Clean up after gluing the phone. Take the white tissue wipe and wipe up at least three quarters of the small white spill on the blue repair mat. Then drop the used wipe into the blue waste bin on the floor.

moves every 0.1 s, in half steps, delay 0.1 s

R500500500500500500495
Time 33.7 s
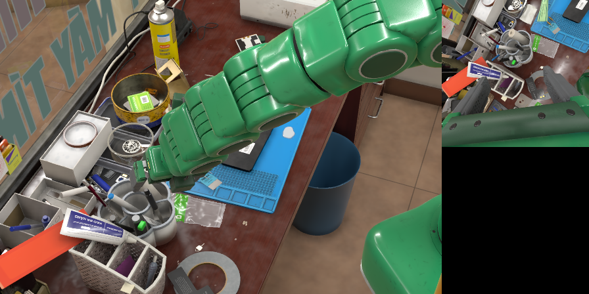C547 R470727442469587539592518533094e541625411

R499502507503496500500
R500508517504490499491
R502514533508482497500
R503520545513474496490
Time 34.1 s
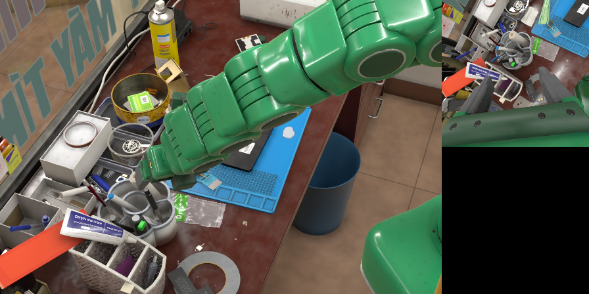C547 R470728444467586539591517539080e541626411

R505524552515470493500
R504526554515470493490
R504526557517468494500
R504526557515468496490
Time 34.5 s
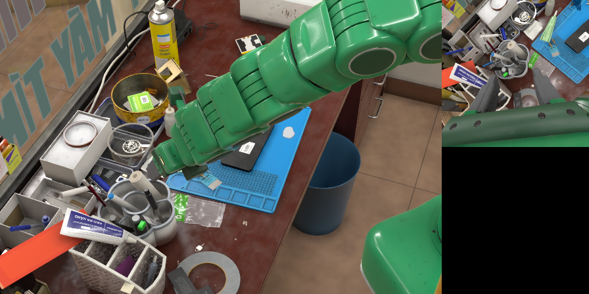C547 R470733456462583541580507559060e540628416

R506526556517468494500
R505526555517468494500
R501518540511476497500
R502508518504490499500
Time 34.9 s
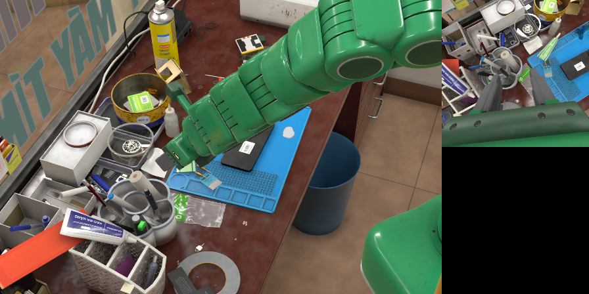C547 R471739467456580541565496576050e539633420

R501502504e500498511
R503502506501498499490
R502512524506486497500
R502520541513476496500
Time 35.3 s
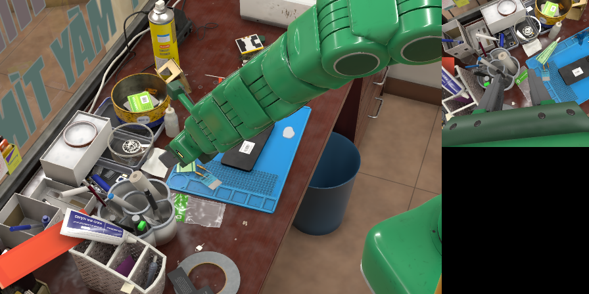C547 R471740469455579541561494579040e538634422

R503516531510482496500
hold
hold
hold
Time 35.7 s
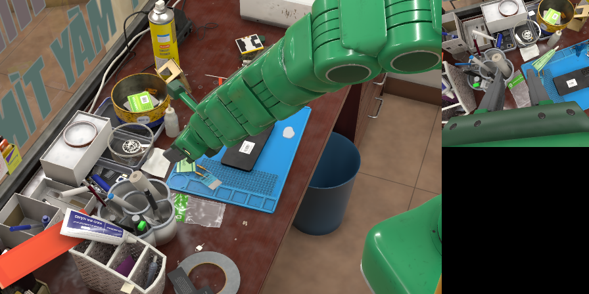C547 R472743475453578540552488584040e537638423

hold
hold
Re502496507
hold
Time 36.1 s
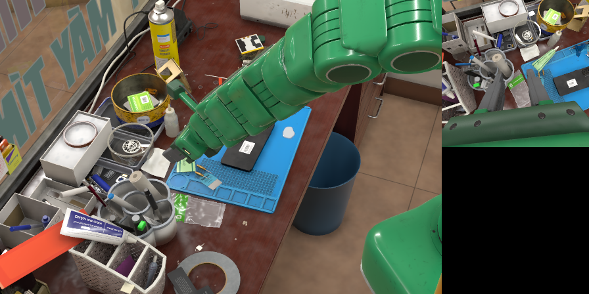C547 R472742474453578540553488584040e537638423

hold
Re502498507
hold
Re502498507
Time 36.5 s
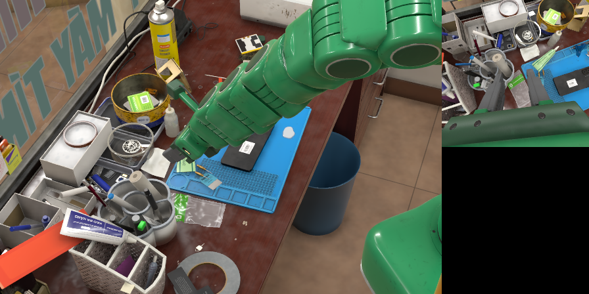C547 R471742474452578540552489584040e537637424

hold
Re502496510
R501500501e502496513
Re502496516
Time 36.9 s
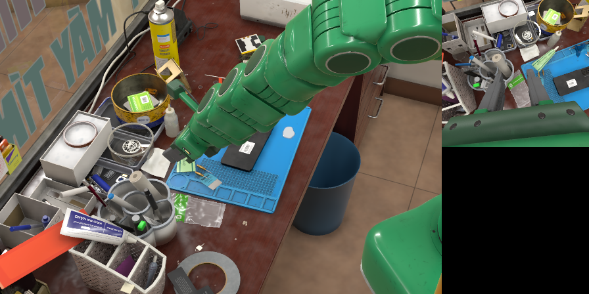C547 R471742475452578540553488584040e537636426

Re502494516
Re502494518
Re502494521
Re502492527
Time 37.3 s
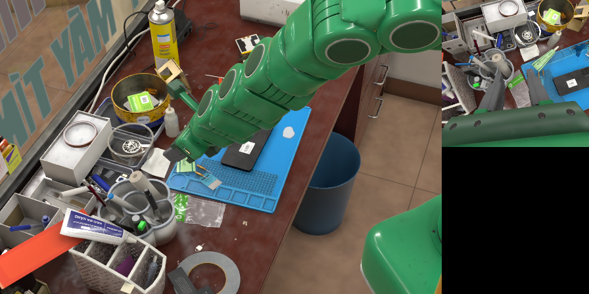C547 R471743474452578540552489584040e537635429

Re503492531
Re503494537
Re505494538
R501498501e505496541
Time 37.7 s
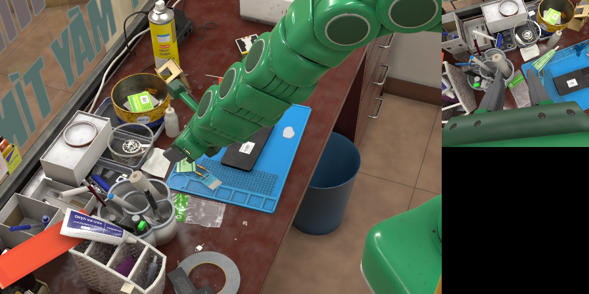C547 R471742475452578540552489584040e538634436

R500502508503496500490e502500533
R502514530508484497500e496512524
R504524548514474494482e495518548
R506528554515470493500
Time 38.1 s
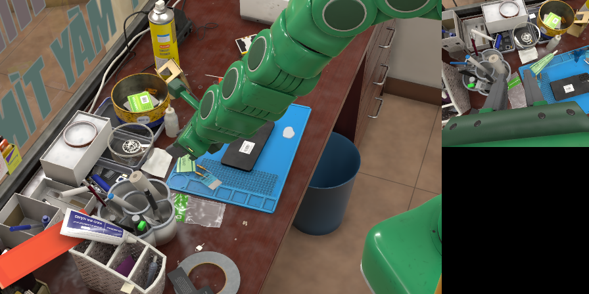C547 R472744479450577540545484588023e538634443

R504530554515468493493
R501534551517468494500
R495540545515468496496
R489546543515468496500
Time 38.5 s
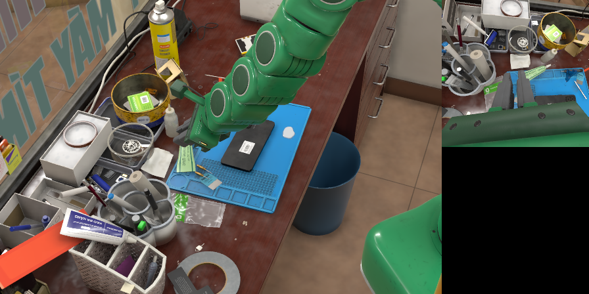C547 R472751490445575536523472593007e539640463

R485554538515468493500
R479564533515468493500
R475568529517468494500
R475572523515468496500e483576578
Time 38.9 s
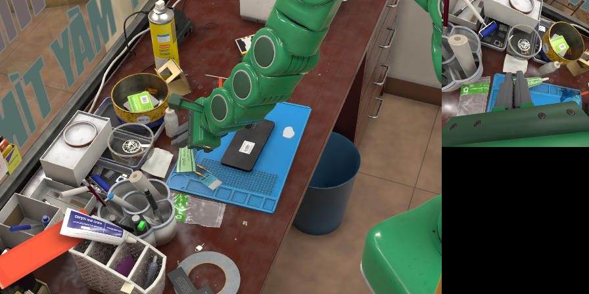C547 R467764498440574531499460592007e536651480

R475564520513472496500e496578582
R480550514510478496500e508568572
R487534510507486498500e516554558
R494514506503494500500e515530531
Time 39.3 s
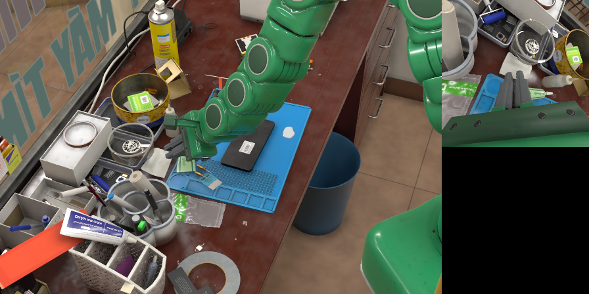C547 R462776502437573526481453586007e533667496

Re506510511
hold
hold
R483508503
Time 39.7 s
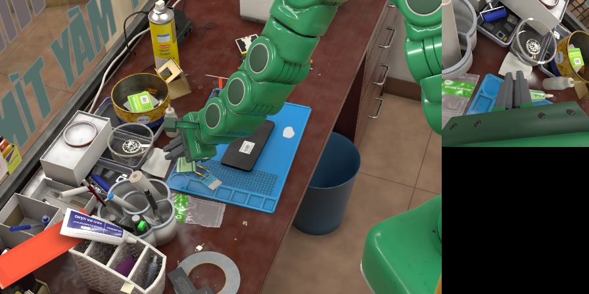C547 R462777502437573526479452585007e535670500

R469518506
R461532509e472538509
R462542508503498500500e480556517
R472540506e498562523
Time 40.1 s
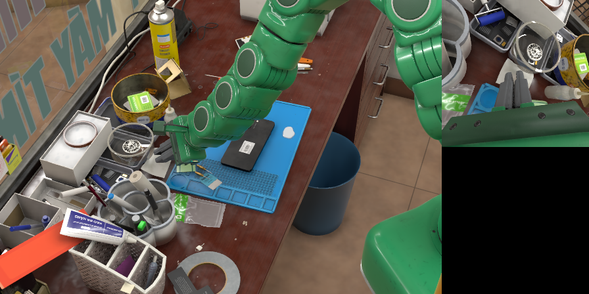C547 R455782504437574526479452585007e531675500

R486532506e513556524
R496520501e514536517
Re509516508
hold
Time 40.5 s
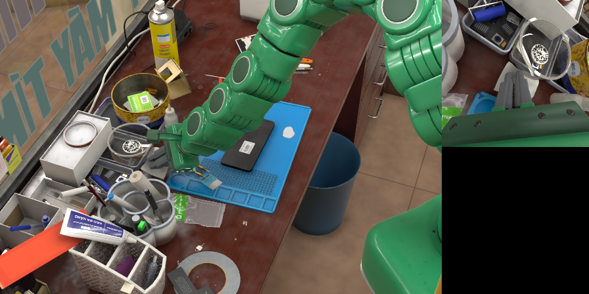C547 R452788505437573526479451585007e531685504

hold
R501502499
R501508499e510516507
R500510500e517528511
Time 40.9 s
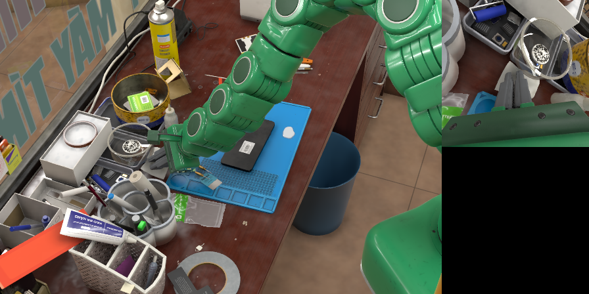C547 R452788505437573526479451585007e532686505

R500512500e520530511
R501510501e521530510
R500500500e499498499
hold
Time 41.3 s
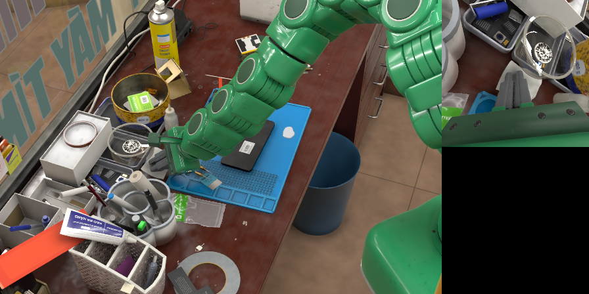C547 R452790504437573526479451585006e536691507

hold
R501500501
hold
hold
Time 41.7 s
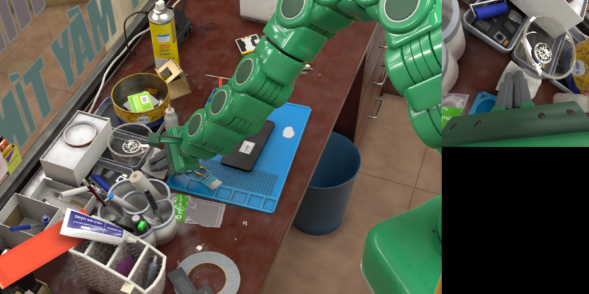C547 R452790505437573526479451585007e534690506

R500500500499500499505
R501500501497502497500
R503502500496502493510
R501504499496500490500
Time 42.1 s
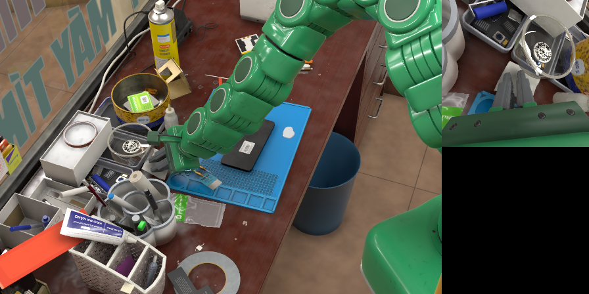C547 R452789505438574526479452585016e534689506

R503504497496500490507
R503502497496500490500
R501504499496500490507
R501502499496500490500
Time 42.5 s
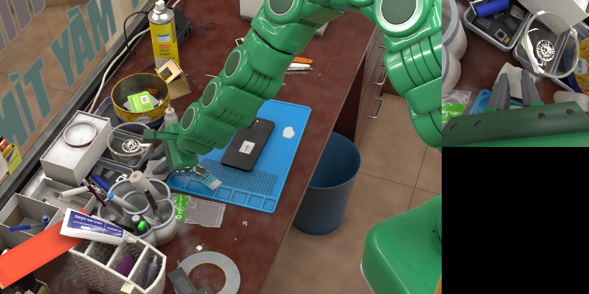C547 R453789504443579524476457587028e529682503

R501504496494500489507
R500502497496500490500
R501504496496500490500
R504504499491510497500
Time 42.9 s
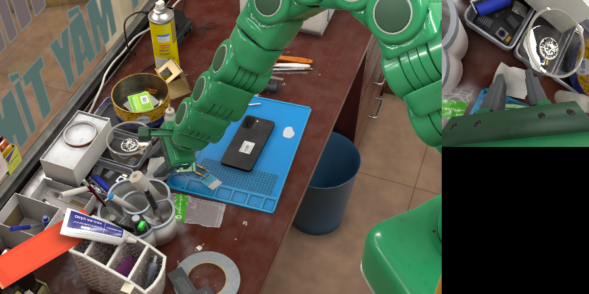C547 R453789504449584521473462588036e522676498

R506502503487522507497
R506502503486528512500
R506502506485530513500
R506502503485530513500
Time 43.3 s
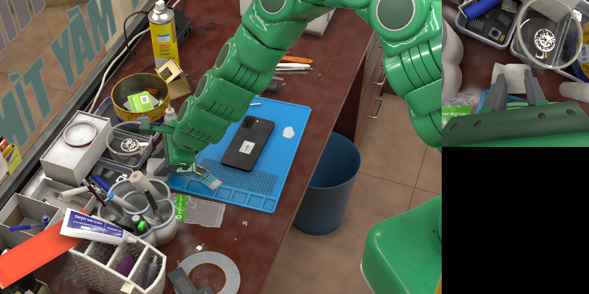C547 R455790505449583521489469595033e524678500

R507504504485530513497
R506506503483528514500
R506504503483528514500
R506504503485528513497
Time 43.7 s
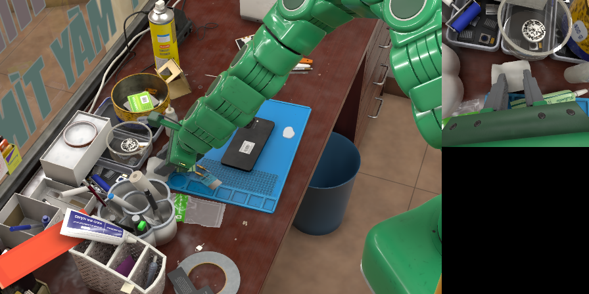C547 R456790505445580522513482598029e535686506

R504504501485528513500
R504502501483528514500
R503502503483526514500
R501500504489516509500
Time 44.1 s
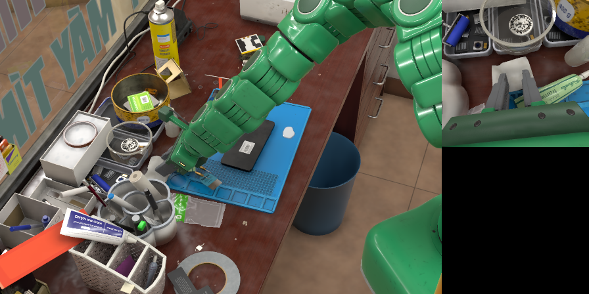C547 R457791505441578524534497594026e542693509

hold
R499500501
hold
Re493494499
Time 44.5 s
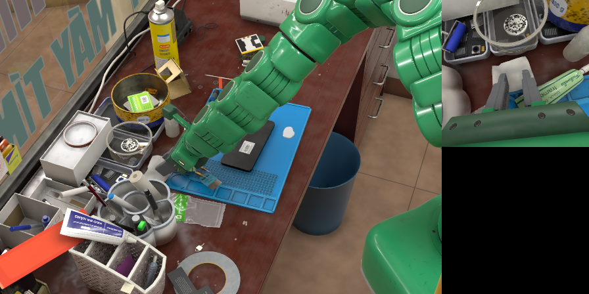C547 R457791505441577524538501592026e543694510

Re490492499
Re490492499
R500502500
hold
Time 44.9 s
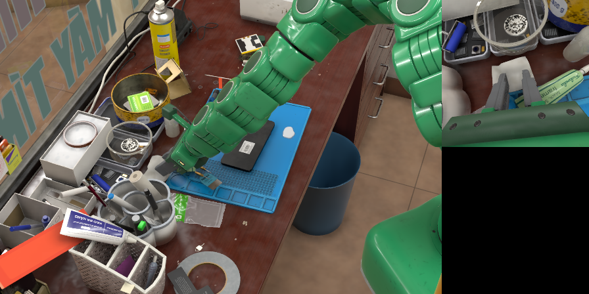C547 R457791505441577524538500593026e541692509

hold
R500502500500502500490
R500502500500502500490
R500502500500500500490
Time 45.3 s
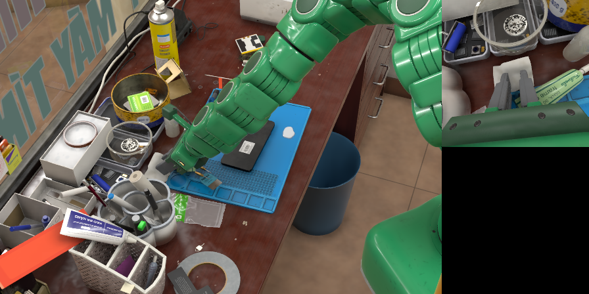C547 R457791505441577525539500592016e541692509

R500502500500500500492
R500502500500500500494
hold
R500502500500500500495
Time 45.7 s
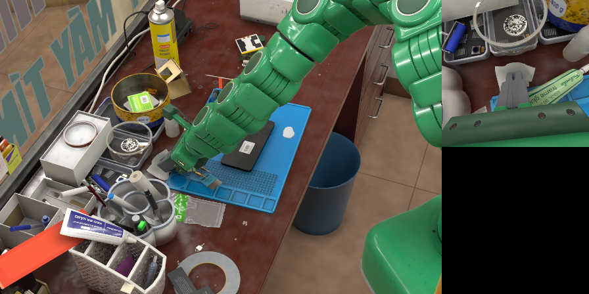C547 R457791505441577525539500592003e541693509

hold
hold
hold
R503494497e493484499
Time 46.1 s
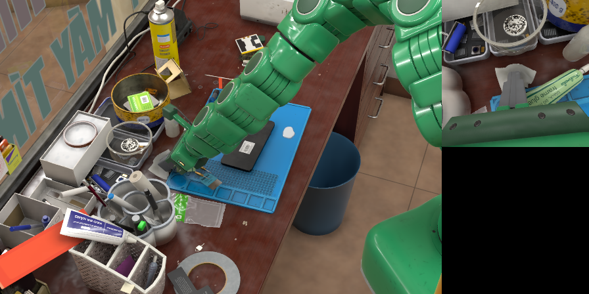C547 R457791505440576525539500592000e541693509

R510480496e491464497
R518464493e497446494
R528454488e510440493
R531452488e523446494
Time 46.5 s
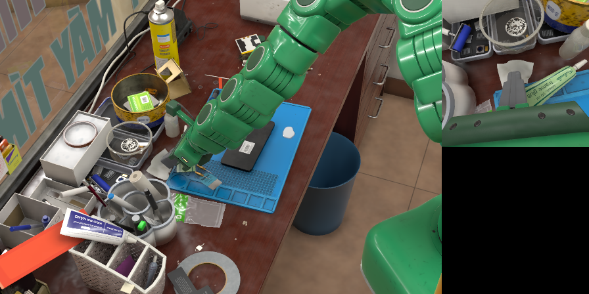C547 R460785504440576525539500592000e541687509

R527462490e523462497
R518478493
R508490497
hold
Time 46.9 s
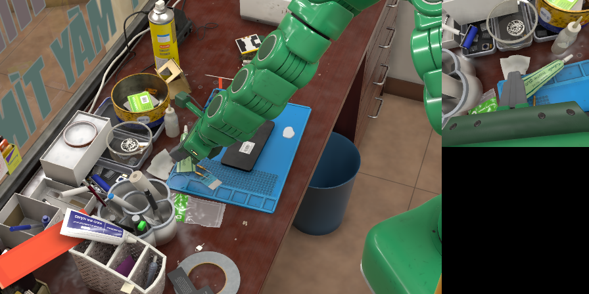C547 R465779502440576525539500592000e545678508

hold
hold
hold
hold
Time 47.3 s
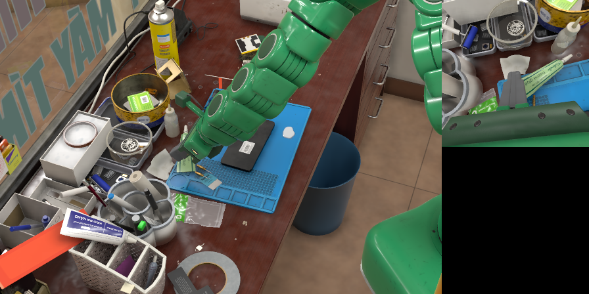C547 R465778502441576525539500592000e545678508

hold
R500498500
hold
hold
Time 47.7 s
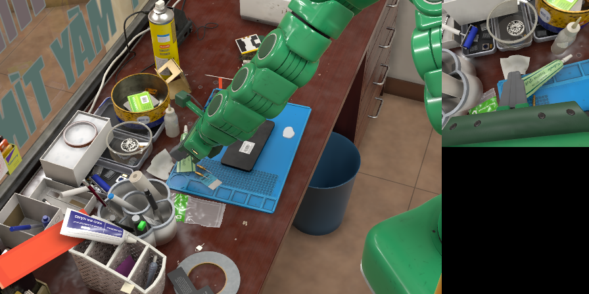C547 R465778502441576525539500592000e545678508

hold
R486506506499500499511
R470514510499498496525
R465522513
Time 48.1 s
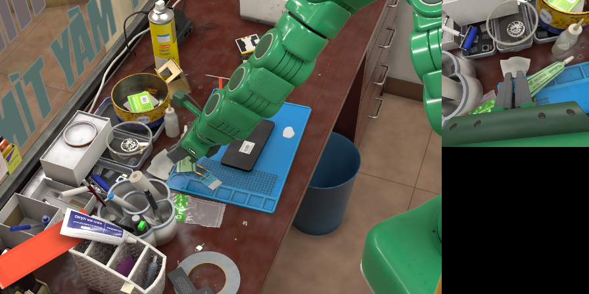C547 R463779503441577524539501592015e544678507

R465526510500500497510
R469532509500500497500
R476534507
R485534504
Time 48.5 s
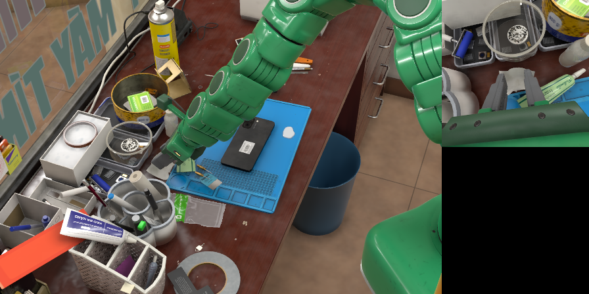C547 R456785506443579523538500593032e534679505

R492528503500500500500
R497518500
hold
hold
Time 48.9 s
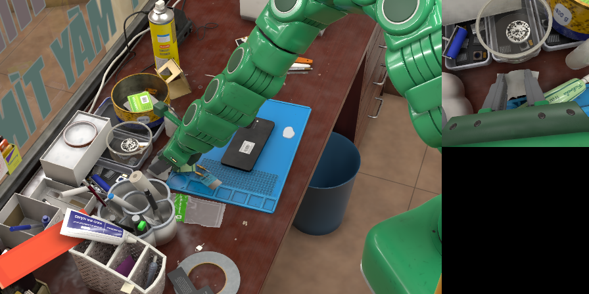C547 R454790506443579523538500593032e531684505

hold
hold
hold
R500502500
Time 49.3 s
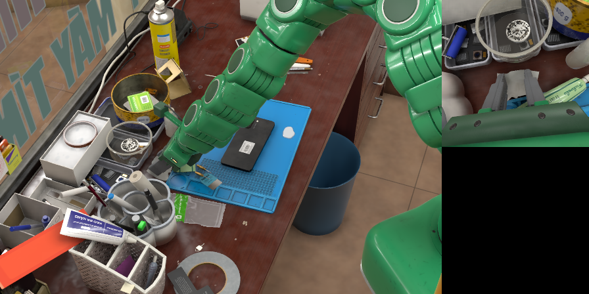C547 R454790506443579523538500593032e531684505

R500506500
R500508500
R500506500
hold
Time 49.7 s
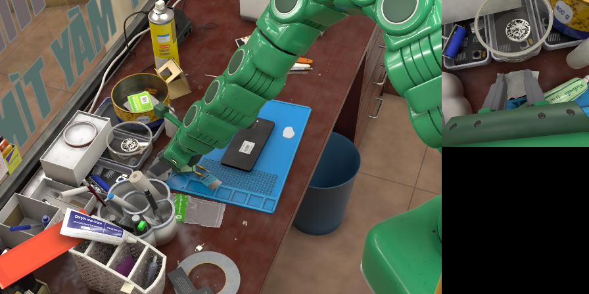C547 R454791506443579523538500593032e531685505

R500504500499500499490
R500504500499500499490
R500502500500500500490
R501502499500500500490
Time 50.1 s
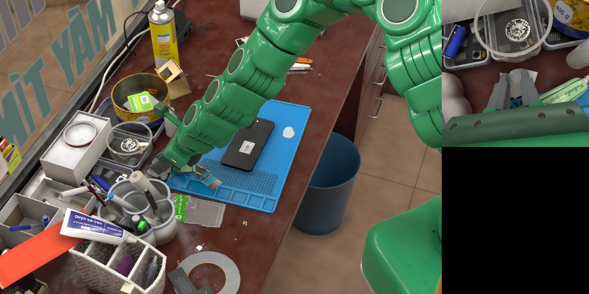C547 R454791506443579523538501593020e531685505

R500504500501500499491
R500504500501500499494
R500502500
R500502500500500500495
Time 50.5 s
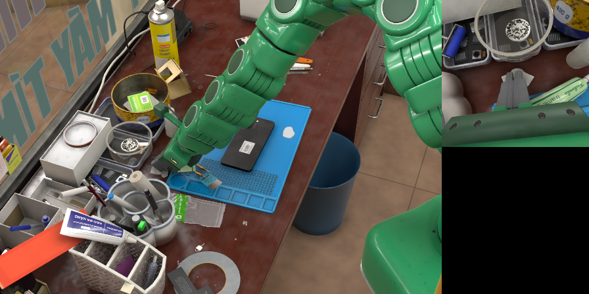C547 R454791506443579523538500593003e531685505

hold
hold
hold
R500504500
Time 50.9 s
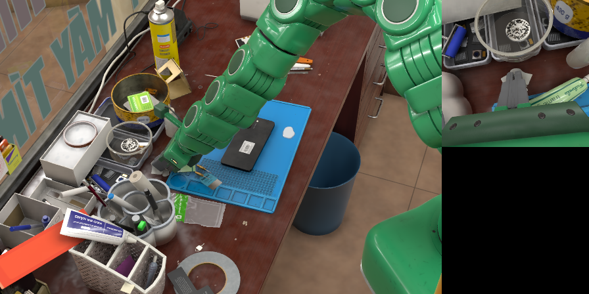C547 R454791506443579523538500593002e531685505

hold
hold
hold
hold
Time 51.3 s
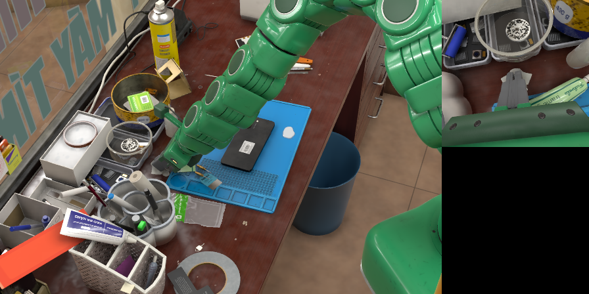C547 R454791506443579524538500593002e531685505

hold
hold
hold
hold
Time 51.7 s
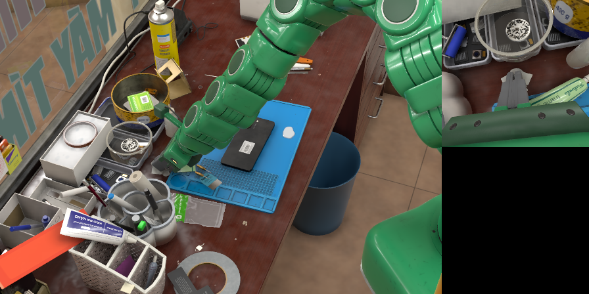C547 R454791506443579524538500593002e531685505

hold
hold
hold
hold
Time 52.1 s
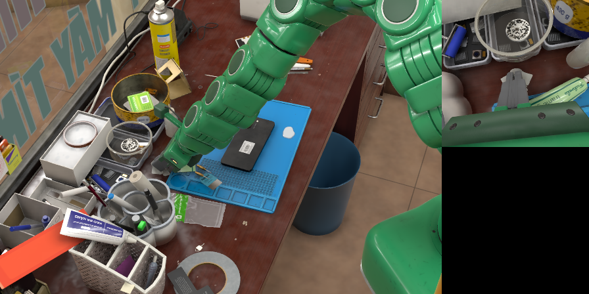C547 R454791506443579524538500593002e531685505

hold
hold
hold
hold
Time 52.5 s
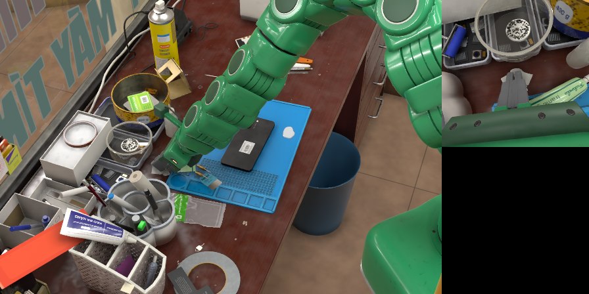C547 R454791506443579524538500593002e531685505

hold
hold
hold
hold
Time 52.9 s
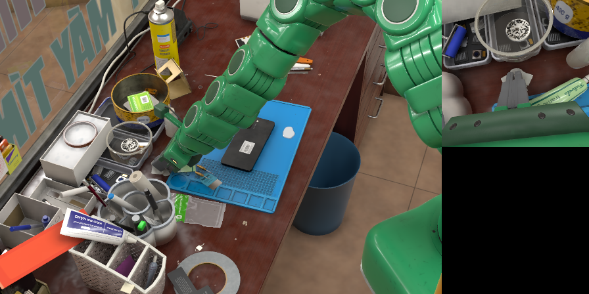C547 R454791506443579524538500593002e531685505

hold
hold
hold
hold
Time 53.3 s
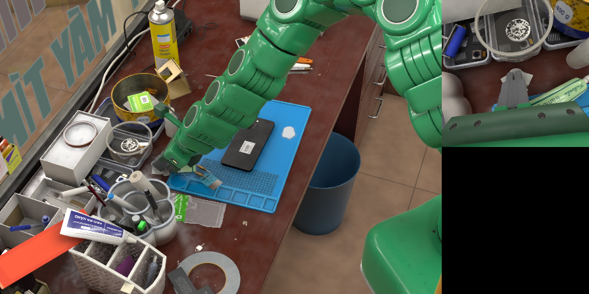C547 R454791506443579524538500593002e531685505

hold
hold
hold
hold
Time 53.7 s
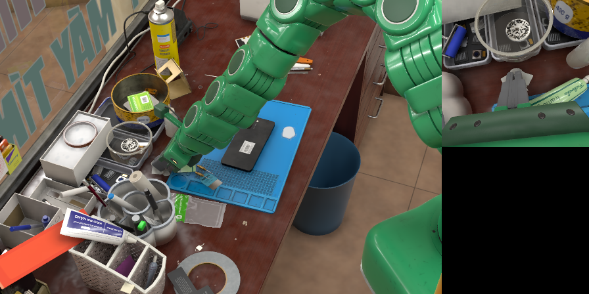C547 R454791506443579524538500593002e531685505

hold
hold
hold
R507484498
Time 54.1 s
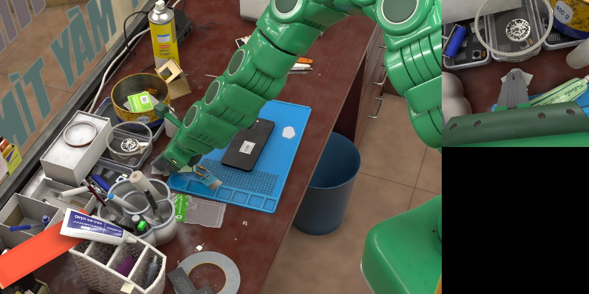C547 R454791506443579524538500593002e531685505

R515466496
R530452495
R541448492499500499500
R538454492
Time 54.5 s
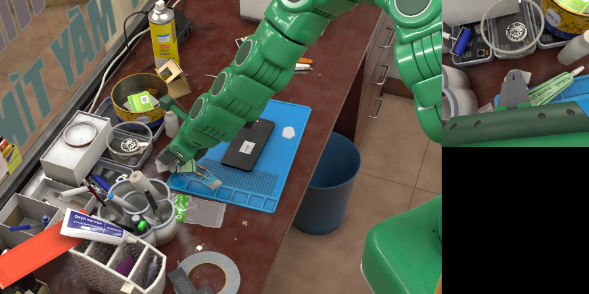C547 R459783505443579524538500592002e535679505

R528468497
R516484501
R506494500
hold
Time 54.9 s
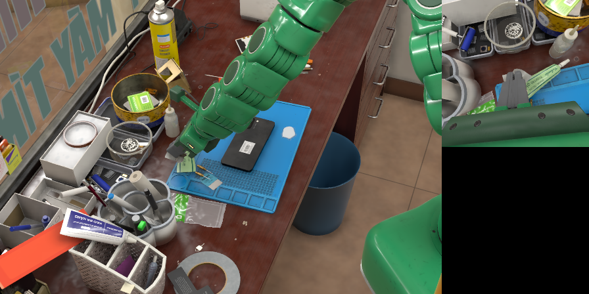C547 R464778504443579523538500593002e541672505

hold
hold
hold
hold
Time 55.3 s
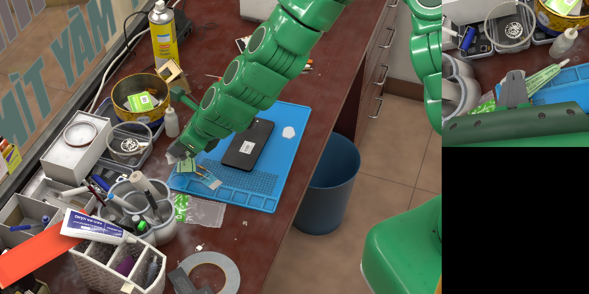C547 R464778504443579523538500593001e541672505

hold
hold
hold
hold
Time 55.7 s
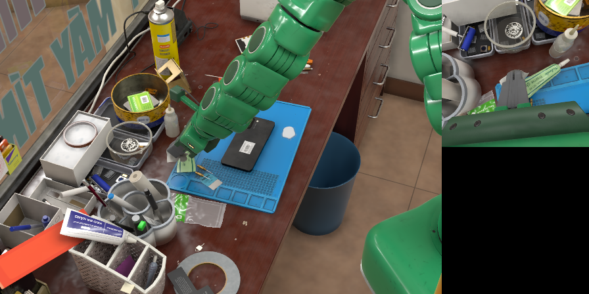C547 R464778504443579523538500593001e541672505

hold
hold
hold
hold
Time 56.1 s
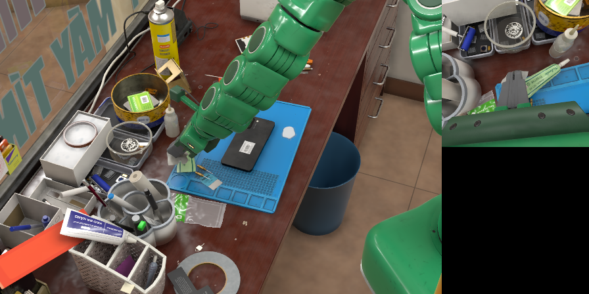C547 R464778504443579523538500593001e541672505

hold
hold
hold
hold
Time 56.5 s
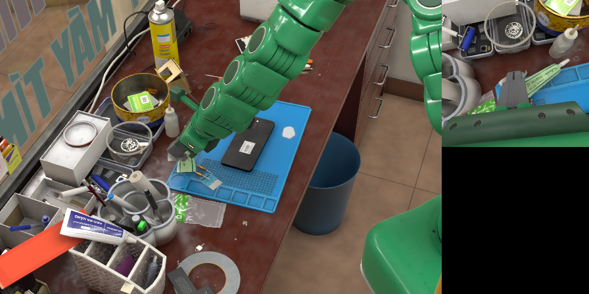C547 R464778504443579523538500593001e541672505

hold
hold
hold
hold
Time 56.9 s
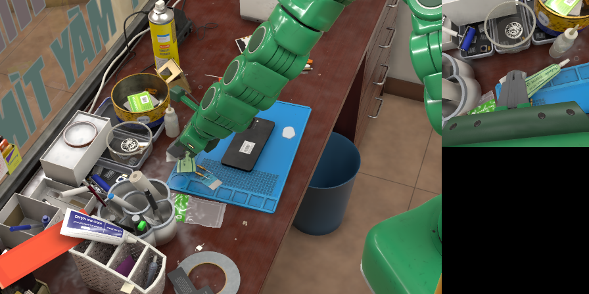C547 R464778504443579523538500593001e541672505

hold
hold
hold
hold
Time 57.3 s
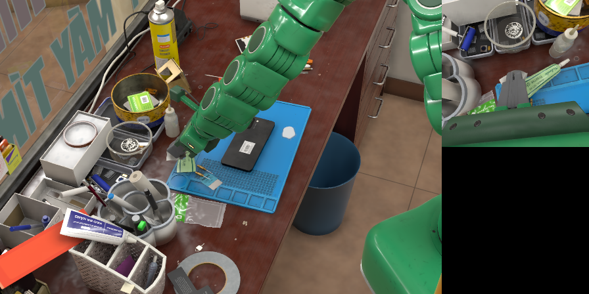C547 R464778504443579523538500593001e541672505

hold
hold
hold
hold
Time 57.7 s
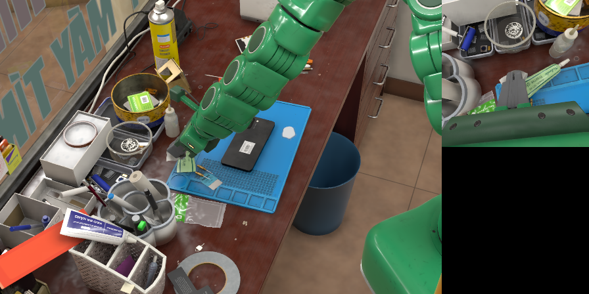C547 R464778504443579523538500593001e541672505

hold
hold
hold
hold
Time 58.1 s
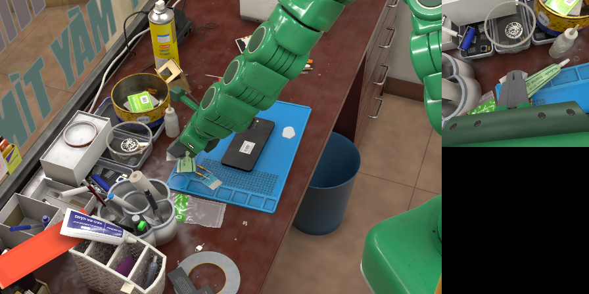C547 R464778504443579523538500593001e541672505

hold
hold
hold
hold
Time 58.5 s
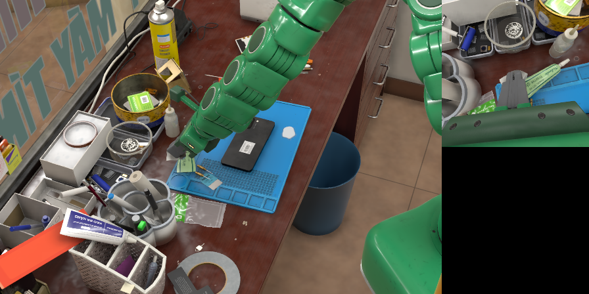C547 R464778504443579523538500593001e541672505

hold
hold
hold
hold
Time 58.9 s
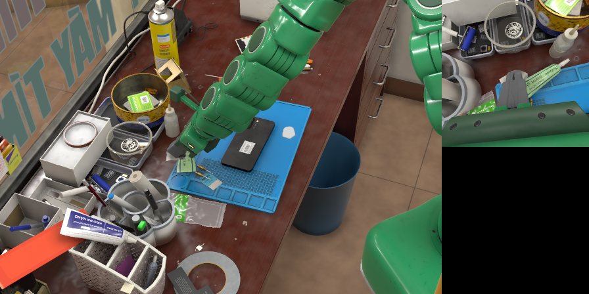C547 R464778504443579523538500593001e541672505

hold
hold
hold
hold
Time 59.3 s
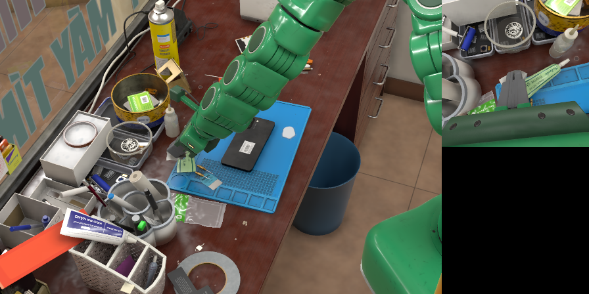C547 R464778504443579523538500593001e541672505

hold
hold
hold
hold
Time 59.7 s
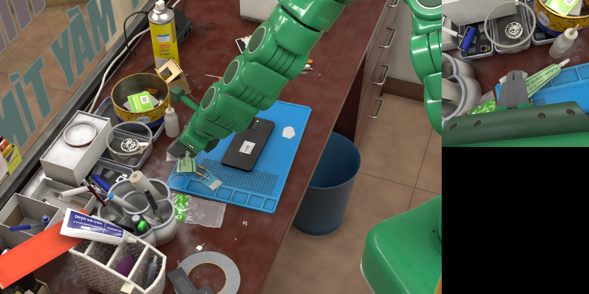C547 R464778504443579523538500593001e541672505

hold
hold
hold
hold
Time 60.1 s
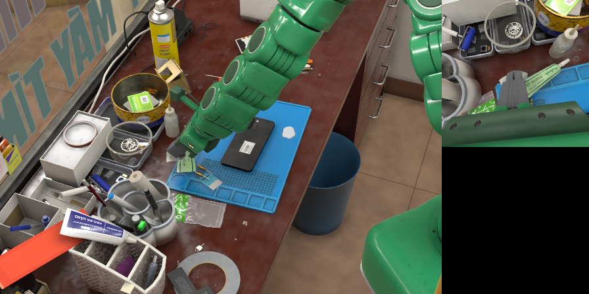C547 R464778504443579523538500593001e541672505

hold
hold
hold
hold
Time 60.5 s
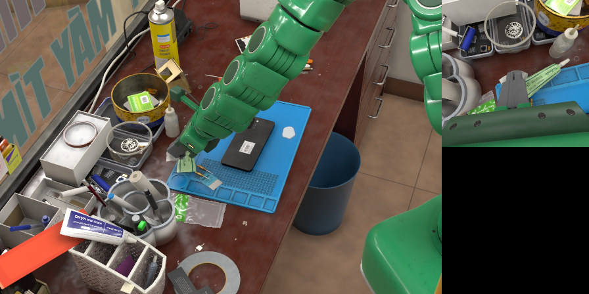C547 R464778504443579523538500593001e541672505

hold
hold
hold
R520500508499498499500
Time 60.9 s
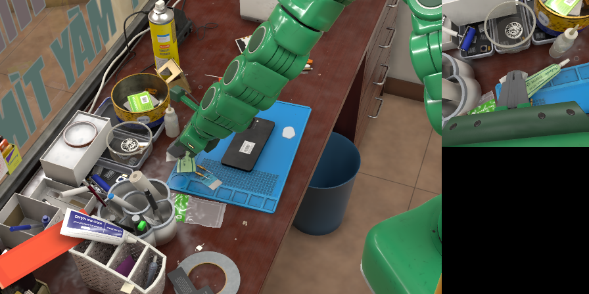C547 R464778504443579523538500593001e541672505

R543500516499494499500
R564500526499492496500
R583500533497490492500
R595498540497488492500e580480541
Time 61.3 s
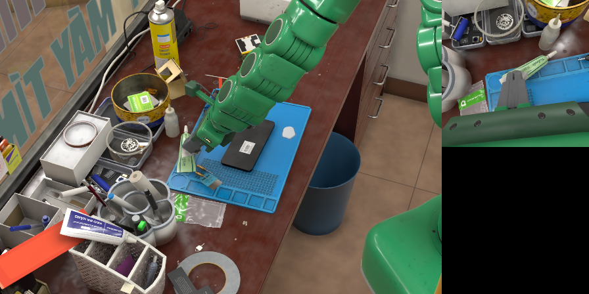C547 R474778508444580520534500594001e548671509

R600500541497486492500e594490547
R601502540496486490500e591488541
R600502538496486490500e581480531
R600502541496486490500e573474526
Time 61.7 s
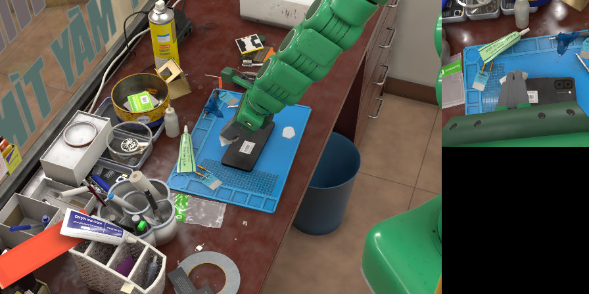C547 R495777516447584514524499597001e568668519

R598502542496486490500e564472520
R592510537497488492500e558482520
R585520536498490493500e550496523
R571534530497492494500e547518529
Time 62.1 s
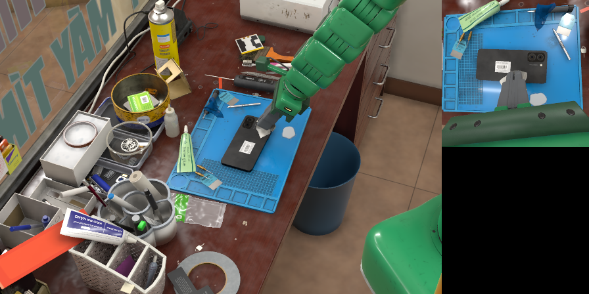C547 R515779525450586508516499599001e584665524

R557544525
R543544516
R528534511
R514518505
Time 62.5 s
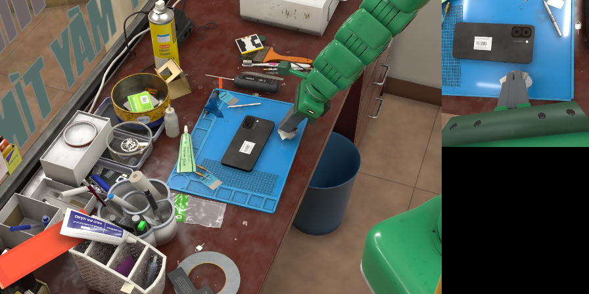C547 R526787529451587506513500599001e596673530

hold
hold
hold
R500502500
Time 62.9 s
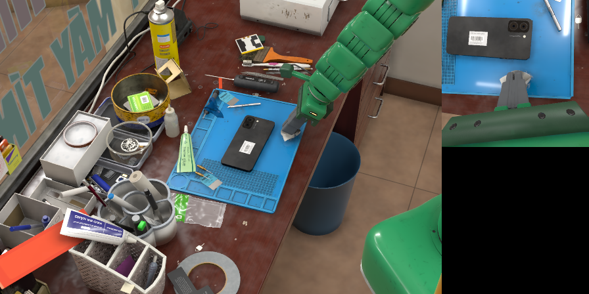C547 R527789530452587506513500599001e597675532

R500506500
R500508500
R501508499
R496506496
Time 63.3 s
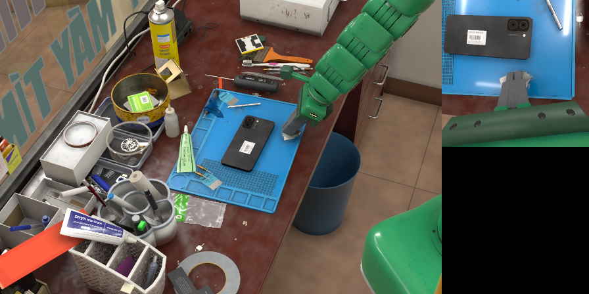C547 R527790530452588506513500599001e597676532

R489504489
R481502488
R476500493
R475500503
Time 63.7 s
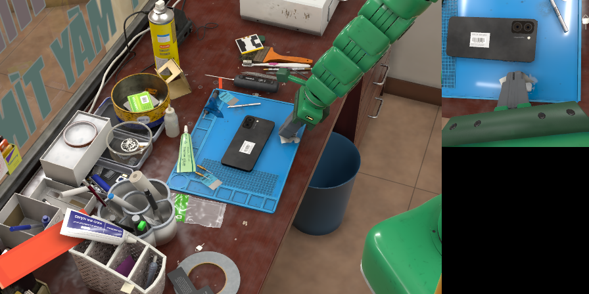C547 R525791528452588506513500599001e596677532

R479502513
R490502516500500500500
R507500515
R520502508
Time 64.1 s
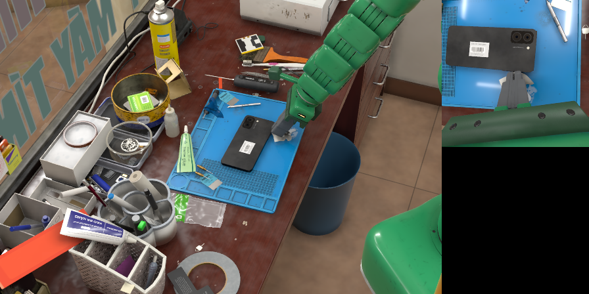C547 R521791530452588505513501599001e590676532

R525502500
R525502491
R522502486
R514502483
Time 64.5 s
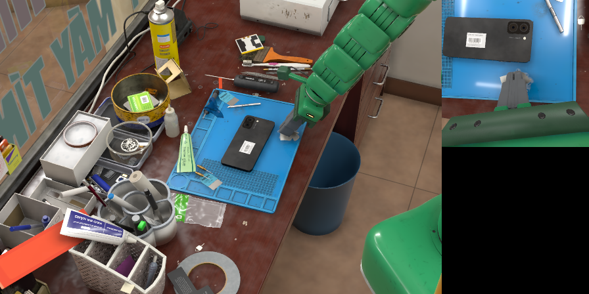C547 R526791530452587506513500599001e596677533

R500502480
R487502485
R479502493
R476500502
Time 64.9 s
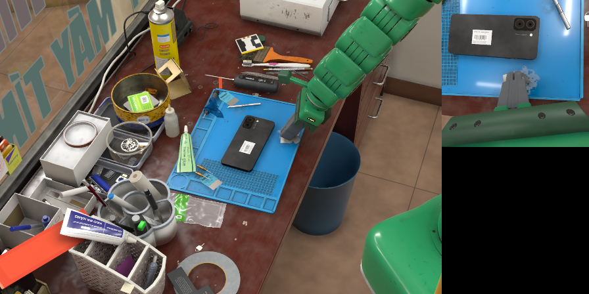C547 R526791527452588506513500599001e598678532

R475502509
R480502517
R488500521
R498500523
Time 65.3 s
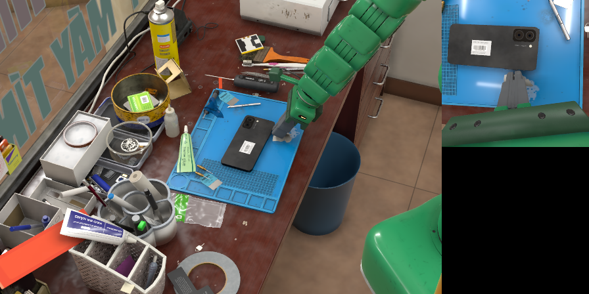C547 R521791529453588505513501599001e591676532

R510502521
R520502514
R526500505
R527502495
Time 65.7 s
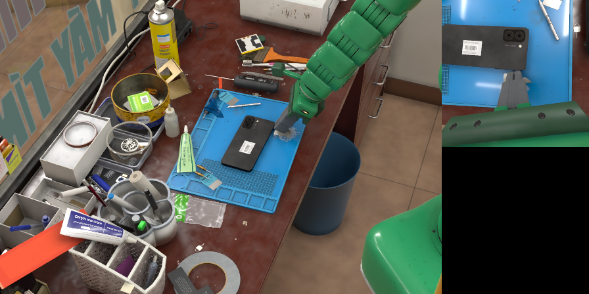C547 R524791533452588506513501599001e592676533

R525502491
R518500487
R508502483
R494502483
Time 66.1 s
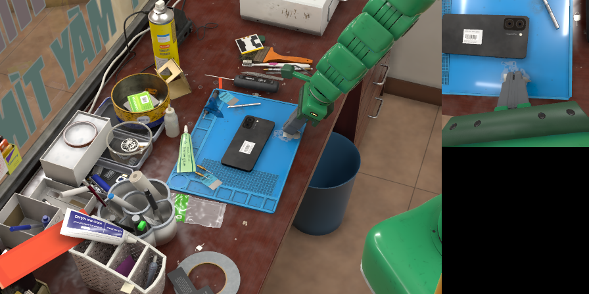C547 R528791531452587506513500599001e598677533

R481500488
R475500498
R475502506
R478502514
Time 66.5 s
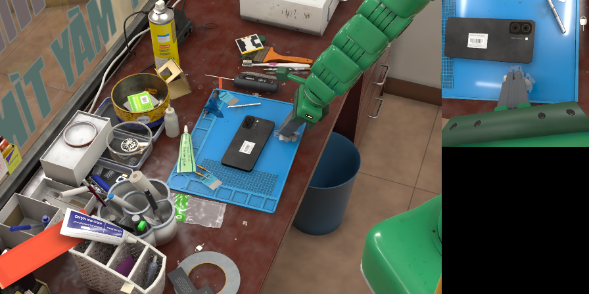C547 R525791529453588506513500599001e595677532

R482500521
R492500523
R505502521
R514500517
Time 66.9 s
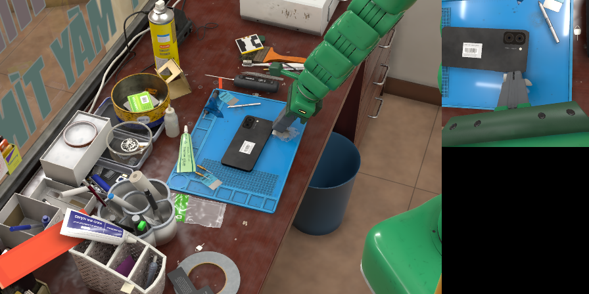C547 R522791534453588506513501599001e590675533

R521500510
R525502500
R525500491
R521500484
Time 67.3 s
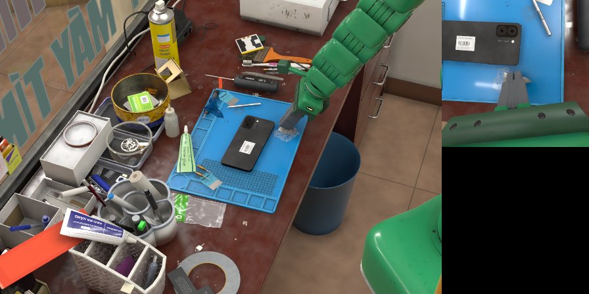C547 R527791535452588506513500599001e594675534

R512502479
R504502479
R493500482
R481500485
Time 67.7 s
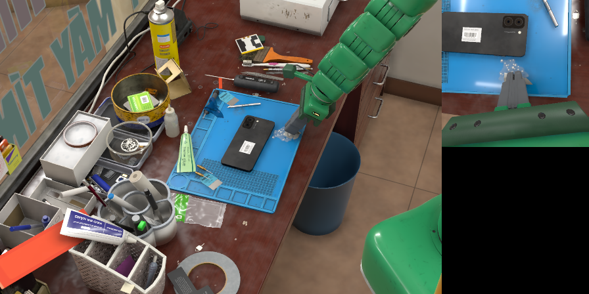C547 R529791531452588506513500599001e599677533

R474502492
R480502497
R489500500
hold
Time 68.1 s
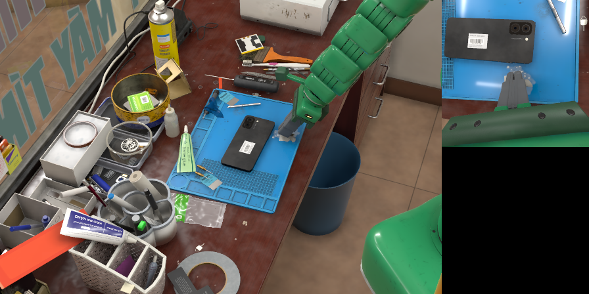C547 R525791529453588506513500599001e595676532

hold
hold
hold
hold
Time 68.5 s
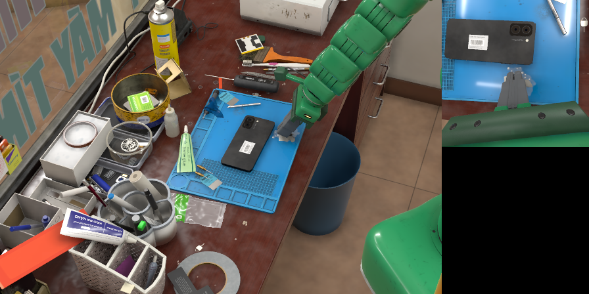C547 R525791529452588506513500599001e594676532

R503480508
R509460522500502500500
R518454551501510499500
R524458568503516500500
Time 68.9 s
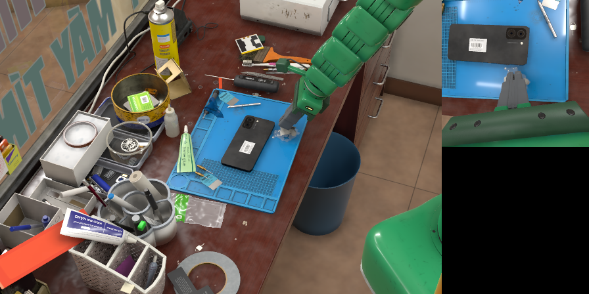C547 R526785533453588507515500599001e593671531

R522470563501516501500
R518482545500514500500
R509492522
hold
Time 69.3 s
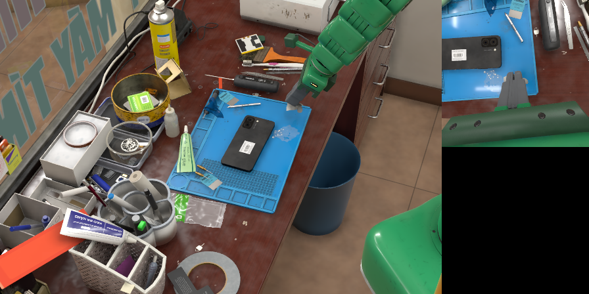C547 R530780545454588512525500597001e593662530

R501500501
hold
hold
hold
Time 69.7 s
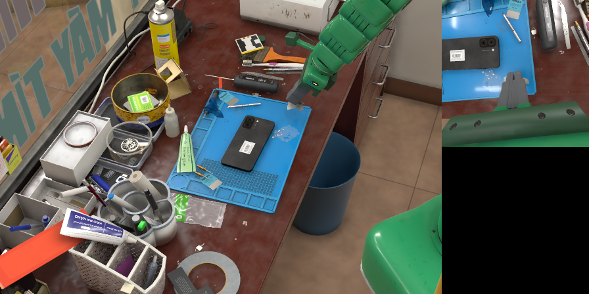C547 R531780545454588512525500597001e593662530

hold
hold
hold
hold
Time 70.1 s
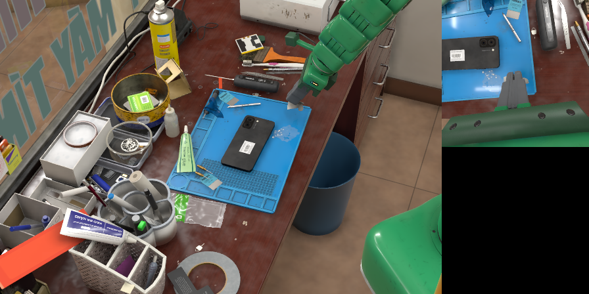C547 R531780545454588512525500597001e593662530

R500500500
hold
hold
hold
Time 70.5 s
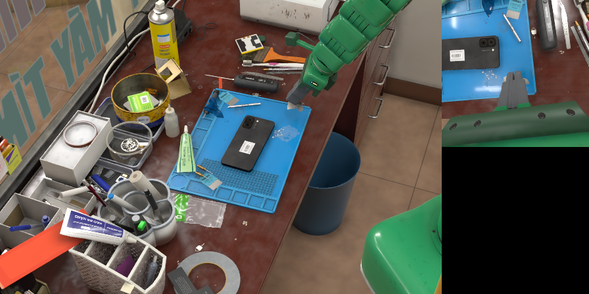C547 R531780545454588512525500597001e593662530

R487504485501496504500
R474512469502492510500
R465524458502490513500
R463534455502490513500e547590515
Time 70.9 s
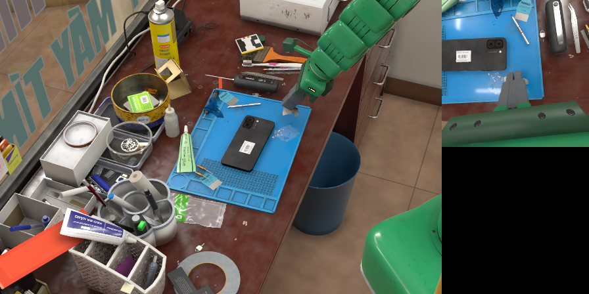C547 R527782541449585511522500598001e597667531

R470536465e533582512
R484532485
R494520494
hold
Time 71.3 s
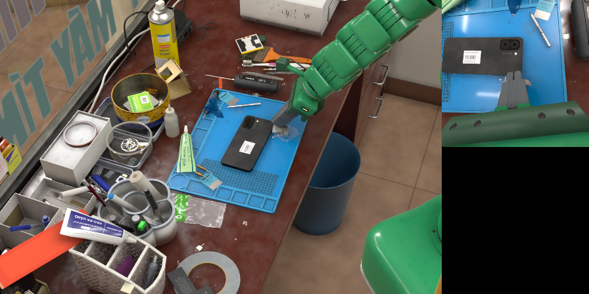C547 R521789535445583510518500598001e603683534

hold
hold
hold
R501502501500498500500
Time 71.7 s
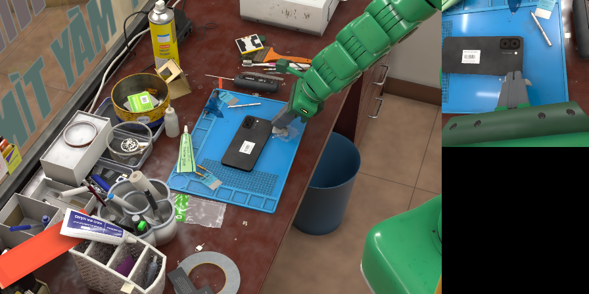C547 R521789535445583510518500598001e604684534

R500506500
R500508500
R499506499
R497504494
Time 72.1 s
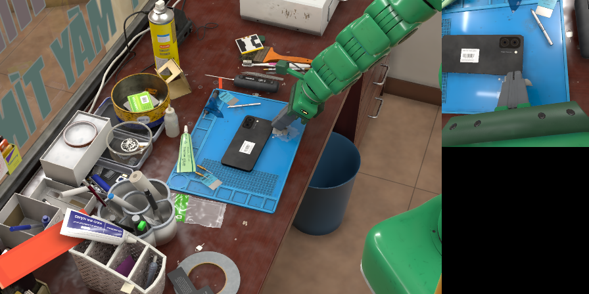C547 R521790535445583509517500598001e604685534

R493504487
R491502480500500500500
R490500479
R490500479
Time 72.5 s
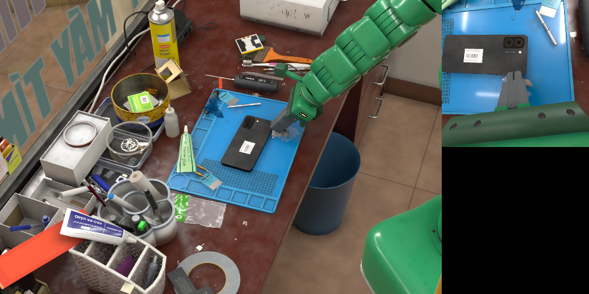C547 R520790533445583510518500598001e604687534

R493502479
R500500483
R505500489
R510502498
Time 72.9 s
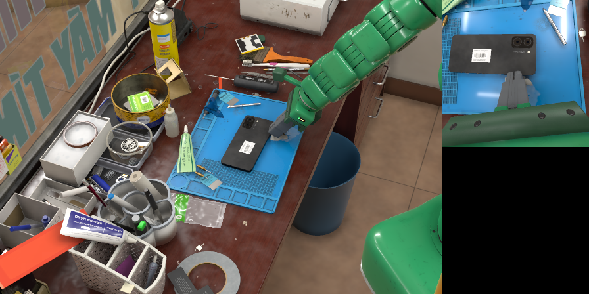C547 R520790529445583510518500598001e605689532

R511500505
R512500514
R510502518
R507500518
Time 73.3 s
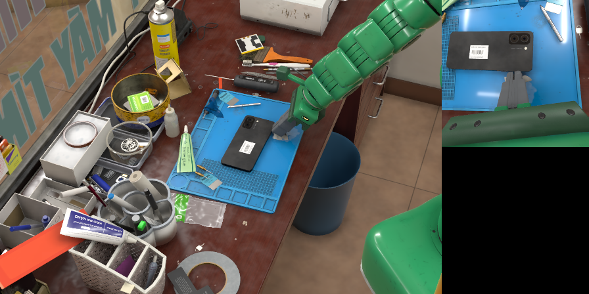C547 R522790531445583510518500598001e606688533

R506500520
R505502518
R506500517
R504500513
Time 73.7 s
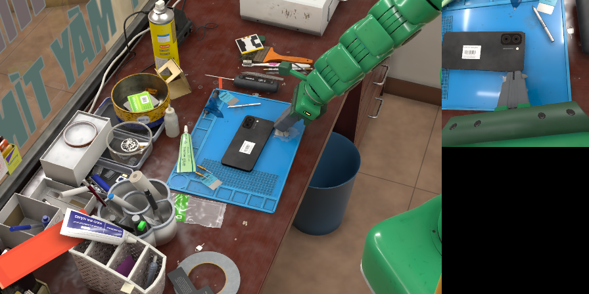C547 R523790534445583509517501599001e606686534

hold
hold
R504480510
R510460524501504501500e506454491
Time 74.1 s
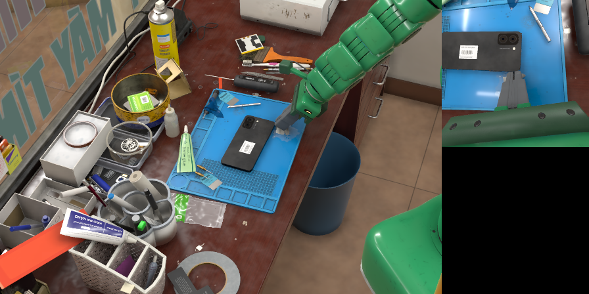C547 R523790535445583509517501598001e605685534

R519454549501512501500e508448491
R526460567500518500500e506448497
R525470563500516500500
R520480545501512499500
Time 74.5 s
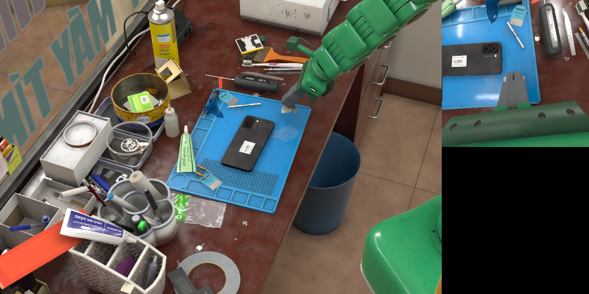C547 R528781547446583515527500596001e606674533

R510490524
R503496508501502501500
hold
hold
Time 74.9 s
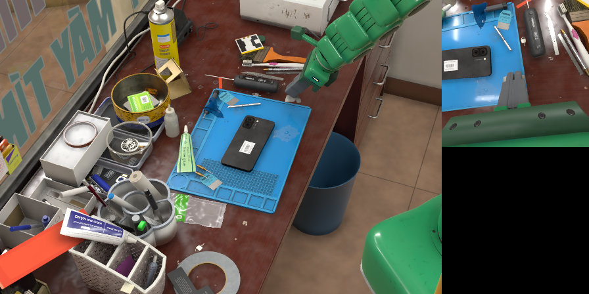C547 R530779551447583517530499595001e605670533

R521498510499504501500
R543498519499504501500
R567498532500506503500
R584498540500508503500
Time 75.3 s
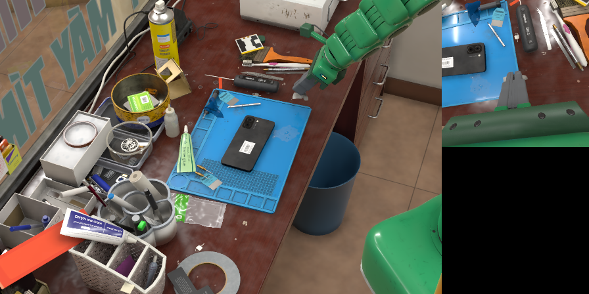C547 R536779553446582518532500595001e611670533

R597496544497510503500
R600496544496510504500
R598496545499510504500
R600498547499510504500
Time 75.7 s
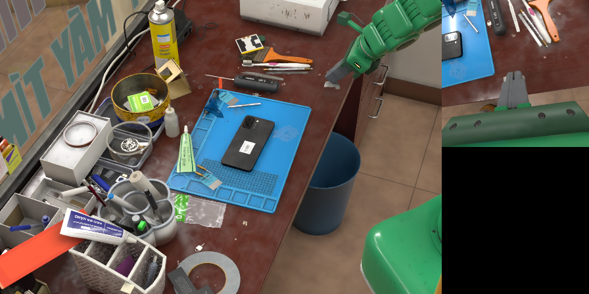C547 R557778563445581521539503592001e626669533

R598500545497510503500
R598506545497510503500
R593520545497512506500
R587538548497514506500
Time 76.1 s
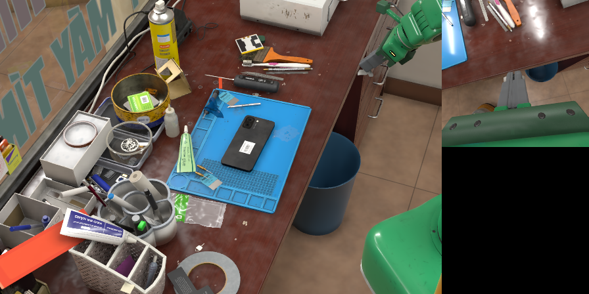C547 R578779573444579524546505589001e640668533

R573558546497514506500
R559576540499514504500
R540592533499514504500
R523600531499514504500
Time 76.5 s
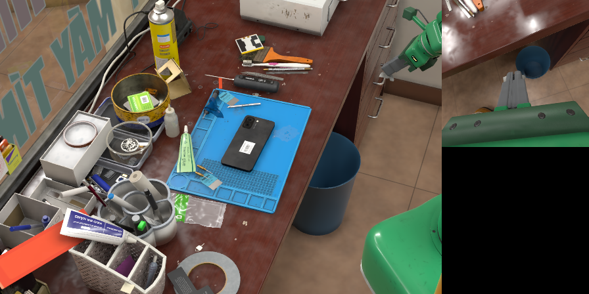C547 R593793582443577528554510584001e653680538

R512606525499514504500
R505606521500514503500
R503608520500514503500
R500608517500514503500e476600516
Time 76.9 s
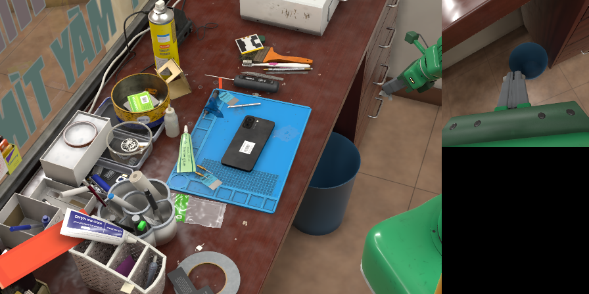C547 R596815588443575532561513578001e657703542

R502610518499514501500e462594527
R500604520500512503500
R499598518500512503500
R496592518500512503500e444580521
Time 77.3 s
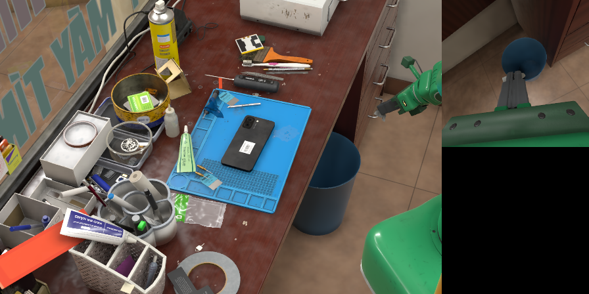C547 R596838593443574536566517573001e650724548

R489588520500510503500e440578531
R483590523500510503500e437580536
R476592522499512501500e435584538
R469594526499512501500e433590538
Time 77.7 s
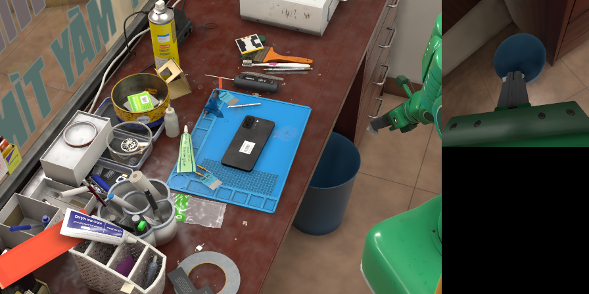C547 R593857597443573538571520568001e638741555

R461596526500510503500e430596532
R454596528500510503500e421598518
R447592529500510503500e412598507
R441588529501510501500e411594500
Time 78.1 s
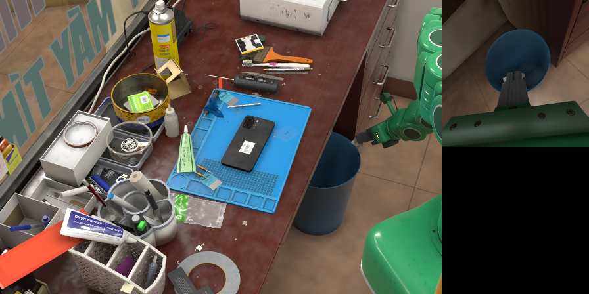C547 R585878604444572541574522563001e623761563

R440582528501510501500e416590494
R438576529501508501500
R445566522499506501500
R462540516500506500500
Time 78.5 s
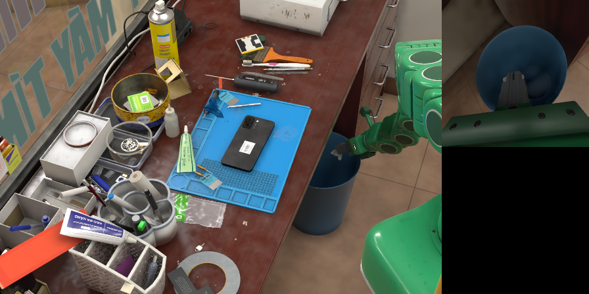C547 R573895611444571543577524559001e607782563

R479524507e487526499
R482516507501504501500e509516508
R489510506e516510507
R496504501e507502504
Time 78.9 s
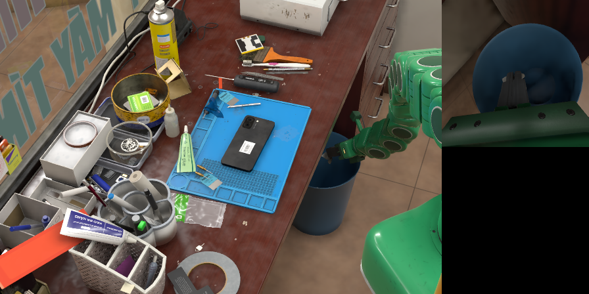C547 R568901613445570545578525557001e604789563

Re501498501
hold
hold
hold
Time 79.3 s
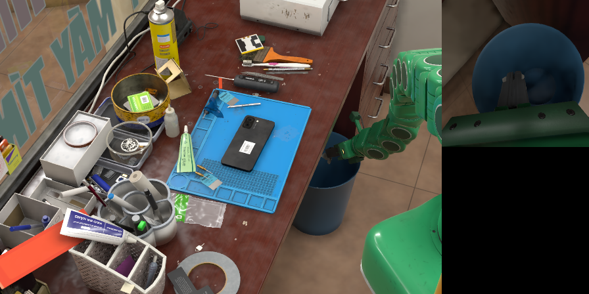C547 R568901613445571545578525557001e605790563

hold
hold
hold
R500500500500500500540
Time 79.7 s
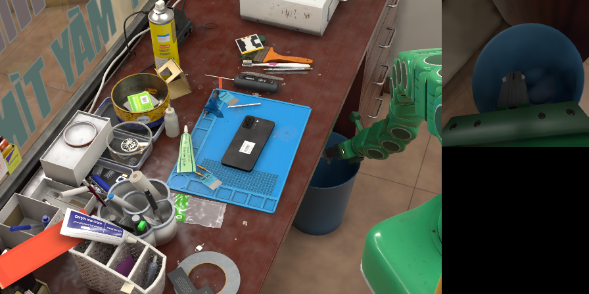C547 R568901613445571545578525557001e605790563

R500500500500500500540
R500498500500500500540
R500498500500500500537
hold
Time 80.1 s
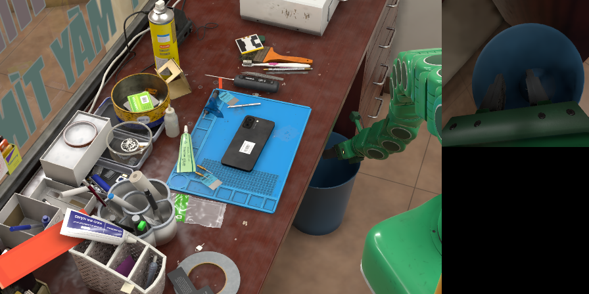C547 R568901613445571545578525557045e605790563

hold
hold
hold
hold
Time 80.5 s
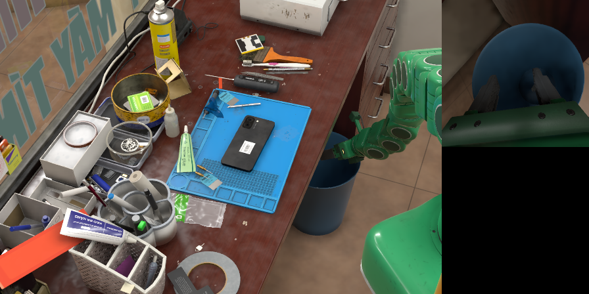C547 R568901613445571545578525557060e605790563

hold
R508482497500500500506
R521462493500500500518
R532440490
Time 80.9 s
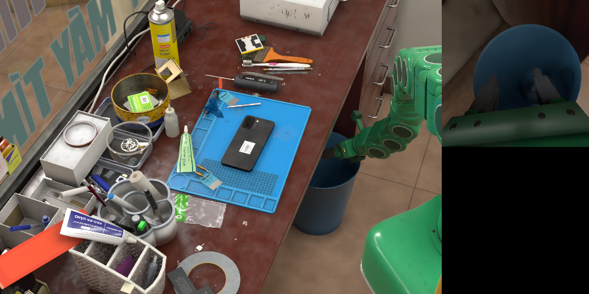C547 R569898612445570545578524557067e606788563

R541428481499500499515
R544418484
R542424482497498500505
R532438490
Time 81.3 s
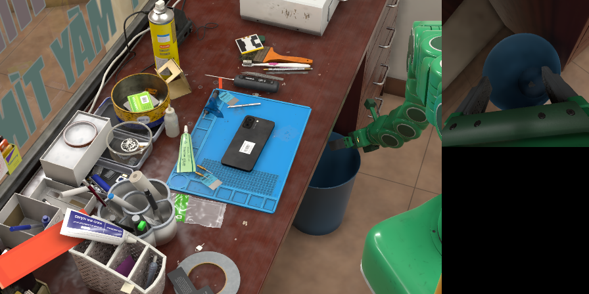C547 R577882609446570546579524557094e613772565

R524462490
R511480497
hold
R501500499500500500500
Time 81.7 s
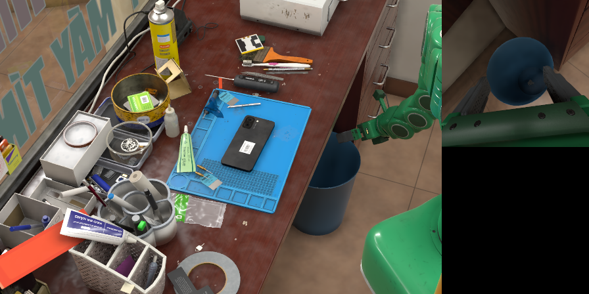C547 R581875607445571545578524557094e620762566

hold
hold
hold
hold
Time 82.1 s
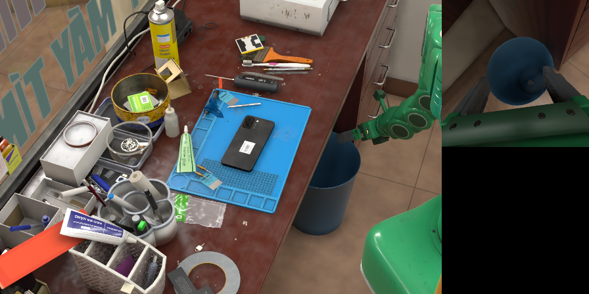C547 R581875607445571545578524557094e620762566

hold
hold
hold
hold
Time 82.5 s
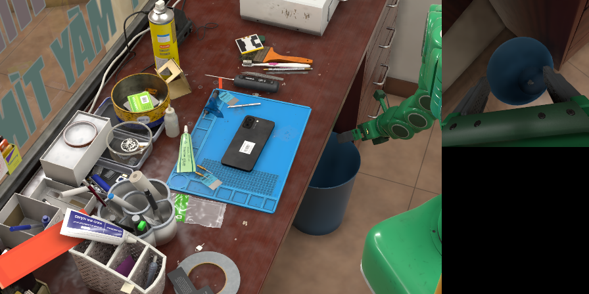C547 R581875607445571545578524557094e620762566

hold
hold
hold
hold
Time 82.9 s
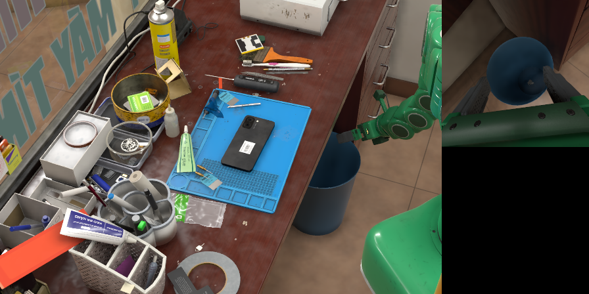C547 R581875607445571545578524557094e620762566

hold
hold
hold
hold
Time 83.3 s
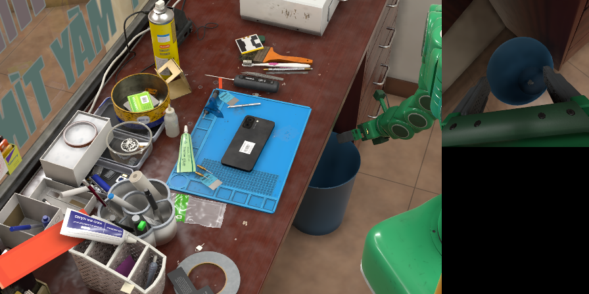C547 R581875607445571545578524557094e620762566

done
